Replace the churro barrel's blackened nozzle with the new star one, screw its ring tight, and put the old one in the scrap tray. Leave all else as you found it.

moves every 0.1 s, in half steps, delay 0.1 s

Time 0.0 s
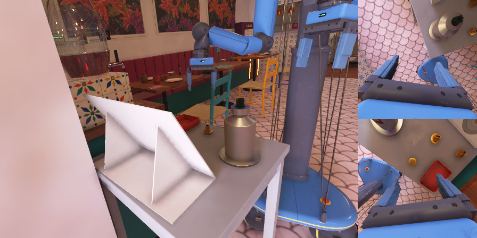C522 R520549455493599485400492494094e597509490 L587523376484598490476506597094e659496421

hold
B503497496
B510491486
B518483474
B523478466
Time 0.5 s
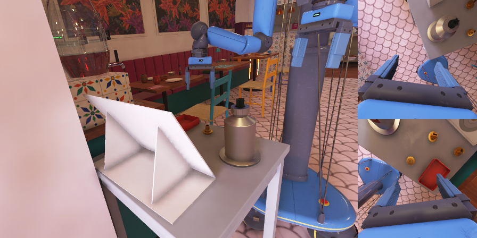C522 R515548459492599486400492498094e592509491 L579522377483598491480506598094e651496419

B524476464
B521479469
B514486479
hold
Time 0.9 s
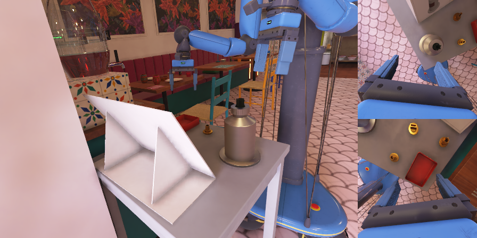C522 R498551467492599487400493507094e581509492 L553524380484598493489506599094e633496416

hold
hold
hold
hold
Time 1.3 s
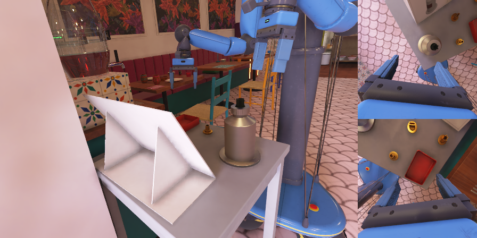C522 R502548468491599486401492507094e582509493 L557522381482598492489506599094e633496416

hold
hold
hold
hold
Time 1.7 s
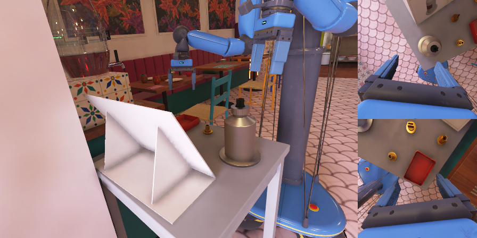C522 R499550468492599487401493507094e581509493 L554523380483598493489506599094e633496416

hold
R503498500502480504500 L499504504497522497500
R497502500503458508500 L491512508492546493500
R494502500508440512500 L487518512492566491500
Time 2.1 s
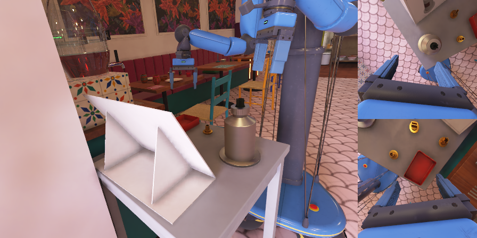C522 R500549468490599486401489491094e582509493 L555524381483598493506508599094e632496416

R494500500510426516500 L486520517491580489500
R500498500510418516500 L487518518489586491500
R502498501511418518500 L491518516489588491500
R502498501512418516500 L491518516491590489500
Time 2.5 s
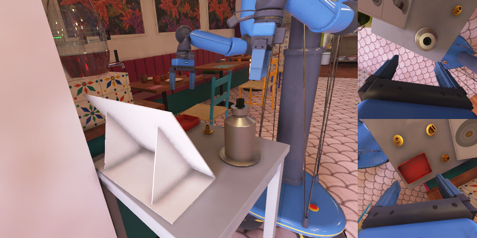C522 R499549468487598487420482443094e583509493 L552528384487599495558512581094e631495417

R500498500512418516500 L490520518492590491500
R497500500514418517500 L487520518494588492500
R497502500517418517500 L486520517495588490500
R497500500517418517500 L487520515495590490500
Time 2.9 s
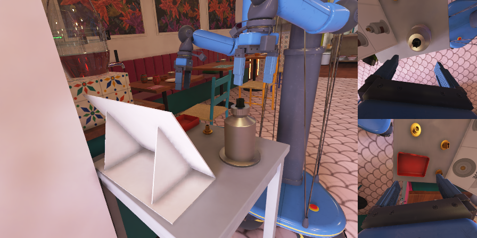C522 R499549468481597488479484404094e586509494 L549533389492600497598508517094e627493418

R498498499517418517500 L488520516497590492500
R500498500518418516500 L490520518498590493500
R500498500519418514500 L488518516498590493500
R499500502521418516500 L488520516500588494500
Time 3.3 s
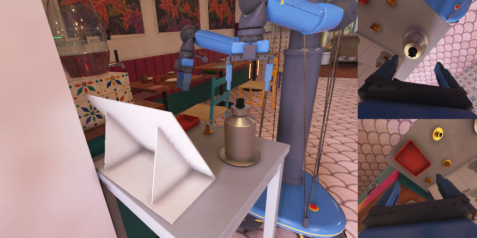C522 R499549468477597488541498409094e588509494 L547538392497600498587502450094e624491418

R499500502520420517500 L488520516500584494500
R498498499521420516500 L489514512500568497500
R498498499522420517500 L493508508501548498500
R499500502525420517500 L499506504501526498500
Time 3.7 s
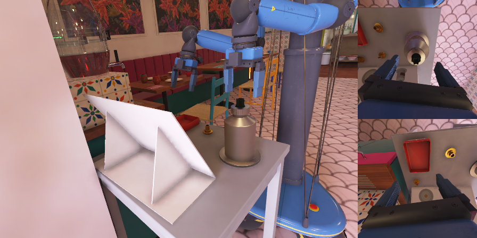C522 R498549468473595488585518451094e590509495 L545541395499600500551500414094e621489418

R500500503525420517500
R500498500525420517500
R500498500527420515500
R497500500527420515500 L500500500500500500500
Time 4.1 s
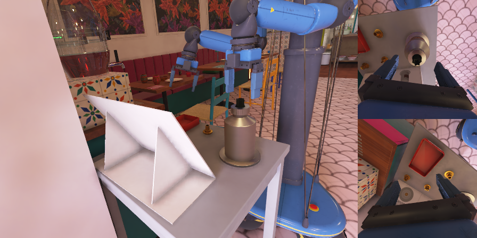C522 R498549468468594489594533513094e593509496 L545542395499600500548500412094e621489419

R497500500528422517500
R500498500529424515500
R500498500528428514500 L500498500
R500498500522442511500
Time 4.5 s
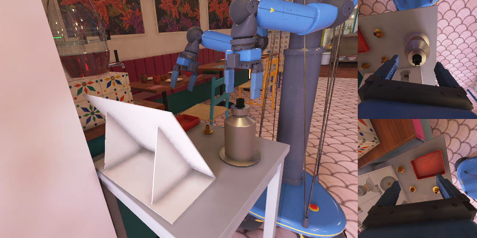C522 R498549468464593489566533568094e595508496 L545542395500600500548500412094e621489419

R500500500516458509500
R500500500509478505500
hold
hold
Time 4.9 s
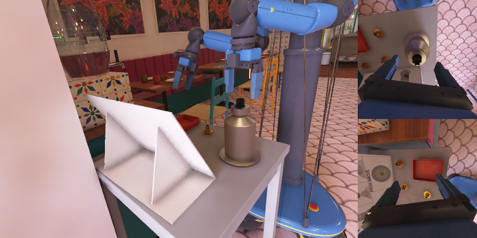C522 R498549468463592489550530582094e596508497 L545542395500600500548500412094e621489419

R500500500500500500500
hold
L500512500500500500481
L496536499
L496550499
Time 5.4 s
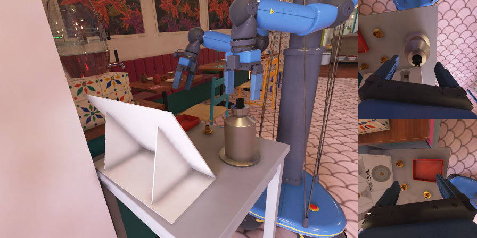C522 R498549468463592489549530582094e595508497 L544545395500600500548500412094e621488418

L496550499
L498544499
L500534500
L502520501
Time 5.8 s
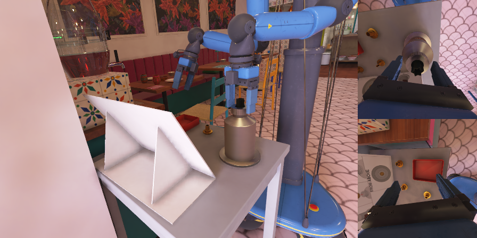C522 R498549468463592489549530582094e595508497 L544555395500600500548500412075e620488418

hold
L500502500
L500500500500500500460
L500500500500500500460
L500500500500500500460
hold
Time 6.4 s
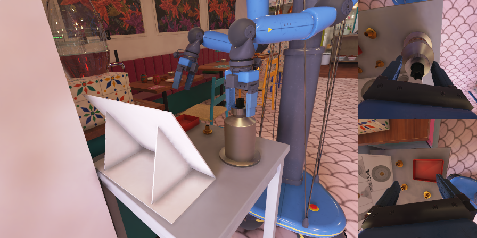C522 R498549468463592489549530582094e595508497 L544556395500600500548500412075e620488418

hold
L503498500500500500460
L502498501500500500490
L502498501500500500490
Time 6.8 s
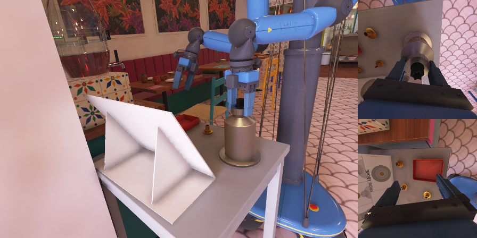C522 R498549468463592489549530582094e595508497 L544556395500600500548500412057e620488418

R502498501 L502498501500492500490
L502498501500456500500
L500498500500418500500
L500498500500400500500
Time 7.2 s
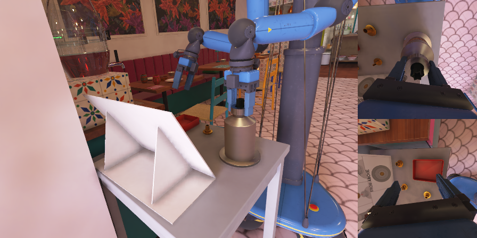C522 R498549468463592489549530582094e596508497 L544556395500600500566500424056e620488418

L500498500500396500500
L500498500500396500500
L500498500502398501500
L501498498502398501500
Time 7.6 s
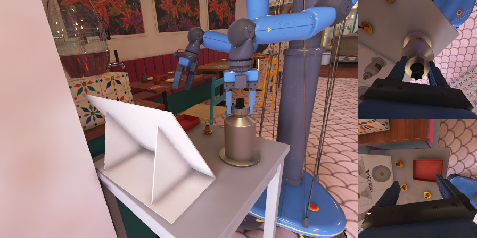C522 R498549468463592489550530582094e596508497 L544556395500600500600500492056e620487418

L501498498502398501500
L501498498500398500500
L503498500500398500500
L503498500500398500500
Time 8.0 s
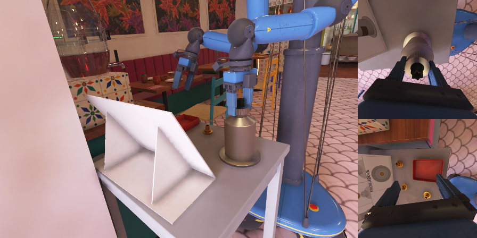C522 R498549468463592489550530582094e596508497 L543556395500600500577500564056e619487418

L503498500500398500500
L503498500500398500500
L503498500500404500500
L504498501500440500500
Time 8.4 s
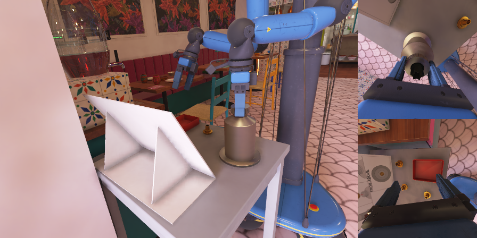C522 R498549468463592489549530582094e596508496 L543556395500600500510500599056e619487418

hold
hold
L504498501500500500500
hold
L504498501500500500510
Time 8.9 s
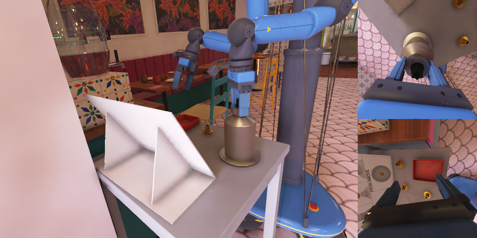C522 R498549468463592489550530582094e596508497 L543556395500600500492500600056e619487418

hold
L504498501500502500500
hold
L500500500500510500500
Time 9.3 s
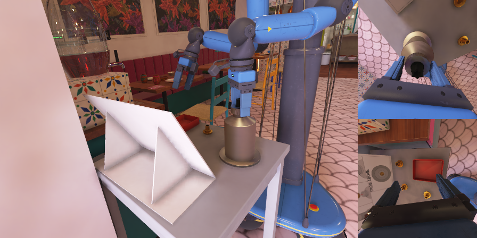C522 R498549468463592489549530582094e596508497 L544556395500600500493500600066e620488418

L499500502500548500500
L497500500500588500500
L500500500500606500500
L500500500500608500500
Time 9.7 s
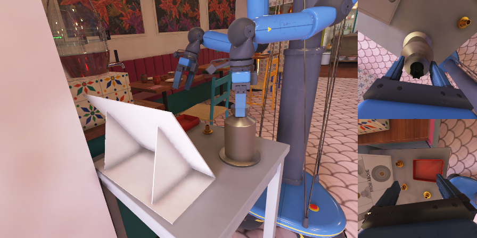C522 R498549468463592489549530582094e596508497 L543556395500600500547500589066e620487418

L502500501500608500500
L502498501500610500500
L500500500500610500500
L500500500500608500500
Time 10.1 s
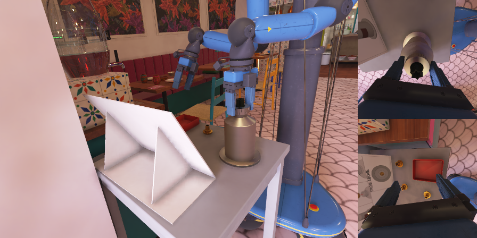C522 R498549468463592489549530582094e596508497 L544556395500600500594500535066e620488418

L500500500500608500500
L500500500500608500500
L500498500500608500500
L501498498500610500500
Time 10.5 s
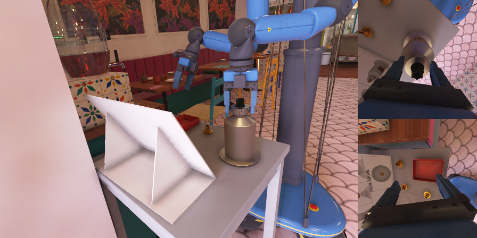C522 R498549468463592489549530582094e596508497 L543556395500600500584500446066e620488418

L503500500500610500500
L502500501500608500500
L500500500500608500500
L498498499500610500500
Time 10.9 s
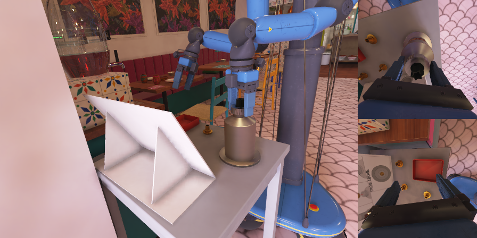C522 R498549468463592489549530582094e596508497 L544556395500600500517500402066e620488418

L500498500500610500500
L500500500499608502500
L500500500499608502500
L502500501498610499500
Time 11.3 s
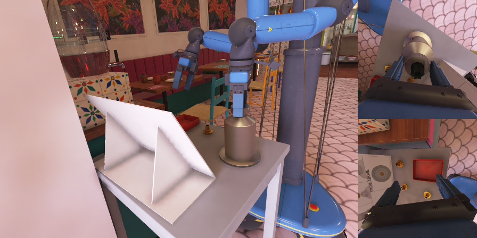C522 R498549468463592489549530582094e596508497 L544556395499600500439500421066e620488418

L502498501498610499500
L500500500500608500500
L500500500500608500500
L500500500500608500500
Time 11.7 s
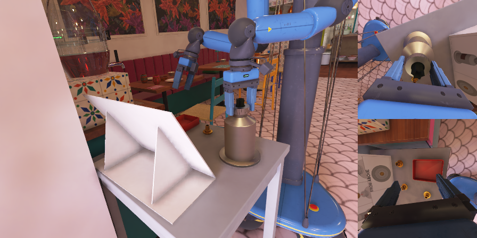C522 R498549468463592489549530582094e596508497 L544556395500600500400500492066e620488418

L500500500500608500500
L500498500499610502500
L500498500499610502500
L502500501500602500460
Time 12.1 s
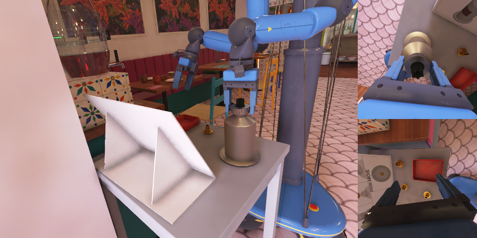C522 R498549468463592489549530582094e596508497 L544556395499600500427500568066e620488418

L500500500500564500460
L500500500500524500460
L500500500500506500460
L500498500500502500490
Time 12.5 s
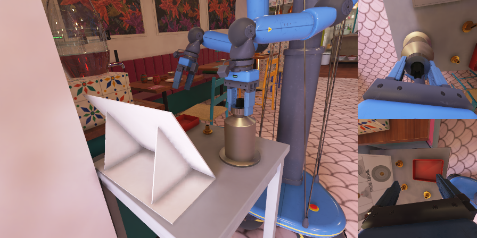C522 R498549468463592489549530582094e596508496 L544556395500600500450500586056e620488418

L500498500500500500490
L500498500500492500490
L500498500500454500500
L500498500500412500500
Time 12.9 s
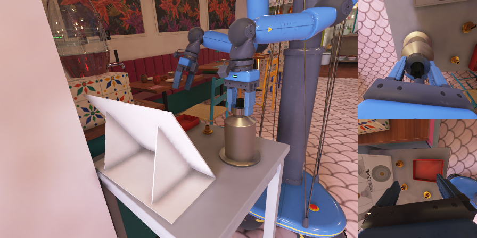C522 R498549468463592489549530582094e596508497 L544556395500600500438500578056e620488418

L500498500500394500500
L500498500500390500500
L500498500502390501500
L500498500502390501500
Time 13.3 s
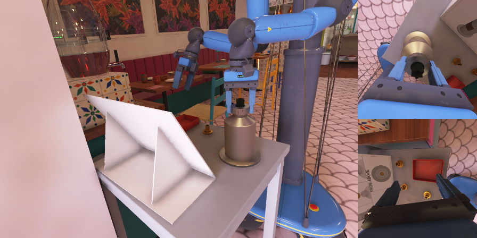C522 R498549468463592489549530582094e596508497 L544556395500600500400500508056e620488418

L500498500500390500500
L501498498500390500500
L503498500500390500500
L503498500500390500500
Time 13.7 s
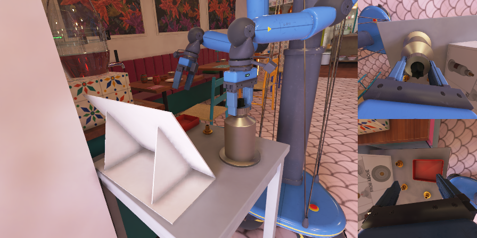C522 R498549468463592489550530582094e596508497 L543556395500600500427500431056e620487418

L503498500500392500500
L503498500500392500500
L503498500502390501500
L503498500502390501500
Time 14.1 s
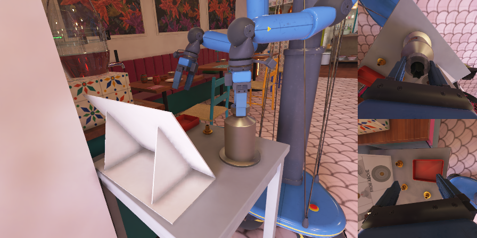C522 R498549468463592489550530582094e596508497 L543556395500600500502500400056e620488418

L503498503500390500500
L503498503500390500500
L503498503502390501500
L503498503502390501500
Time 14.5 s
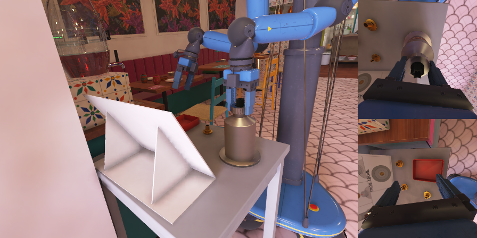C522 R498549468463592489549530582094e596508496 L543555394500600499575500434056e620488418

L503498503502392501500
L503498503502392501500
L503498503502390501500
L502498504502390501500
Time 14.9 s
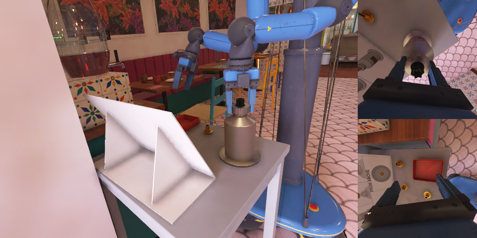C522 R498549468463592489549530582094e596508496 L544555394500600499599500511056e620488418

L500498503502390501500
L500498503502390501500
L500498503502390501500
L500498503500392500500
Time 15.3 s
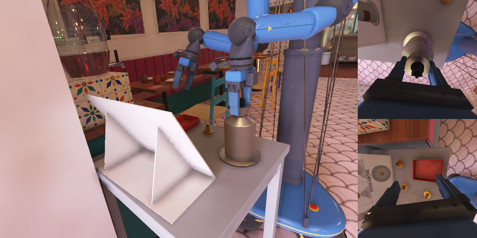C522 R498549468463592489549530582094e596508497 L544555394500600500558500581056e620488418

L500498503500392500500
L500498503500398500500
L499498502500436500500
L499498502500478500500
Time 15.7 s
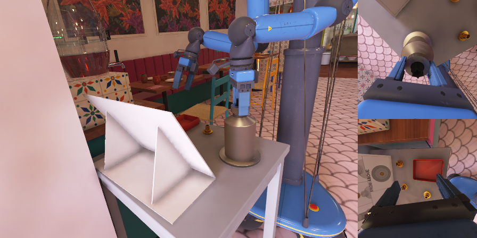C522 R498549468463592489549530582094e596508497 L544555395500600500494500600056e620488418

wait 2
L500498500500500500510
hold
L499498502500502500500
L499498502500510500500
L499498502500546500500
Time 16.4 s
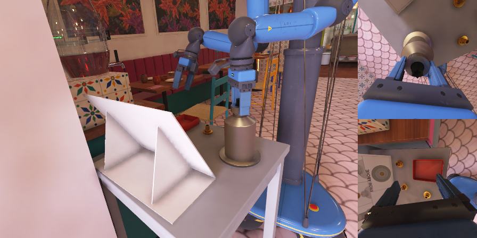C522 R498549468463592489549530582094e596508497 L544555395500600500494500600056e620488418

L499498502500588500500
L499498502500606500500
L499498502500610500500
L502500501500610500500
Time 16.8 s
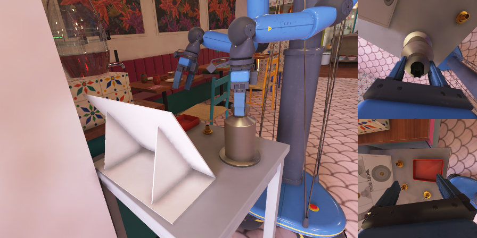C522 R498549468463592489549530582094e596508497 L543555395500600500555500583066e620487418

L503500500500608500500
L501500498500608500500
L500500500500610500500
L500500500500610500500
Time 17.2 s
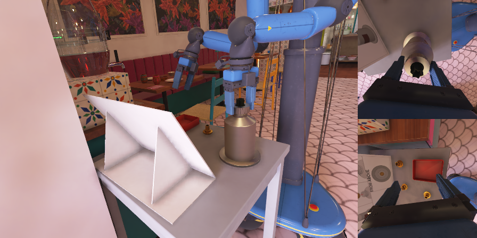C522 R498549468463592489549530582094e596508497 L544555395500600500599500516066e620488418

L500500500500608500500
L500500500500608500500
L502498501500608500500
L502498501500608500500
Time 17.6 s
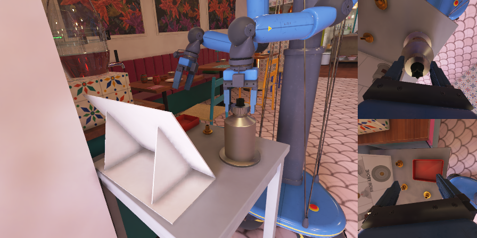C522 R498549468463592489549530582094e596508497 L544555395500600500578500438066e620488418

L500500500500610500500
L500500500499610502500
L500500500499608502500
L500500500498608499500
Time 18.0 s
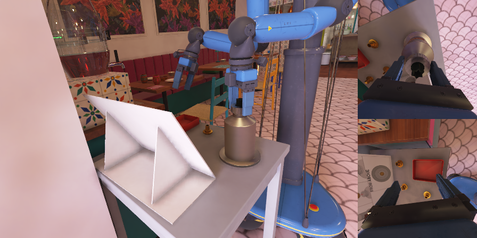C522 R498549468463592489549530582094e596508497 L544555395499600500517500401066e620488418

L500498500498610499500
L500498500500610500500
L502500501500608500500
L500500500500608500500
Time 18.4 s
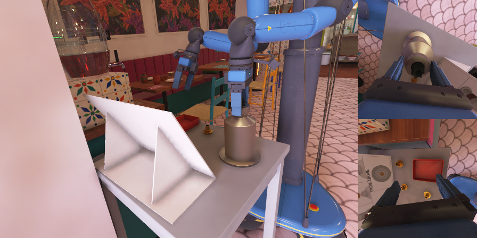C522 R498549468463592489549530582094e596508497 L544555395500600500431500428066e620488418

L500500500500610500500
L501498498499610502500
L501500498499608502500
L500500500500608500500
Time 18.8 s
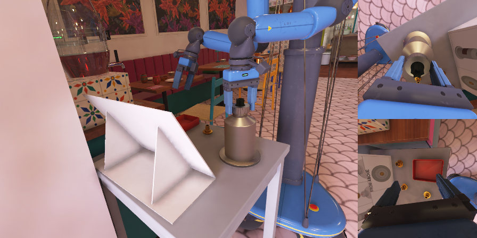C522 R498549468463592489549530582094e596508497 L544555395499600500400499502066e620488418

L500498500500608500500
L500498500500608500500
L502500501498602499460
L500500500499566502460
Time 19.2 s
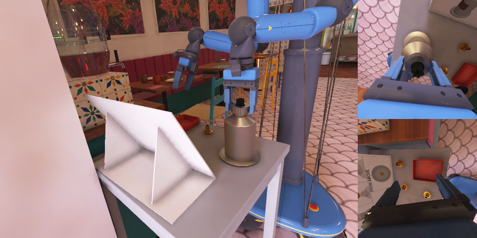C522 R498549468463592489549530582094e596508497 L544555395500600500433500574066e620488418

L500500500500526500460
L500500500500506500460
L500500500500500500490
L500500500500498500490
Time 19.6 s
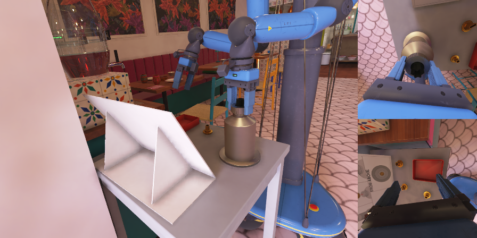C522 R498549468463592489549530582094e596508497 L544555395500600500450500587057e620488418

L500500500500492500490
L500500500500454500500
L500498500500412500500
L500498500500394500500
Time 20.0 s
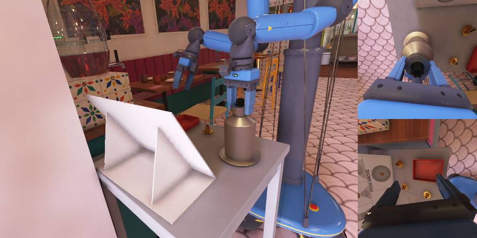C522 R498549468463592489549530582094e596508497 L544555395500600500430500572057e620488418

L500498500500392500500
L502498501500390500500
L502498501500390500500
L502498501502390501500
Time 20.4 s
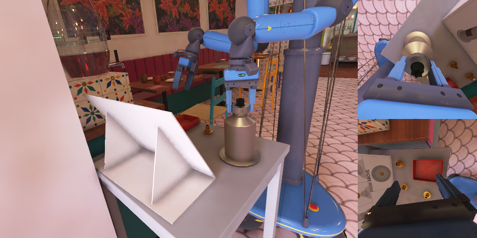C522 R498549468463592489549530582094e596508497 L544555395500600500400500497057e620488418

L502498501502390501500
L502498501500390500500
L502498501500392500500
L502498501500390500500
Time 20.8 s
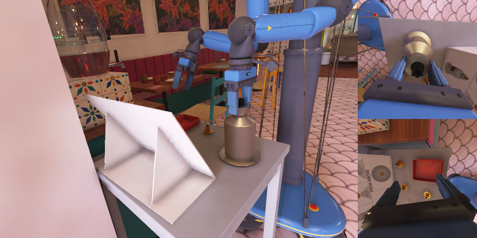C522 R498549468463592489549530582094e596508496 L543555395500600500435500424057e620488418

L502498501500390500500
L502498501502392501500
L502498501502390501500
L502498501500390500500
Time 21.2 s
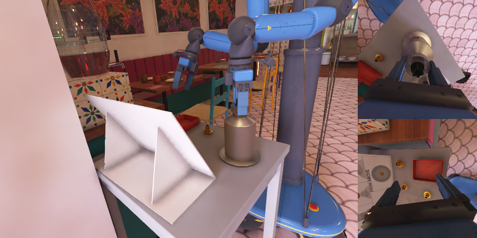C522 R498549468463592489549530582094e596508496 L543555395500600500512500401057e620488418

L502498501500390500500
L502498501502390501500
L502498501502390501500
L502498501502392501500
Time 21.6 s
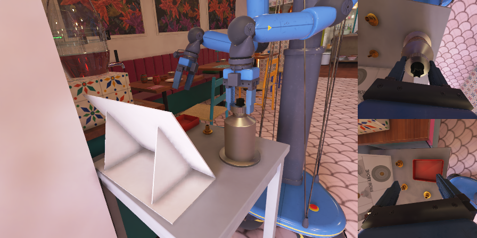C522 R498549468463592489549530582094e596508496 L543555394500600499582500442057e620488418

L502498501502392501500
L502498501502390501500
L502498501502390501500
L500498503502390501500
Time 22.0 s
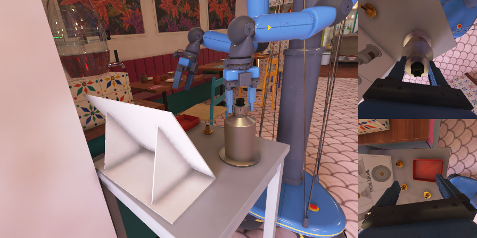C522 R498549468463592489549530582094e596508497 L544555394500600500598500521057e620487418

L500498503502390501500
L500498503500390503500
L502498501499390502500
L502498501500390500500
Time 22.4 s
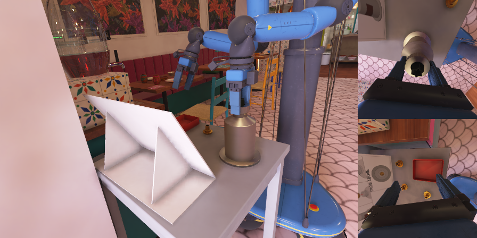C522 R498549468463592489549530582094e596508496 L544554395500600500550500587057e620488418

L502498501500398500500
L502498501500438500500
L502500501500478500500
hold
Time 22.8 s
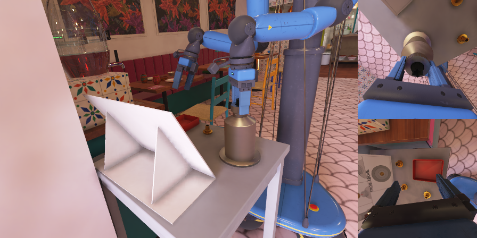C522 R498549468463592489549530582094e596508497 L544554395500600500493500600057e620488418

hold
L502500501500502500510
L502500501500502500509
hold
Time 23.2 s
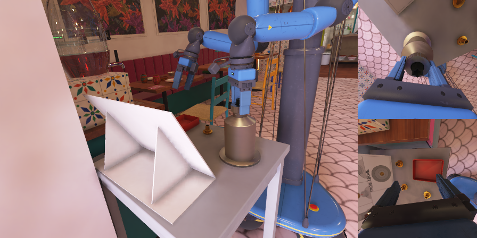C522 R498549468463592489549530582094e596508497 L544554395500600500493500600058e620488418

L500498500500508500500
L498498499500544500500
L498498499499582502500
L500500500499600502500
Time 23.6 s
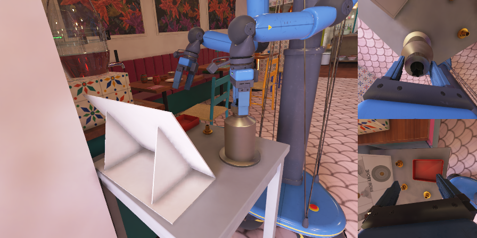C522 R498549468463592489549530582094e596508497 L544554395500600500525500597066e620488418

L502500501500602500500
L500498500500602500500
L500498500500602500500
L500500500500602500500
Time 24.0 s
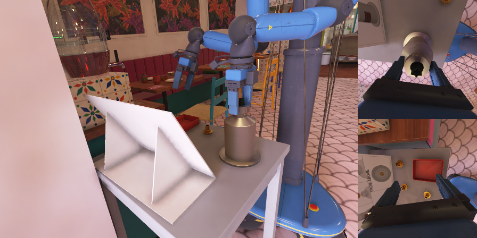C522 R498549468463592489549530582094e596508497 L544554395499600500586500551066e620488418

L500500500500602500500
L500500500500604500500
L500500500498604499500
L500500500500602500500
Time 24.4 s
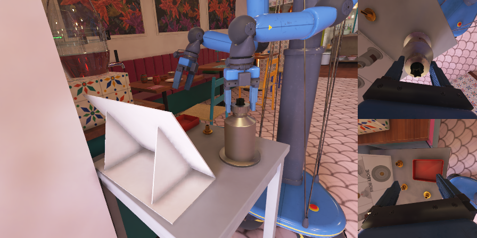C522 R498549468463592489549530582094e596508497 L544554395500600500597500475066e620488418

L500498500500602500500
L500498500499602502500
L502500501500602500500
L502500501500602500500
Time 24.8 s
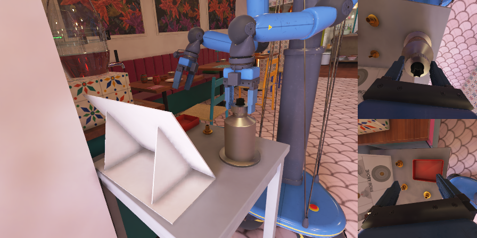C522 R498549468463592489549530582094e596508497 L544554395500600500552500415066e620488418

L500498500500602500500
L500500500498602499500
L500500500500602500500
L500500500500604500500
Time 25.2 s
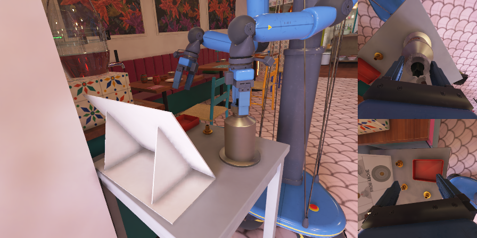C522 R498549468463592489549530582094e596508497 L544554395500600500477500403066e620488418

L500500500499602502500
L500498500499602502500
L502498501500604500500
L502500501500604500500
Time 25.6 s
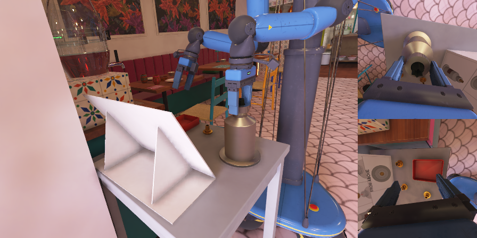C522 R498549468463592489549530582094e596508497 L544554395500600500415500448066e620488418

L500500500500602500500
L500500500498602499500
L500500500499594502460
L500500500499560502460
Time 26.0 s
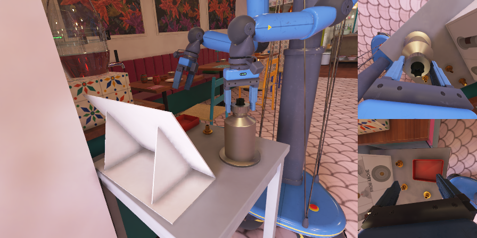C522 R498549468463592489549530582094e596508497 L544554395500600500402500520066e620488418

L501498498500524500460
L500498500
L500500500500500500460
L500500500500500500490
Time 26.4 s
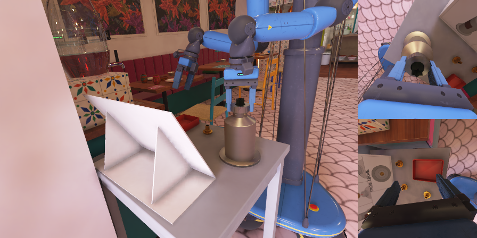C522 R498549468463592489549530582094e596508497 L544554395500600500405500531057e620488418

L500500500500494500490
L500498500500456500490
L500498500500416500500
L500498500500400500500
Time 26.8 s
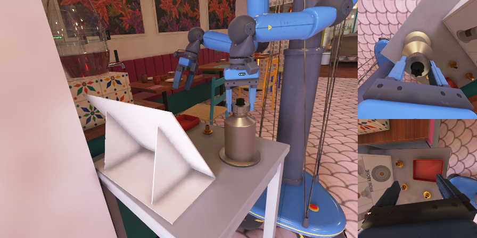C522 R498549468463592489549530582094e596508497 L544554395500600500400500499057e620488418

L503498500500398500500
L503498500500398500500
L503498500500396500500
L503498500502396501500
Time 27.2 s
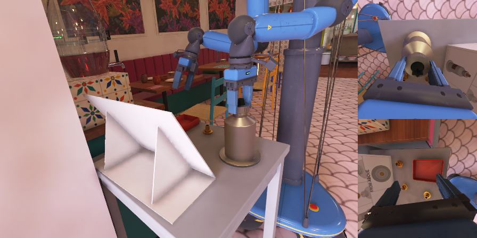C522 R498549468463592489550530582094e596508497 L543554395500600500430499429057e620488418

L502498501502398501500
L503498500500398500500
L503498500501396498500
L502498501501396498500
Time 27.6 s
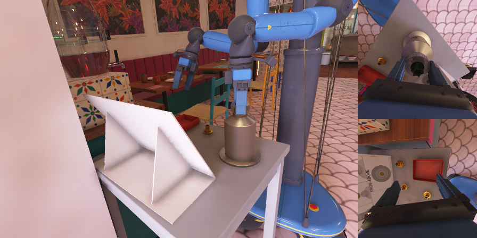C522 R498549468463592489549530582094e596508497 L543554395499600500501500400057e620488418

L502498501500398500500
L503498503502398501500
L503498503502396501500
L503498503502396501500
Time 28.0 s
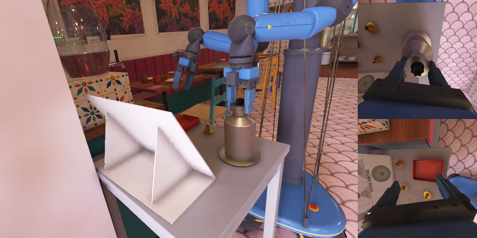C522 R498549468463592489549530582094e596508496 L543554394500600499571500430057e620488418

L503498503502396501500
L503498503502396501500
L503498503502396501500
L500498503502398501500
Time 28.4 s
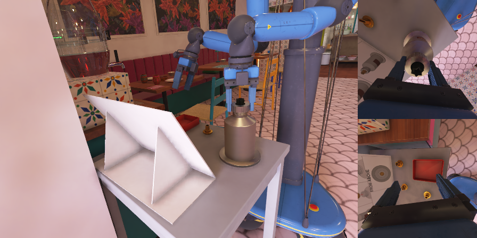C522 R498549468463592489549530582094e596508496 L544554394500600499600500501057e620488418

L500496503502398501500
L500496503502396501500
L500496503500396503500
L500496503500398503500
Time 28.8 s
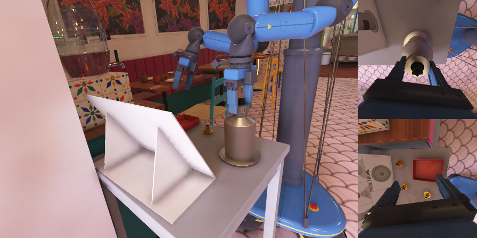C522 R498549468463592489549530582094e596508497 L544554394500600500570500571057e620488418

L500496503500398503500
L500496503499396502500
L500496503500404500500
L499498502500440500500
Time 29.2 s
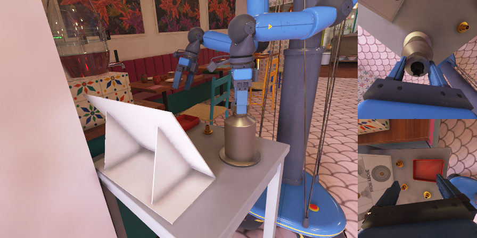C522 R498549468463592489549530582094e596508496 L544554395500600500502500600057e620488418

hold
L500498500
hold
L500498500
L502496501
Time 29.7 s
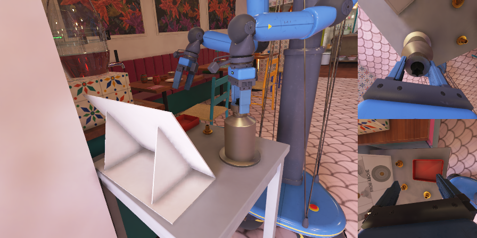C522 R498549468463592489549530582094e596508497 L544554395500600500493500600057e620488418

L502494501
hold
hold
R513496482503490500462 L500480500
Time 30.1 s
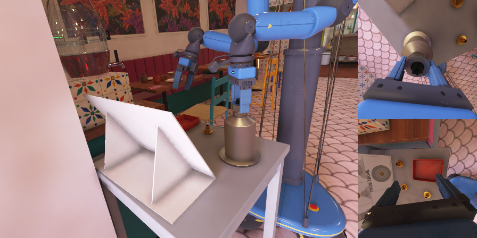C522 R498549468463592489549530582094e596508497 L544553395500600500493500600057e620488418

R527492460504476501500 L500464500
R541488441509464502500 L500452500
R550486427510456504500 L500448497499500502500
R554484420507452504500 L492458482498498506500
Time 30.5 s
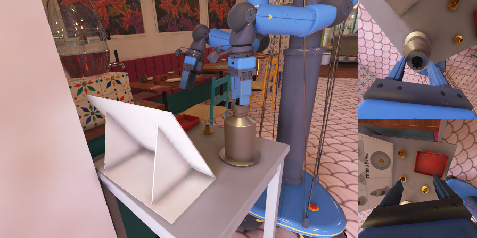C522 R506547456464592486527525593064e597508500 L543543395499600500493500600057e620488418

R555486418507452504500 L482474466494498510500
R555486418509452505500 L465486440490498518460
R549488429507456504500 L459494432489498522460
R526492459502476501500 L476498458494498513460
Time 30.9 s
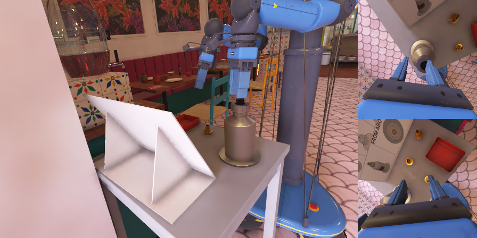C522 R517544441466592480496520598056e596508502 L538540385489599494491505600047e620487416

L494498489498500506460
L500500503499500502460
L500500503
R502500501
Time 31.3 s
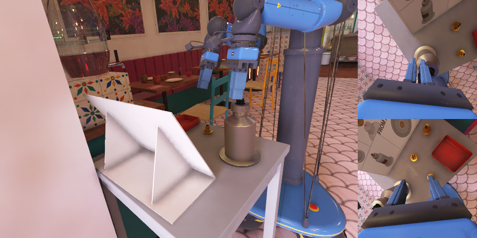C522 R519543437468592478490519598056e595508503 L536540382485599492490506599003e620486414

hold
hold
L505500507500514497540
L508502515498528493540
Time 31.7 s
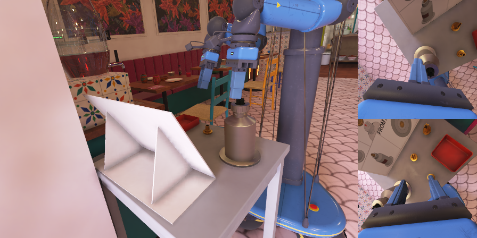C522 R519544437468592478490520598056e595508503 L536540382486599493495507600000e620487415

L513502522498540490540
L516502527499550489540
L519504530501556487540
L518504529501556487540
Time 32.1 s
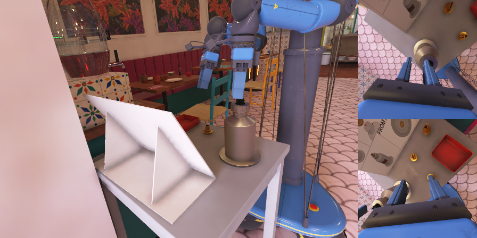C522 R519543437468592478490520598056e595508503 L539540387491599495525507597039e620487416

L518504529502554489534
L517504526504552490500
L514502520502542491500
L510500516502530494500
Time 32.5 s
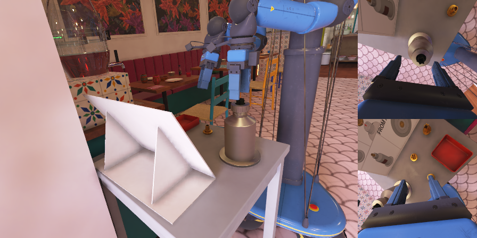C522 R519544437468592478490520598056e595508503 L543541393499600499564502577080e620488418

L505500510503516497500
hold
hold
L500522500500500500495
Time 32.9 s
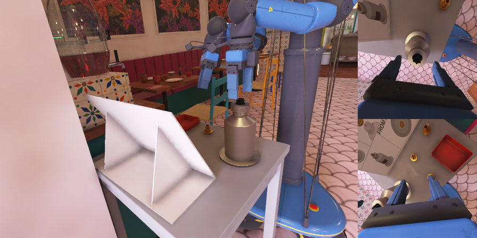C522 R519543437468592478490520598056e595508503 L544541395500600500569500572080e620488418

L500542500
L500546500
L500538500
L500532500
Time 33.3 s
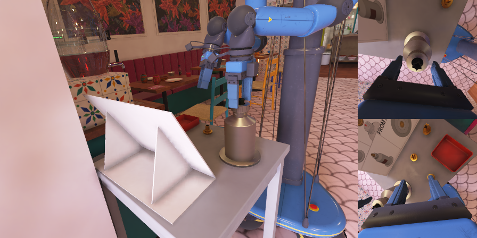C522 R519543437468592478490520598056e595508503 L544551395500600500570500572075e620488418

L500524500
L500512500
hold
hold
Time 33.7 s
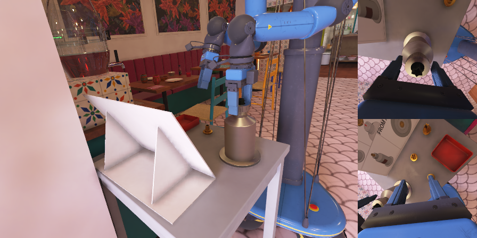C522 R519543437468592478490520598056e595508503 L544554394500600500570500572075e620487418

L502500501500500500460
L502500501500500500460
L500500500500500500460
L500498500500500500460
L500498500500500500460
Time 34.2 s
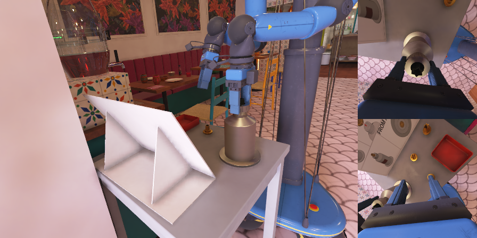C522 R519544437468592478490520598056e595508503 L544554395500600500569500572057e620488418

L500498500500500500490
L500498500500492500490
L500498500500452500490
L500498500500412500500
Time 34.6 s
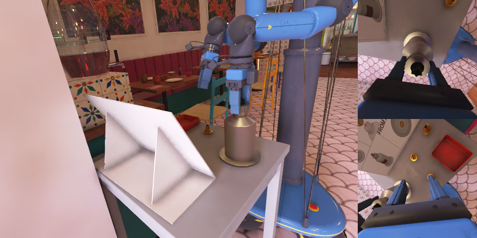C522 R519543437468592478490520598056e595508503 L544554395500600500558500581056e620488418

L500496500500392500500
L498496499500394500500
L500498500500432500500
L503498500500474500460
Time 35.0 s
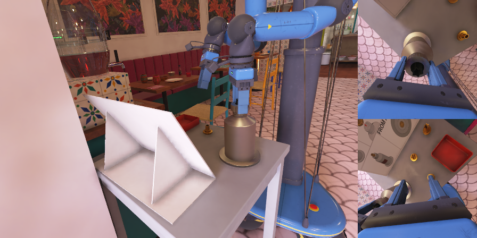C522 R519544437468592478490520598056e595508503 L543554395500600500496500600057e620488418

L503498500501494498490
L501498498500498500490
L501498498500498500490
hold
hold
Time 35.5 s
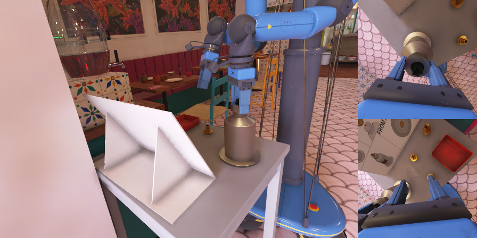C522 R519544437468592478490520598056e595508503 L543554395500600500494500600057e620488418

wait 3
L501496498
L501494498
hold
hold
L501496498
L500502500500506500500
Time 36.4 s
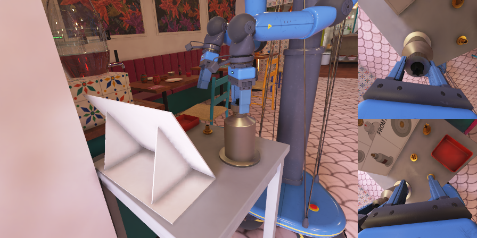C522 R519543437468592478490520598056e595508503 L543553394500600500493500600057e620488418

L500504500500546500500
L500502500500588500500
L503500500500606500500
L501500498500610500500
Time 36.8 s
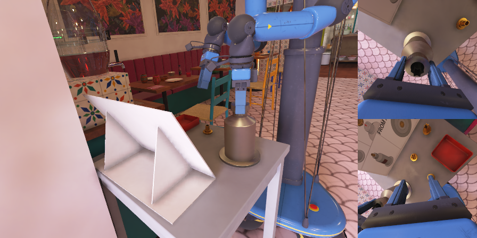C522 R519544437468592478490520598056e595508503 L543554395500600500546500589057e620487418

L501500498500610500500
L501500498500610500500
L501500498500610500500
L501500498500610500500
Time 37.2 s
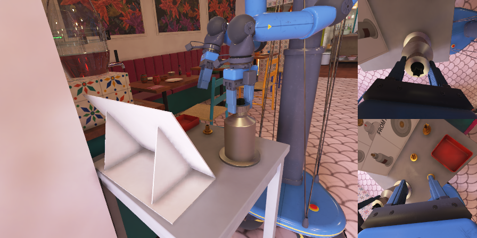C522 R519544437468592478490520598056e595508503 L543554395500600500597500525057e619487418

L503500500500612500500
L503500500500610500500
L503500500500610500500
L503500500500610500500
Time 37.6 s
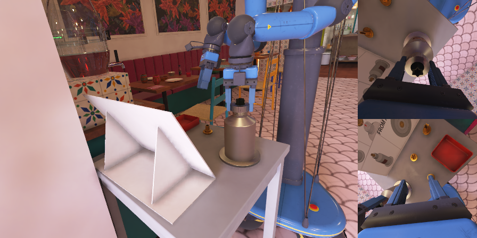C522 R518544437468592478490520598056e595508503 L543554395500600500583500445057e619487418

L503500500500610500500
L503500500500610500500
L503500500500610500500
L503500500500610500500
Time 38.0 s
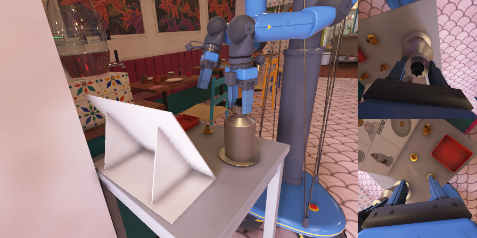C522 R518544437468592478490520598056e595508503 L543554395500600500515500401057e619487418

L503500500500610500500
L503500500500612500500
L503500500500612500500
L503500500500594500500
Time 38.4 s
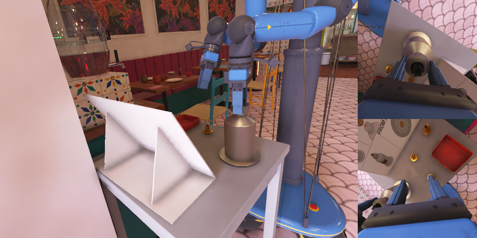C522 R519544437468592478490520598056e595508503 L543554395500600500436500423057e620487418

L503500500500516500500
L503498500500434500500
L503498500500396500500
L503498500500388500500
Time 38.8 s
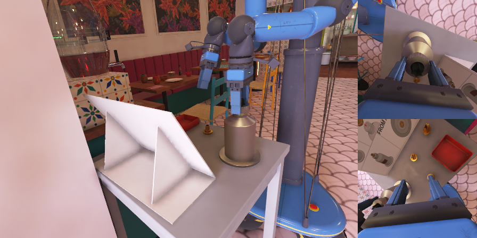C522 R518544437468592478490520598056e595508503 L543554395500600500458500409057e620487418

L503498500500388500500
L503498500500388500500
L503498500500388500500
L503498500500386500500
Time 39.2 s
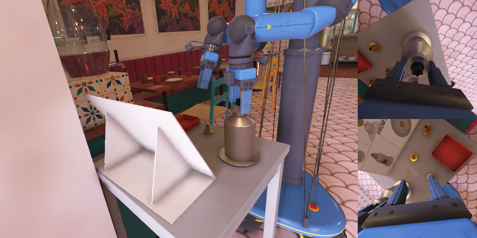C522 R518544437468592478490520598056e595508503 L543554395500600500539500408057e619487418

L503498500500386500500
L503498500500388500500
L503498500500388500500
L503498500500386500500
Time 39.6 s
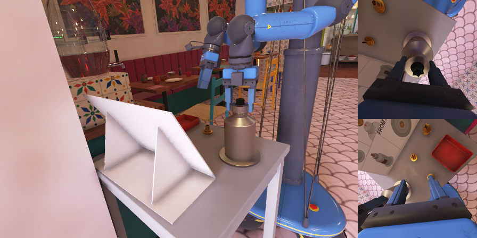C522 R518544437468592478490520598056e595508503 L543554395500600500595500467057e619487418

L503498500500386500500
L503498500500388500500
L503498500500388500500
L501498498500386500500
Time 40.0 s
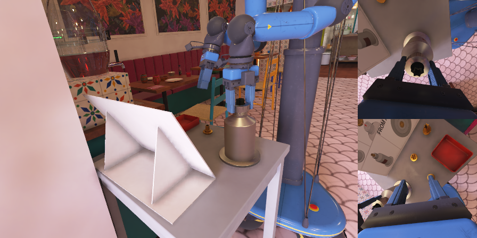C522 R518544437468592478490520598056e595508503 L543554395500600500588500548057e620487418

L501498498500386500500
L501498498500388500500
L501498498500388500500
L501498498500394500500
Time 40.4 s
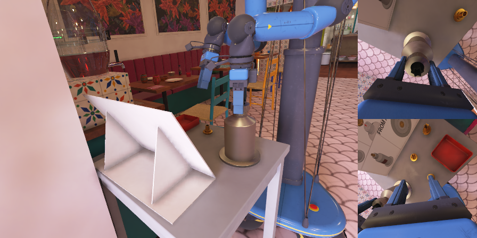C522 R519544437468592478490520598056e595508503 L543554395500600500523500597057e620487418

L501498498500432500500
hold
hold
hold
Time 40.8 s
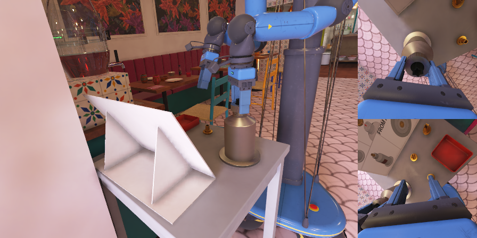C522 R519544437468592478490520598056e595508503 L543554394500600500493500600057e620488418

L500496500
L500494500
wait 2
L502498501
hold
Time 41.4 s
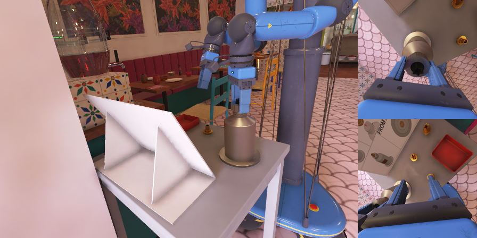C522 R519544437468592478490520598056e595508503 L544553394500600500493500600057e620488418

hold
L500482500
L500464500
L500452500
R501498498 L500448497
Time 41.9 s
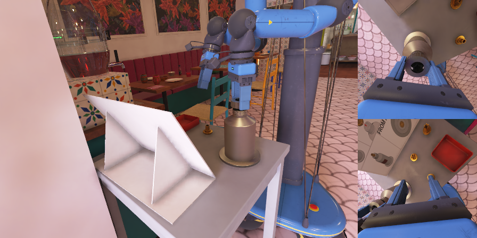C522 R519544437468592478490520598056e595508503 L544548394500600500493500600057e620488418

R508496488502492501500 L490456484496498505500
R517494475503484503500 L479470466494498510500
R526494461505478504500 L466484441491498519500
R532492451505472504500 L455492421488498526500
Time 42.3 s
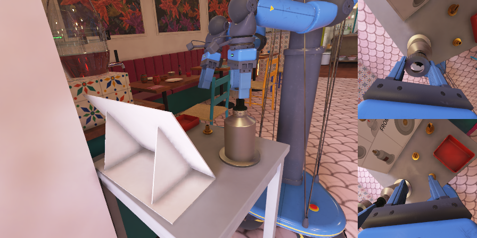C522 R521543434468592477482518597056e593508503 L540540389494600497492503600057e619487416

R533490447503468505500 L447496409484496531500
R535490445503468505500 L444496406484496534500
R536490447505468507500 L446494407485496532500
R535490448505468507500 L449492413484496531500
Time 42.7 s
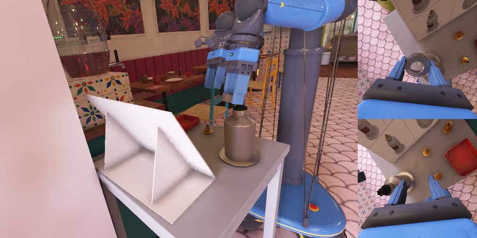C522 R529541422470592473459513590056e590509501 L529540369472595486488511599057e618483409

R535490448503468505500 L458494429488498526500
R536490449503468505500 L471496448491498519500
R535490448503468508500 L484496473494498510500
R535490448503470508500
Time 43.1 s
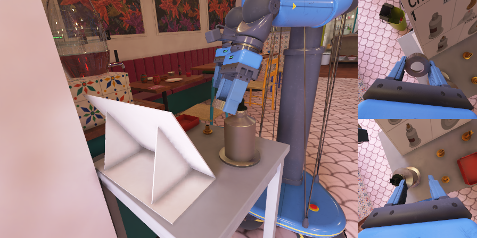C522 R536539410472591469438507578056e586509496 L521539355458588478484516597057e617480405

R535490448502470507500
R534490452502472507500
R526492461500476506500
R518494473502484504500
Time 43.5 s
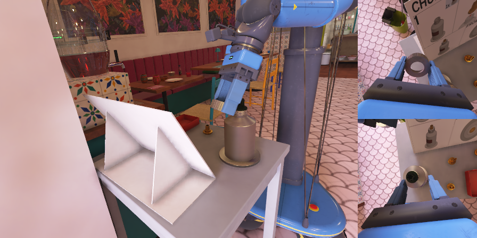C522 R543537399474590465422501563056e584509491 L521539355457587477483517597057e617480405

R509496487502492501500
hold
R502500501
hold
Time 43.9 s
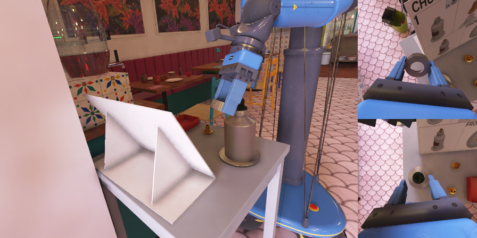C522 R545536397475590465419500558056e584509489 L520539355457587477483517597057e617480405

hold
hold
R497522497500500500488
R495542493
R494548492
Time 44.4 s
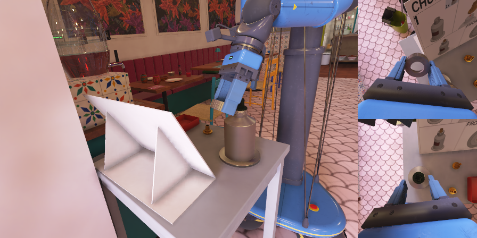C522 R545540396475590465419500558056e584509490 L521539355457587477483517597057e617480405

R494542492
R495532490
R497522492
R498510496
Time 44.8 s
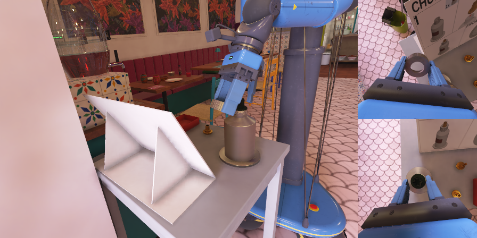C522 R543548394475590465419500558044e583509489 L520539355457587477483517597057e617480405

R500502500
hold
R500498500499500502460
R500498500499500502460
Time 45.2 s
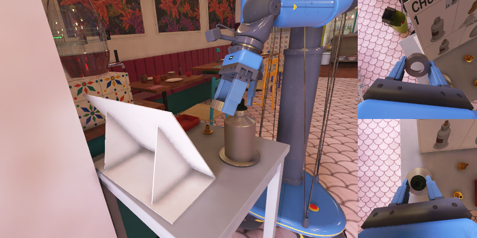C522 R543549394474590464419500558044e583509489 L520539355457587477483517597057e617480405

R502500501500500500460
hold
hold
R500498500500500500467
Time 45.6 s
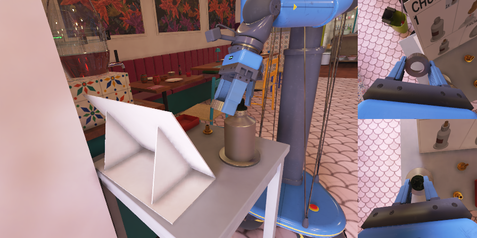C522 R543549394474590464419500558027e584509490 L520539355457587477483517597057e617480405

hold
hold
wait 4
R502480501
R499464502
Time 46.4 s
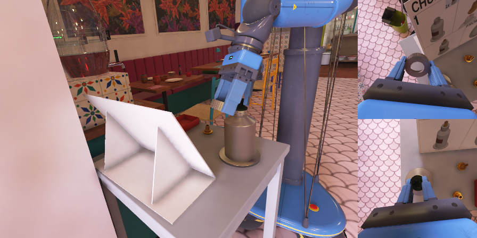C522 R543549394474590465419500558026e583509489 L520539355457587477483517597057e617480405

R486474509500504500500 L503498500
R470496519501510498500
R450518533501516498500
R433536543501520498500
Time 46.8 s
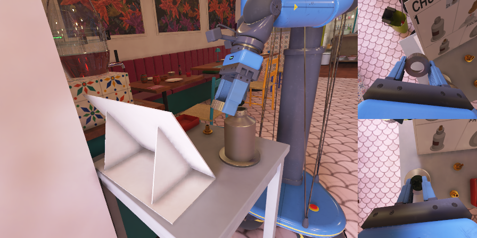C522 R539545396473590466422500562026e583509489 L521539355457587477483517597057e617480405

R423546549501522498500
R418546551503524500500
R419546554502524501500
R419548554502524501500
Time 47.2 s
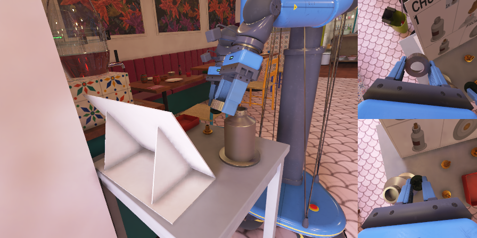C522 R521556407470591472433501574026e583509490 L521539355457587477483517597057e617480405

R419548554502524501500
R418546551500524503500
R418546551500524503500
R417548552500526503500
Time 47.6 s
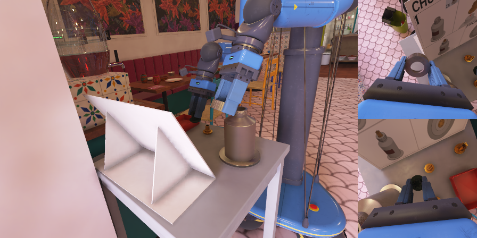C522 R503567418465591478448500585026e579509488 L521539355457587477483517597057e617480405

R417548552500526503500
R420546552499524502500
R421546551500522503500
R428548546499522504500
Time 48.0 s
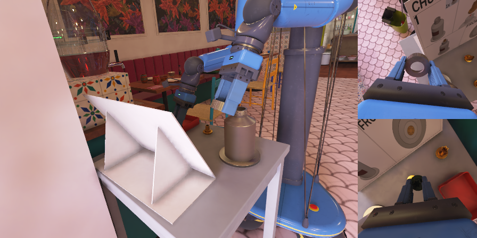C522 R485578429461591485464500593026e571507484 L521539355457587477483517597057e617480405

R448550532499516504500
R470550519500508503500
R488542508
R499530502500502500518
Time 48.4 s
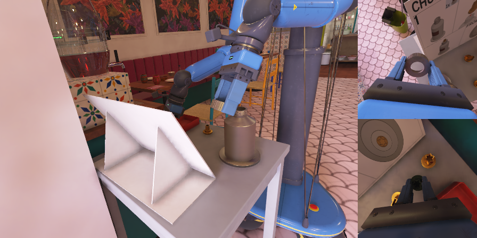C522 R475589436458590489474500596026e563505480 L521539355457587477483517597057e617480405

R502514501
hold
hold
hold
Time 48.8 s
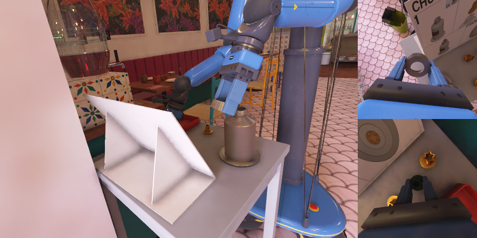C522 R475592436458590489474500597044e562505480 L521539355457587477483517597057e617480405

hold
L500498500
hold
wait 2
R507476501500500500512
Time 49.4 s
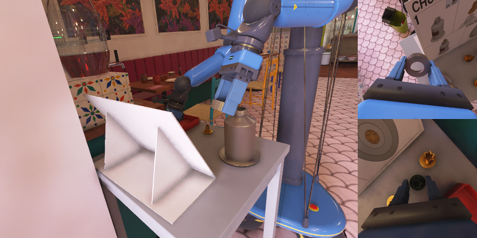C522 R475592436458590489474500597044e562505480 L521539355457587477483517597057e617480405

R513452503
R510448506
R498456509500502500500
R468468515500508500500
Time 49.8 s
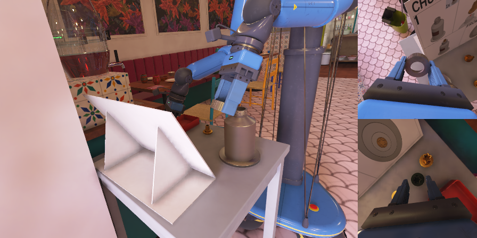C522 R477582437457590489475500597056e567507483 L521539355457587477483517597057e617480405

R442480521500510500500
R435488520500510500500
R446494516500510500500
R470496511
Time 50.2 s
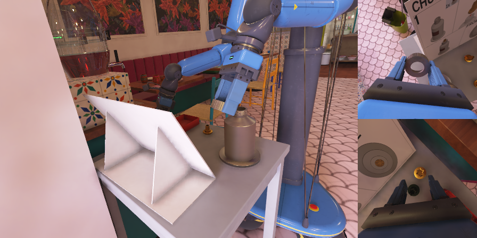C522 R464579441457590492482500598056e558504480 L520539355457587477483517597057e617480405

hold
hold
hold
hold
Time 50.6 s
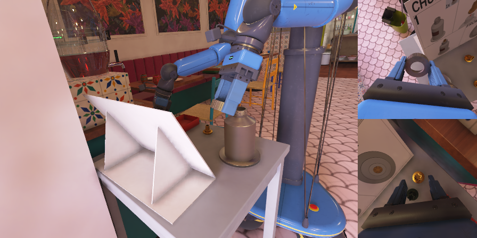C522 R463579442457590492483500599056e557504480 L521539355457587477483517597057e617480405

hold
R496522499500500500488
R491544498
R489548498
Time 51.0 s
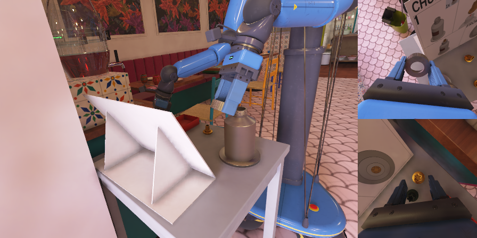C522 R462584441457590493483500599056e555503479 L521539355457587477483517597057e617480405

R489540498
R489532498
R491522498
R496510499
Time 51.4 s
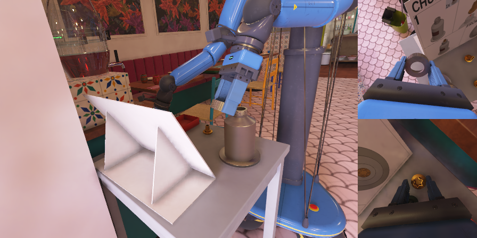C522 R460591441457590493483500599044e548499475 L521539355457587477483517597057e617480405

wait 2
R502500501500500500460
R502500501500500500460
R500498500500500500460
R500498500500500500460
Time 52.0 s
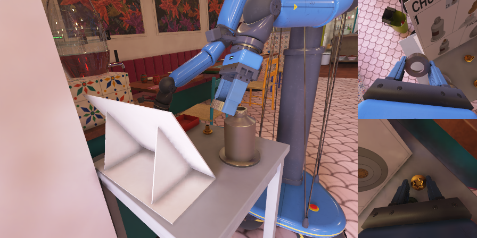C522 R459592441457590493483500599035e547499475 L521539355457587477483517597057e617480405

R500500500500500500472
hold
hold
hold
R503474500
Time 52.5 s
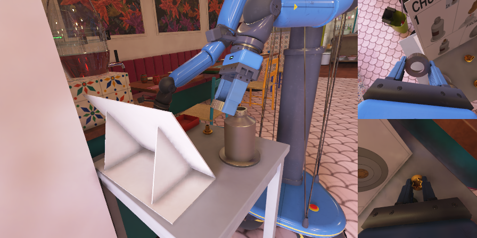C522 R459592441457590493483500599026e547499475 L521539355457587477483517597057e617480405

R507450498500498500500
R525440487500492500500
R546440474501488498500
R566440464501484498500
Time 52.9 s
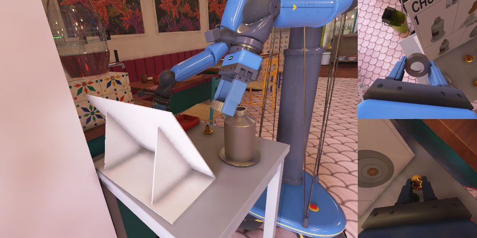C522 R463582439458590491479500598026e557504479 L520539355457588477483517597057e617480405

R578444456500480497500
R583448453500478497500
R582448452501478498500
R583446453501478498500
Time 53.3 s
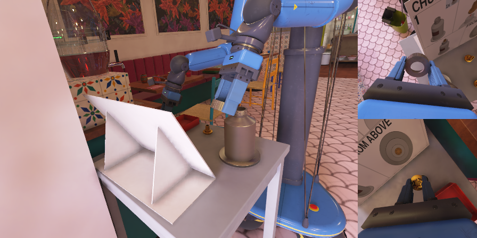C522 R480570429461591486465499594026e570507483 L521539355457587477483517597057e617480405

R583446453500476497500
R583446453498476499500
R583446453498478499500
R583448453498478499500
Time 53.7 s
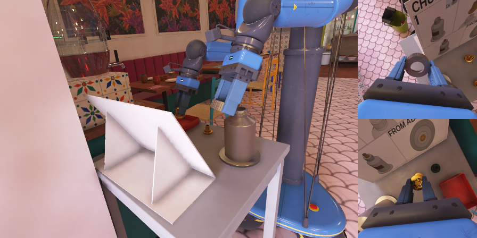C522 R498558419464591479449500586026e578508487 L521539355457587477483517597057e617480405

R583450450498478499500
R586452450500476500500
R587456452500476500500
R590464449497476500500
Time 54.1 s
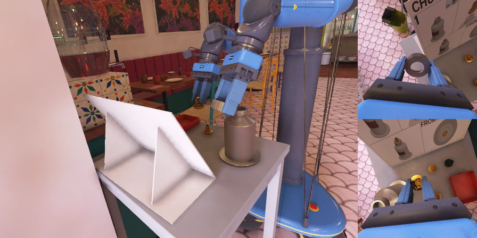C522 R517547409468591474435500576026e582509488 L521539355457587477483517597057e617480405

R591474447497476500500
R590486449499476502500
R583498453497476503500
R563510465497482500500
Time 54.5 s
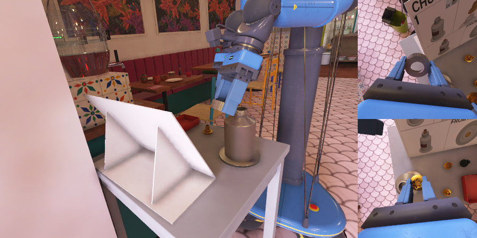C522 R536543398472590467423499564026e583509489 L521539355457587477483517597057e617480405

R538518478498490499500
R518512489
R505504497
hold
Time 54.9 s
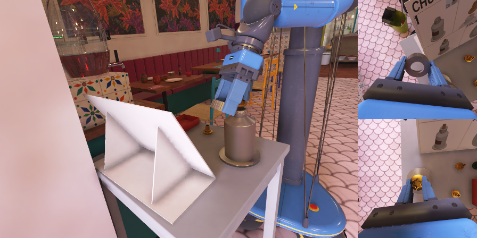C522 R543545394475590465419500559026e583509489 L521539355457587477483517597057e617480405

hold
R502502501
R502506501
R502510501
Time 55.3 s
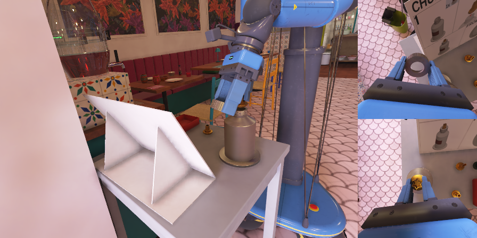C522 R543546394475590465419500559026e583509489 L521539355457587477483517597057e617480405

R500512500
R500512500
R502512501
R504512501500498500500
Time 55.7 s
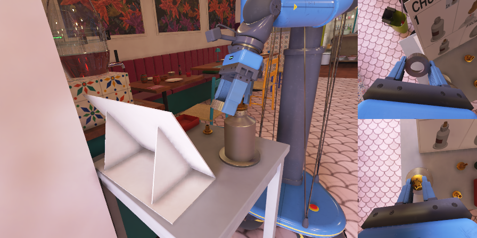C522 R543549394474590465419500559026e584509490 L521539355457587477483517597057e617480405

hold
R503502503500500500500
hold
R503502500501500498518
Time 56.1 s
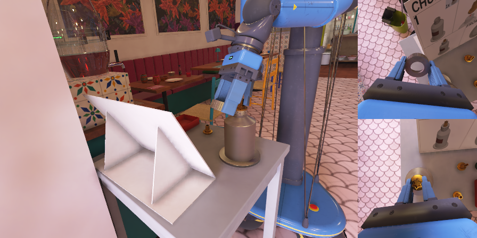C522 R543549394474590464419500558026e584509490 L520539355457587477483517597057e617480405

hold
hold
hold
R502500501
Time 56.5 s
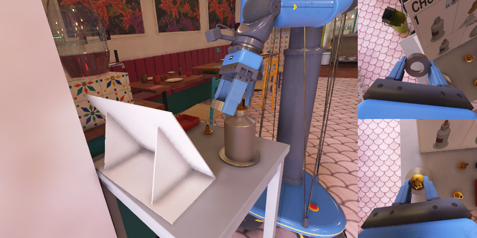C522 R543550394475590464419500558044e584509490 L521539355457587477483517597057e617480405

hold
R500496503500500500513
R505474507
R508454512
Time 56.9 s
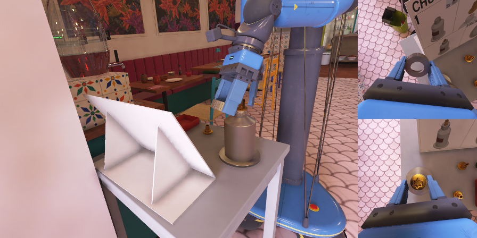C522 R544549394475590465419500558057e584509490 L521539355457587477483517597057e617480405

R501450517500502500500
R489458522500506500500
R464474532501512498500
R438492541503518497500 L502498504501500498500
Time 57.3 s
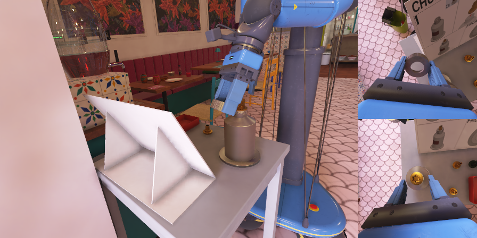C522 R542539398474590465421500561057e584509491 L521539355457587477483517597057e617480405

R421512548503524497500 L511500523504502493500
R414528553503526497500 L524502545508502485500
R414542553503526497500 L540504570511502478500
R418550551503524500500 L551504584512504471500
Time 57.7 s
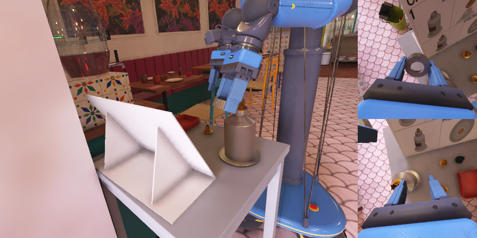C522 R525543409471591472433502574057e583509491 L524539362464591481485514598057e618483408

R423556549503524500500 L556504594515504468500
R424560548503524500500 L556504594515504468500
R422562546502524501500 L554504590516504469500
R422562546502524501500 L550504583515502471500
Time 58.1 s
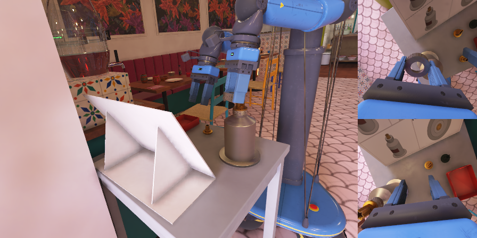C522 R508556420468592479447501585057e581509489 L536540382485599492491507599057e620487415

R422562546502524501500 L538506565511502478500
R424562545502522501500 L527510545509502484500
R425560543500522503500 L514508523
R428556543500522503500
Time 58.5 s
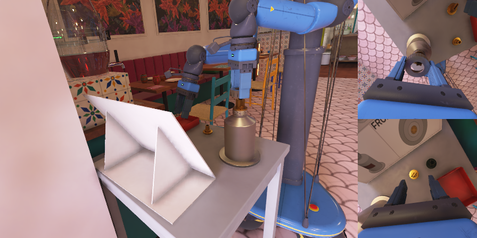C522 R491569430465592485462500593057e574508486 L543542394499600500493500600057e620488418

R442546537500518503500
R459532525500512503500
R478516513499508502500
hold
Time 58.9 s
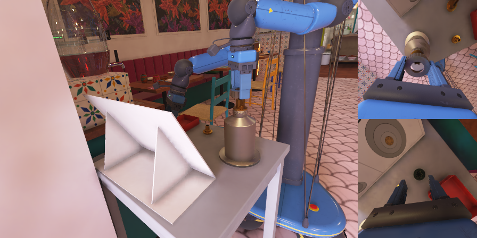C522 R479579437462592490474500596057e568507483 L543542394500600500493500600057e620488418

R500498500502500501500
hold
hold
L500518500
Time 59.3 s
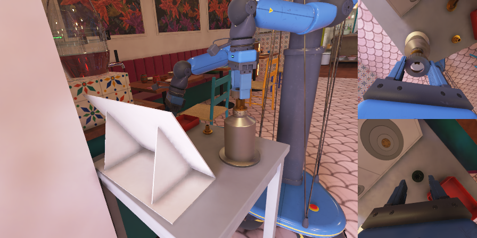C522 R479579437462592490474500597057e568507483 L544542395500600500493500600057e620488418

L500534500
L500534500
L500526500
L502522501
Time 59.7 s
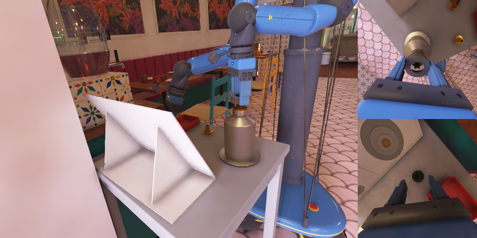C522 R479579437462592490474500597057e568507483 L543549394500600500493500600057e620488418

L502520501
L500520500
L500518500
L500510500
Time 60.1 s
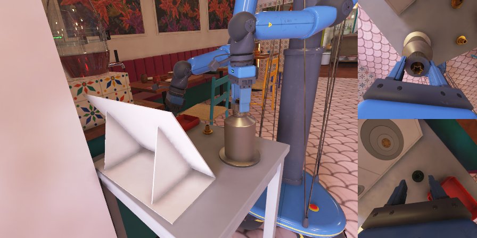C522 R479579437462592490474500597057e568507483 L544553395500600500493500600057e620488418

hold
hold
hold
L501504498498546499500
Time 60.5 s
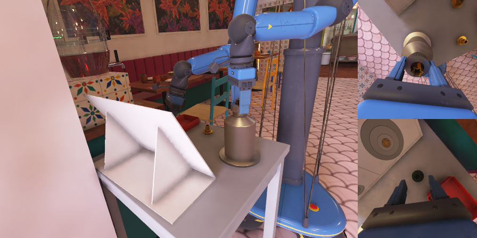C522 R479579437462592490474500597057e568507483 L543554395499600500493500600057e620487418

L501504498498592499500
L501506498500608500500
L501506498500610500500
L500506500500612500500
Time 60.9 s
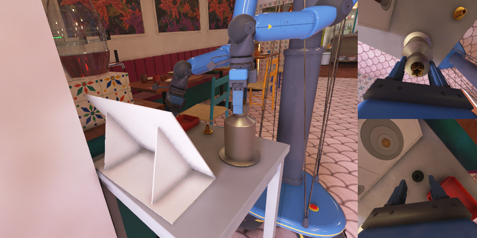C522 R479579437462592490474500597057e568507483 L543554395500600500554500584057e619487418

L500506500500612500500
L500506500500610500500
L503506500500610500500
L503506500499612502500
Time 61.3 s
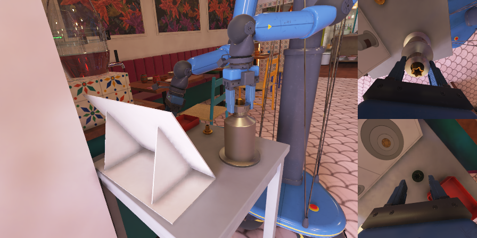C522 R479579437462592490474500597057e568507483 L543554395500600500600500506057e619487418

L503506500499612502500
L502504501500610500500
L502504501500610500500
L502504501500612500500
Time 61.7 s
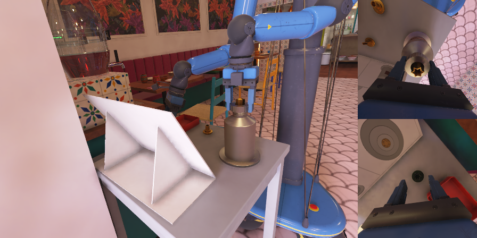C522 R479579437462592490474500597057e568507483 L543554394500600500572500430057e619487418

L503504500500612500500
L503504500500610500500
L503504500500610500500
L503504500500612500500
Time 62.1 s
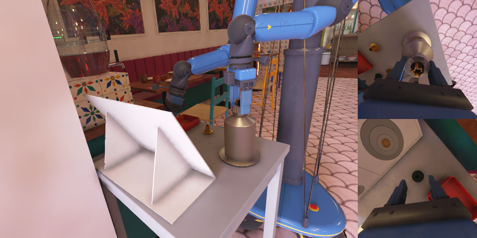C522 R479579437462592490474500597057e568507483 L543554395500600500497500400057e619487418

L503504500500612500500
L503504500500612500500
L503504500500610500500
L503504500500610500500
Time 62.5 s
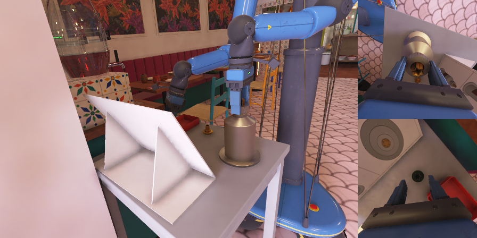C522 R479579437462592490474500597057e568507483 L543554395500600500424500435057e619487418

L501504498500612500500
L501504498500612500500
R500500500 L501504498500610500500
L501504498500610500500
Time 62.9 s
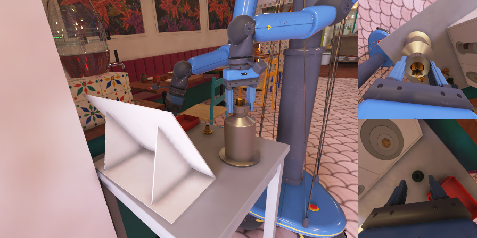C522 R479579437462592490474500597057e568507483 L543554395500600500401500513057e619487418

L501504498500612500500
L501504498500612500500
L501504498500604500500
L501504498500564500500
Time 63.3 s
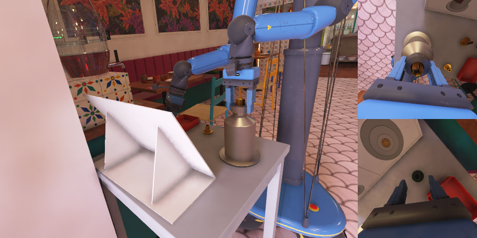C522 R479579437462592490474500597057e568507483 L543554395500600500441500581057e619487418

L501504498500522500500
hold
L501504498500502500500
hold
hold
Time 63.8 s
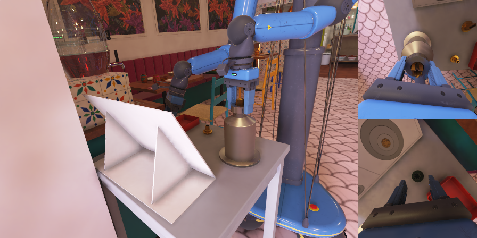C522 R479579437462592490474500597057e568507483 L543554395500600500450500586057e619487418

L501506498500500500510
hold
L501506498500498500500
L501506498500490500500
L501506498500454500500
L500500500500414500500
L502498501500394500500
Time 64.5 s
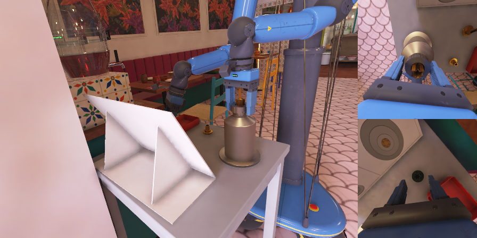C522 R479579437462592490474500597057e568507483 L543555394500600500430500572067e619487418

L502498501500390500500
L502498501500392500500
L500498500500392500500
L500500500500390500500
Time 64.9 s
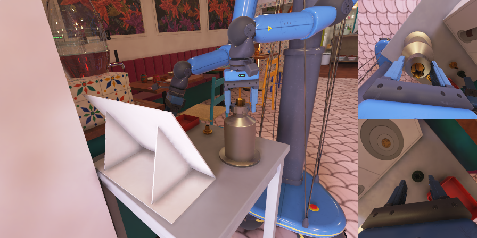C522 R479579437462592490474500597057e568507483 L544555395500600500400500497067e619487418

L500500500500390500500
L500500500500392500500
L500498500500392500500
L500498500500392500500
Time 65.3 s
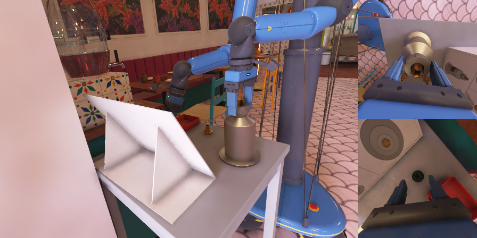C522 R479579437462592490474500597057e568507483 L544555394500600500435500424067e620487418

L502498501500390500500
L502500501500390500500
L500500500500392500500
L500500500500392500500
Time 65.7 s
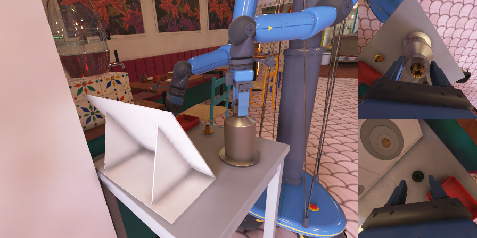C522 R479579437462592490474500597057e568507483 L544555395500600500512500401067e620488418

L500498500500390500500
L500498500500392500500
L500498500500392500500
L500500500500390500500
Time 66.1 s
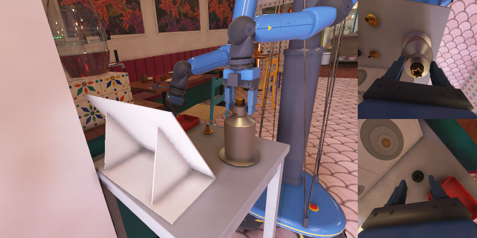C522 R479579437462592490474500597057e568507483 L544555394500600500581500441067e620487418

L500500500500390500500
L500498500502392501500
L502498501502392501500
L502500501500390500500
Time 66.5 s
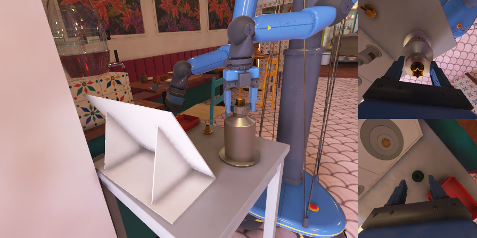C522 R479579437462592490474500597057e568507483 L543555394500600500598500520067e620487418

L500500500500390500500
L500498500500392500500
L500498500500392500500
L500500500500392500500
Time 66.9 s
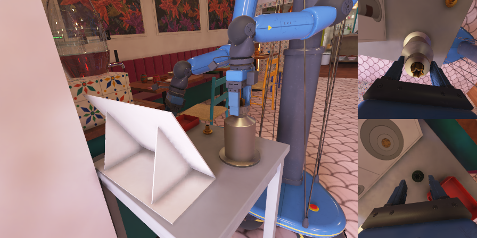C522 R479579437462592490474500597057e568507483 L544555394500600500551500586067e620487418

L500500500500398500460
L500498500500434500460
L500498500500474500460
hold
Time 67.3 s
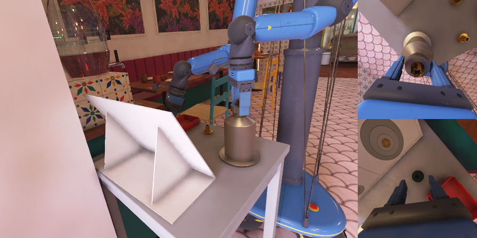C522 R479579437462592490474500597057e568507483 L543554394500600500493500600060e619487418

L501500498500500500460
L501500498500500500490
L501500498500508500490
L501500498500546500490
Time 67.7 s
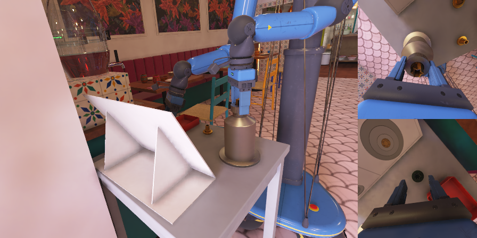C522 R479579437462592490474500597057e568507483 L543554395500600500493500600056e619487418

L500502500500588500500
L500502500500606500500
L500502500500610500500
L501504498500610500500
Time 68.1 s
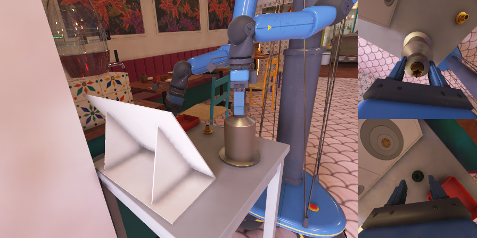C522 R479579437462592490474500597057e568507483 L543555395500600500555500584056e619487418

L501504498500610500500
L501504498500610500500
L501504498500610500500
L501504498500610500500
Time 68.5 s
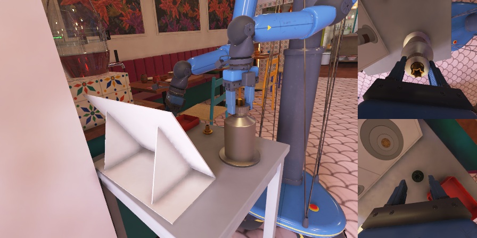C522 R479579437462592490474500597057e568507483 L543555395500600500599500515056e619487418

L500504500500608500500
L502504501500608500500
L503504500500610500500
L503504500500610500500
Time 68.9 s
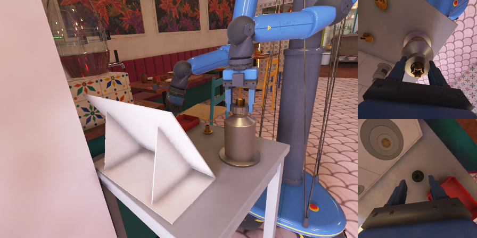C522 R479579437462592490474500597057e568507483 L543555395500600500584500446056e619487418

L503504500500610500500
L503504500500610500500
L503504500500610500500
L503504500500610500500
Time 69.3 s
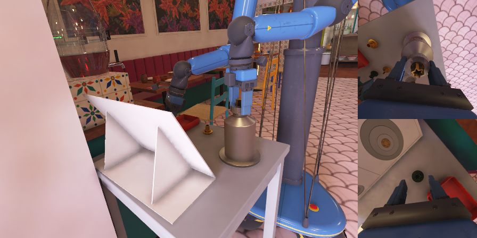C522 R479579437462592490474500597057e568507483 L543555395500600500506500400056e619487418

L503504500500610500500
L503504500500610500500
L503504500500610500500
L503504500500608500500
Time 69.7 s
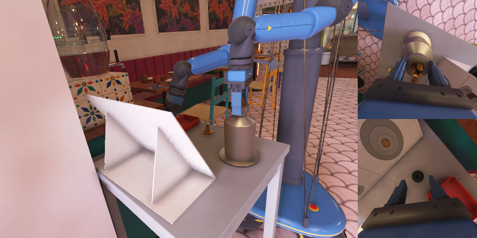C522 R479579437462592490474500597057e568507483 L543555395500600500430500429056e620487418

L503504500500608500500
L501504498500610500500
L501504498500610500500
L501504498500610500500
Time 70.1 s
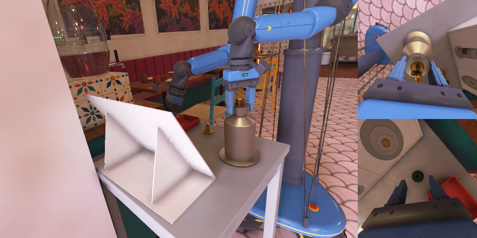C522 R479579437462592490474500597057e568507483 L543555395500600500400500504056e619487418

L501504498500608500500
L501504498500608500500
L501504498500602500500
L501504498500564500500
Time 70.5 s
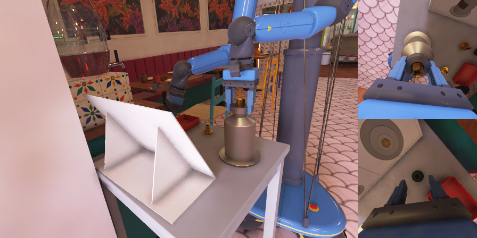C522 R479579437462592490474500597057e568507483 L543555395500600500434500576056e619487418

L501504498500522500500
hold
hold
L501504498500500500510
hold
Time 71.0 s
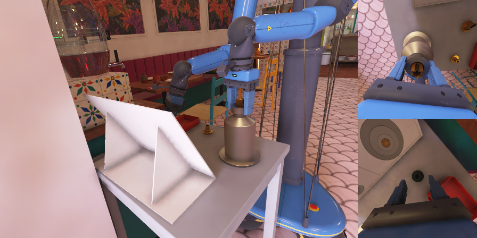C522 R479579437462592490474500597057e568507483 L543555395500600500450500587056e619487418

L501504498500498500500
L500504500500490500500
L500500500500452500500
L500498500500412500500
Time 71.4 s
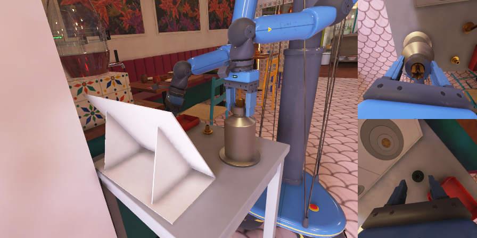C522 R479579437462592490474500597057e568507483 L544556394500600500444500583066e619487418

L502498501500394500500
L500498503500392500500
L500498500498392499500
L500500500498390499500
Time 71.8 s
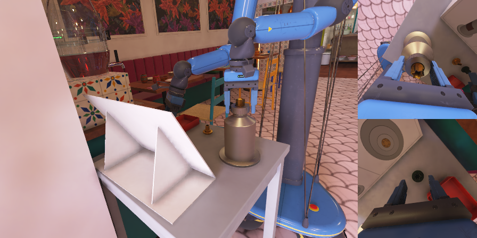C522 R479579437462592490474500597057e568507483 L544556394500600500400500508066e619487418

L500500500500390500500
L500500500500392500500
L500498500500392500500
L500498500500390500500
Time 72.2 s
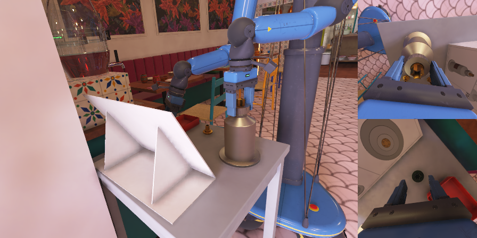C522 R479579437462592490474500597057e568507483 L543556394500600500427500432066e619487418

L500500500500390500500
L500500500500392500500
L500498500500392500500
L500498500500390500500
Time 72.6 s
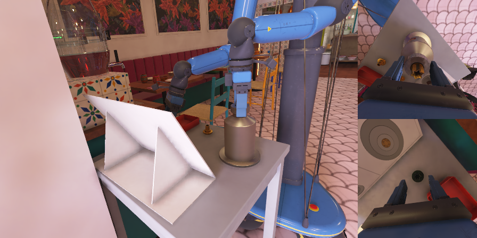C522 R479579437462592490474500597057e568507483 L543555394500600500501500400066e619487418

L500500500500390500500
L500500500500392500500
L500500500500392500500
L500498500500390500500
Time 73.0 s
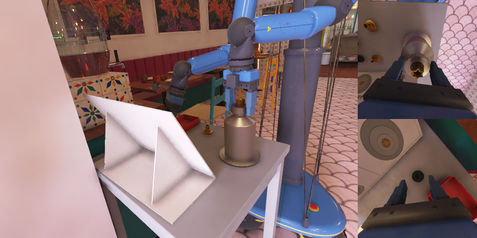C522 R479579437462592490474500597057e568507483 L543556394500600500574500433066e619487418

L500498500500390500500
L500498500500392500500
L500500500500392500500
L500500500500392500500
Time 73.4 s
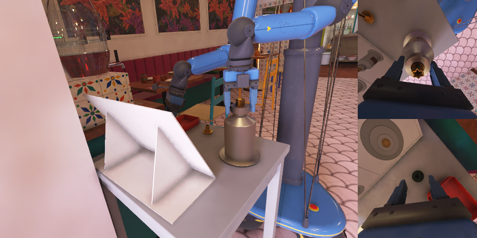C522 R479579437462592490474500597057e568507483 L543555394500600500600500510066e619487418

L500498500499390502500
L500498500499390502500
L502500501500392500500
L502500501500392500500
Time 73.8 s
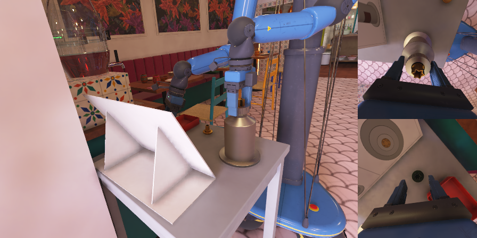C522 R479579437462592490474500597057e568507483 L543555394500600500560500580066e619487418

L500500500500392500500
L500500500500398500460
L500498500500434500460
L500498500500474500460
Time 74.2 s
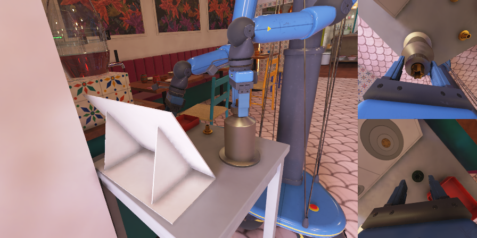C522 R479579437462592490474500597057e568507483 L543555394500600500495500600066e619487418

hold
L500500500500500500460
L500500497500500500490
L500500497500508500490
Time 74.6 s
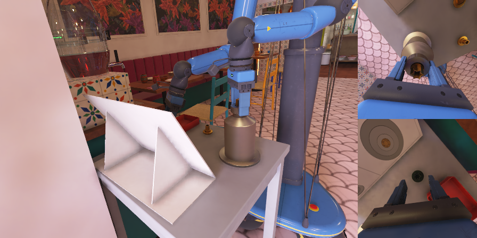C522 R479579437462592490474500597057e568507483 L543555395500600500493500600056e619487418

L500500497499546502490
L498502499500588500500
L500502497500608500500
L500502497500612500500
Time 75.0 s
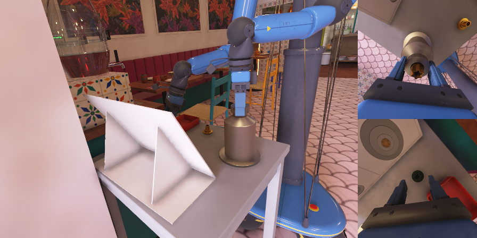C522 R479579437462592490474500597057e568507483 L543555395500600500536500593056e619487418

L500504497500612500500
L500504497500610500500
L500504497500610500500
L500504497500612500500
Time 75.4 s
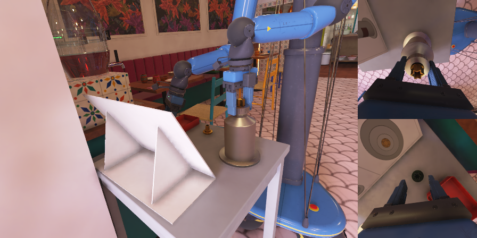C522 R479579437462592490474500597057e568507483 L543555395500600500596500527056e619487418

L500504497500612500500
L500504497500612500500
L498504496500612500500
L498504496500610500500
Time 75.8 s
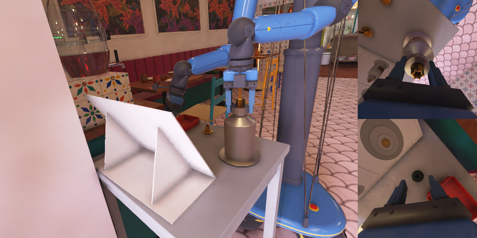C522 R479579437462592490474500597057e568507483 L543556395500600500584500446056e619487418

L497504497500610500500
L497504497500612500500
L497504497500612500500
L497504497500612500500
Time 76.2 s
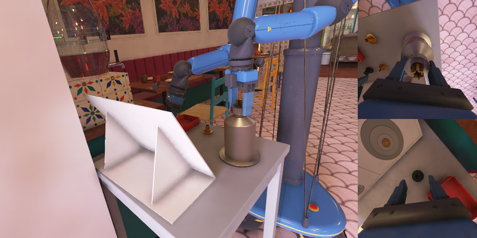C522 R479578437462592490474500597057e568507483 L544556395500600500517500401056e619487418

L497504497500612500500
L497504497500612500500
L498504499500610500500
L498504499500610500500
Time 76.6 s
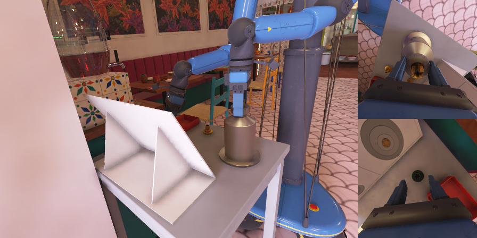C522 R479578437462592490474500597057e568507483 L544556394500600500439500421056e619487418

L498504499500612500500
L498504499500612500500
L498504499500612500500
L498504499500612500500
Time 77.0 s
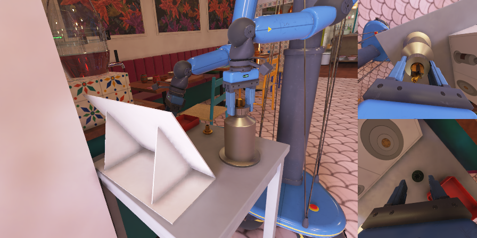C522 R479579437462592490474500597057e568507483 L543556394500600500400500492056e619487418

L498504499500610500500
L498504499500610500500
L498504499500612500500
L500504500500604500500
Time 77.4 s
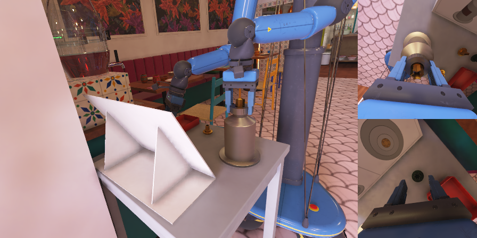C522 R479579437462592490474500597057e568507483 L543556394500600500427500569056e619487418

L500504500500566500500
hold
hold
hold
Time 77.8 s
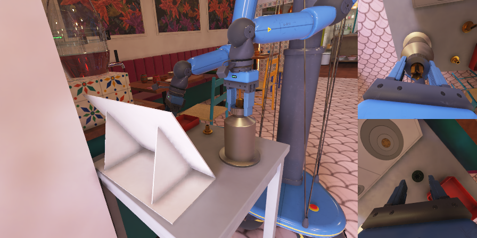C522 R479579437462592490474500597057e568507483 L543556394500600500450500586056e619487418

L500504500500502500510
L500504500500500500500
hold
L500504500500492500500
L500502500500456500500
L500500500500418500500
L500500500500402500500
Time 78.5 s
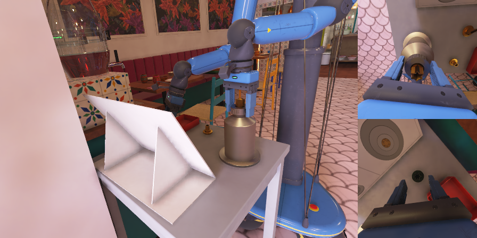C522 R479579437462592490474500597057e568507483 L543557394500600500431500572066e619487418

L500498500500398500500
L500498500500398500500
L500498500500398500500
L500500500500396500500
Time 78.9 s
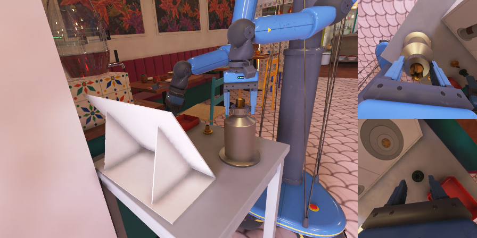C522 R479579437462592490474500597057e568507483 L543556394500600500400500504066e619487418

L502500501500396500500
L502500501500398500500
L500498500500398500500
L500498500500398500500
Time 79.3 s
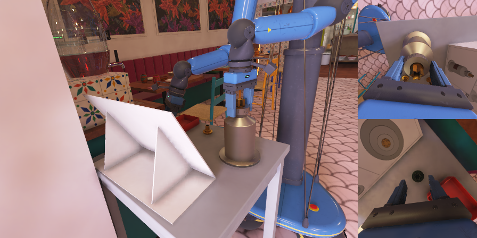C522 R479579437462592490474500597057e568507483 L543556394500600500421500439066e619487418

L500498500500404500460
L502500501500438500460
L500500500500476500460
hold
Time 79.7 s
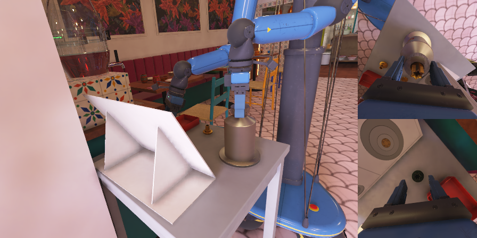C522 R479579437462592490474500597057e568507483 L543556394500600500475500403066e619487418

hold
L501498498500500500460
L501498498500506500490
L501500498500544500490
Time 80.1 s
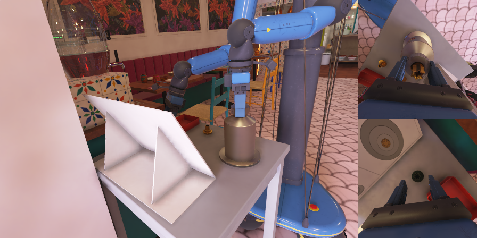C522 R479579437462592490474500597057e568507483 L543556395500600500475500403056e619487418

L501500498500586500490
L501502498500606500500
L500502497500608500500
L500502497500608500500
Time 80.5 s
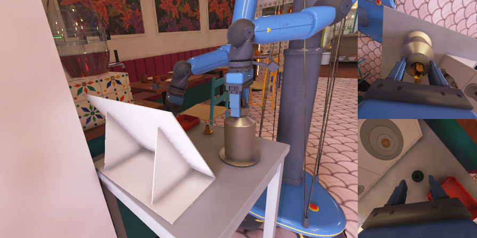C522 R479579437462592490474500597057e568507483 L543556395500600500423500436056e619487418

L500504497500606500500
L500504497500592500500
L498504496500578500500
L498504496500572500500
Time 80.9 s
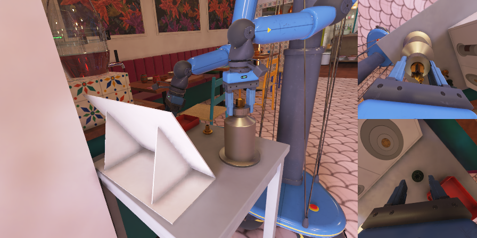C522 R479578437462592490474500597057e568507483 L543557395500600500400500503056e619487418

L498502496500566500500
L498502496500542500500
hold
hold
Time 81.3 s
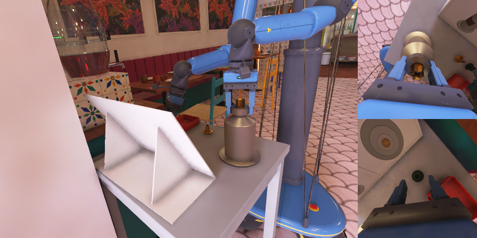C522 R479579437462592490474500597057e568507483 L543557394500600500408500538057e619487418

hold
L498502499500504500510
hold
hold
hold
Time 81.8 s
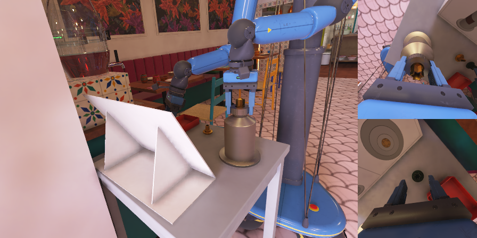C522 R479579437462592490474500597057e568507483 L543557394500600500408500539066e619487418

hold
hold
L502486501499502502511
L502460501
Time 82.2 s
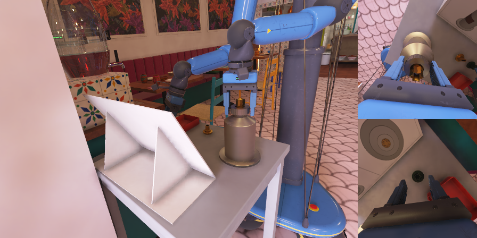C522 R479579437462592490474500597057e568507483 L543557394500600500408500540073e619487418

L504444498
L510442495499498502500
L523452486496494507500
L541462475492490515500
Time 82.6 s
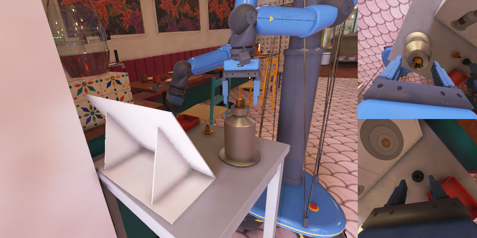C522 R479579437462592490474500597057e568507483 L544545393498600499408498540078e623491418

R498510499500500500487 L560476465490488521500
R493532496 L572484457488486526500
R491546495 L579492452486484528500
R488546495 L579496452488484529500
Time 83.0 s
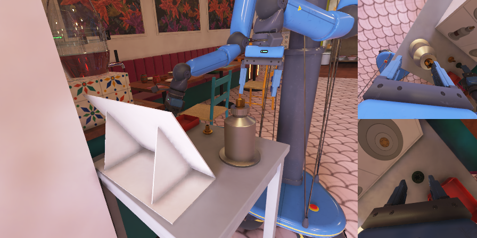C522 R478584436462592490474500597057e565506481 L558540385481598490406485531078e644502422

R487538497 L568498459489486528500
R489528498 L552500468492488522500
R493518499 L533500481495492512500
L515500492
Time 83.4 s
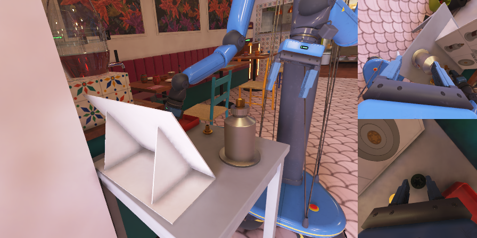C522 R475591435462592490474500597044e560504478 L571539377465592481408470524078e659507426

L501500498499500502500
hold
R502500501500500500460
R503500500500500500460
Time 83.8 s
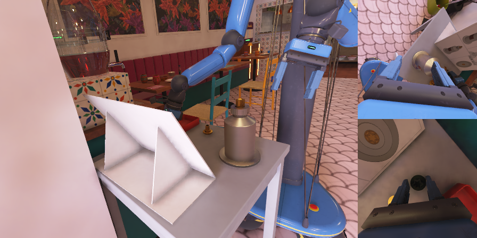C522 R475592435462592490474500597044e560504479 L572539377464591480408469524078e660507426

R501498498500500500460
R500498500
R499500502500500500460
hold
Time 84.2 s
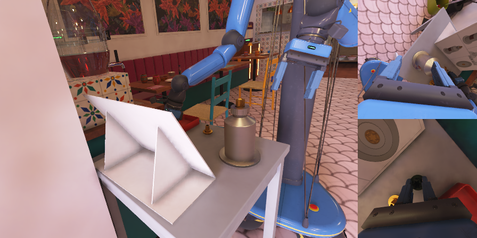C522 R475592435462592490474500597026e560504478 L572539377464591480408469524078e660507426

hold
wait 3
R500480500
R502460504500502500500
R508452515500506500500
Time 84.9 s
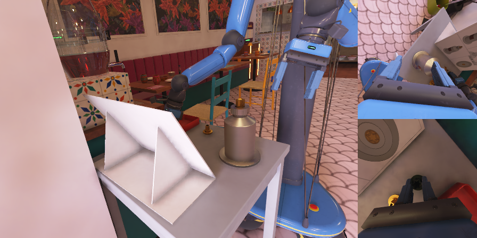C522 R475590435462592490474500597026e561505479 L572539377464591480408469524078e660507426

R519456530500512500500
R530464548500520500500
R537472564498528499500
R543478572498532499500
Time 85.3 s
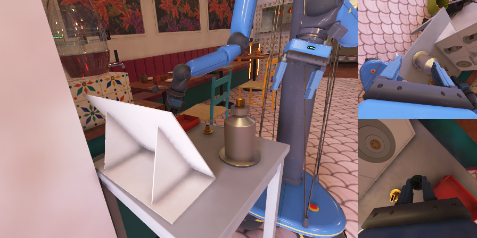C522 R480580444461592494486500599026e572508486 L572539377464591480408469524078e660507426

R543480575501532498500
R542484574503530500500
R540488570502528501500
R534492556500524503500
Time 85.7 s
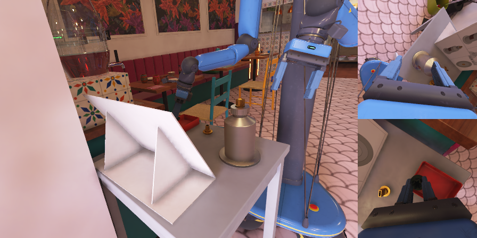C522 R490576460461592504509500600026e585509493 L572539377464591480408469524078e660507426

R524496539500518503500
R513498519
hold
hold
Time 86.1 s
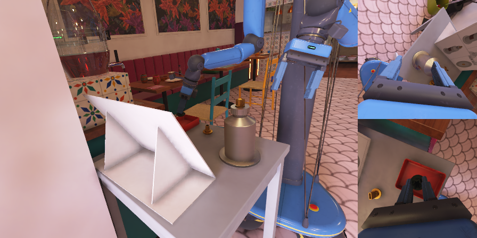C522 R494576467461592508520500598026e589509495 L572539377464591480408469524078e660507426

hold
R497524500
R497548500501500498500
R497556500
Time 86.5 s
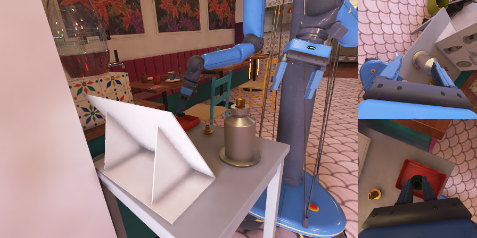C522 R494578467461592508520500598026e588509495 L572539377464591480408469524078e660507426

R498550499500500500500
R500540500
R500528500499500502519
R502514501
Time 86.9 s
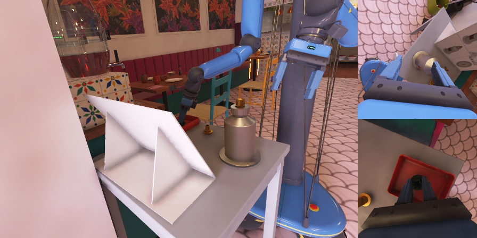C522 R493590467461592508520500598026e584509493 L572539377464591480408469524078e660507427

hold
hold
hold
hold
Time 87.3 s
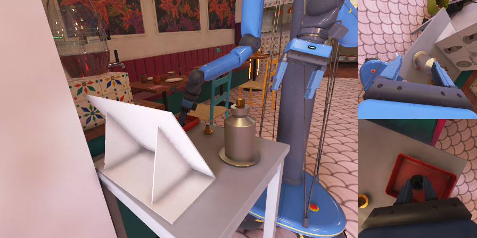C522 R493591467461592508520500598044e584509493 L572539377464591480408469524078e660507427

hold
hold
hold
hold
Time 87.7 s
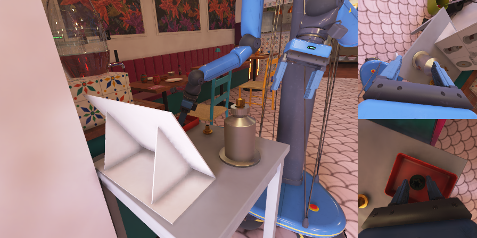C522 R493591467461592508520500598045e584509493 L572539377464591480408469524078e660507426

R507474498
R514448496
R520424496
R525408495
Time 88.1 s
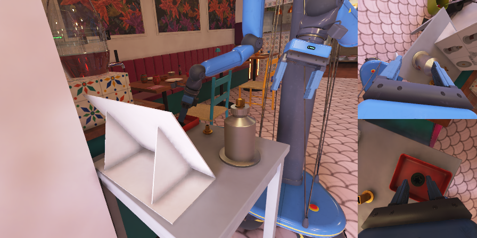C522 R496581466461592508520500598045e589509495 L572539377464591480408469524078e660507426

R525404495
R524408494
R520424496
R513446498
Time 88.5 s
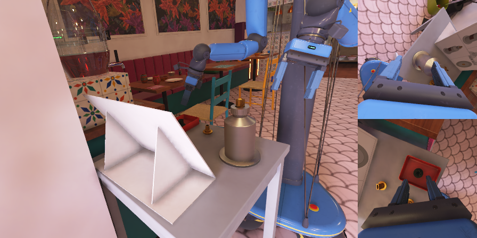C522 R501561465461592508520500598045e594508499 L572539377464591480408469524078e660507426

R507472498
hold
hold
hold
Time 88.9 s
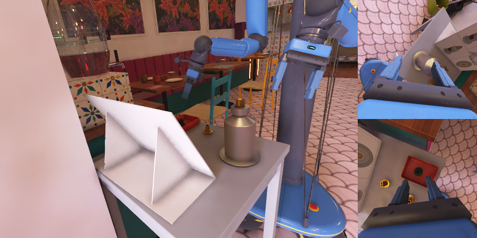C522 R502558465461592508520500598045e595508499 L572539377464591480408469524078e660507426

hold
hold
hold
hold
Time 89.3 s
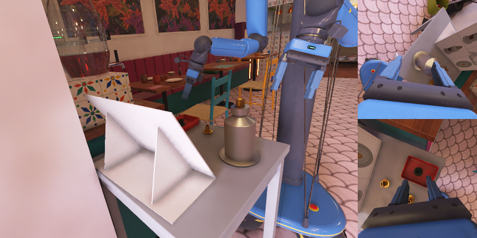C522 R502558465461592508520500598045e595508499 L572539377464591480408469524078e660507426

hold
hold
hold
hold
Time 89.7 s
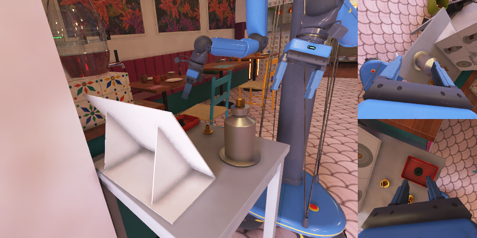C522 R502558465461592508520500598045e595508499 L572539377464591480408469524078e660507426

done
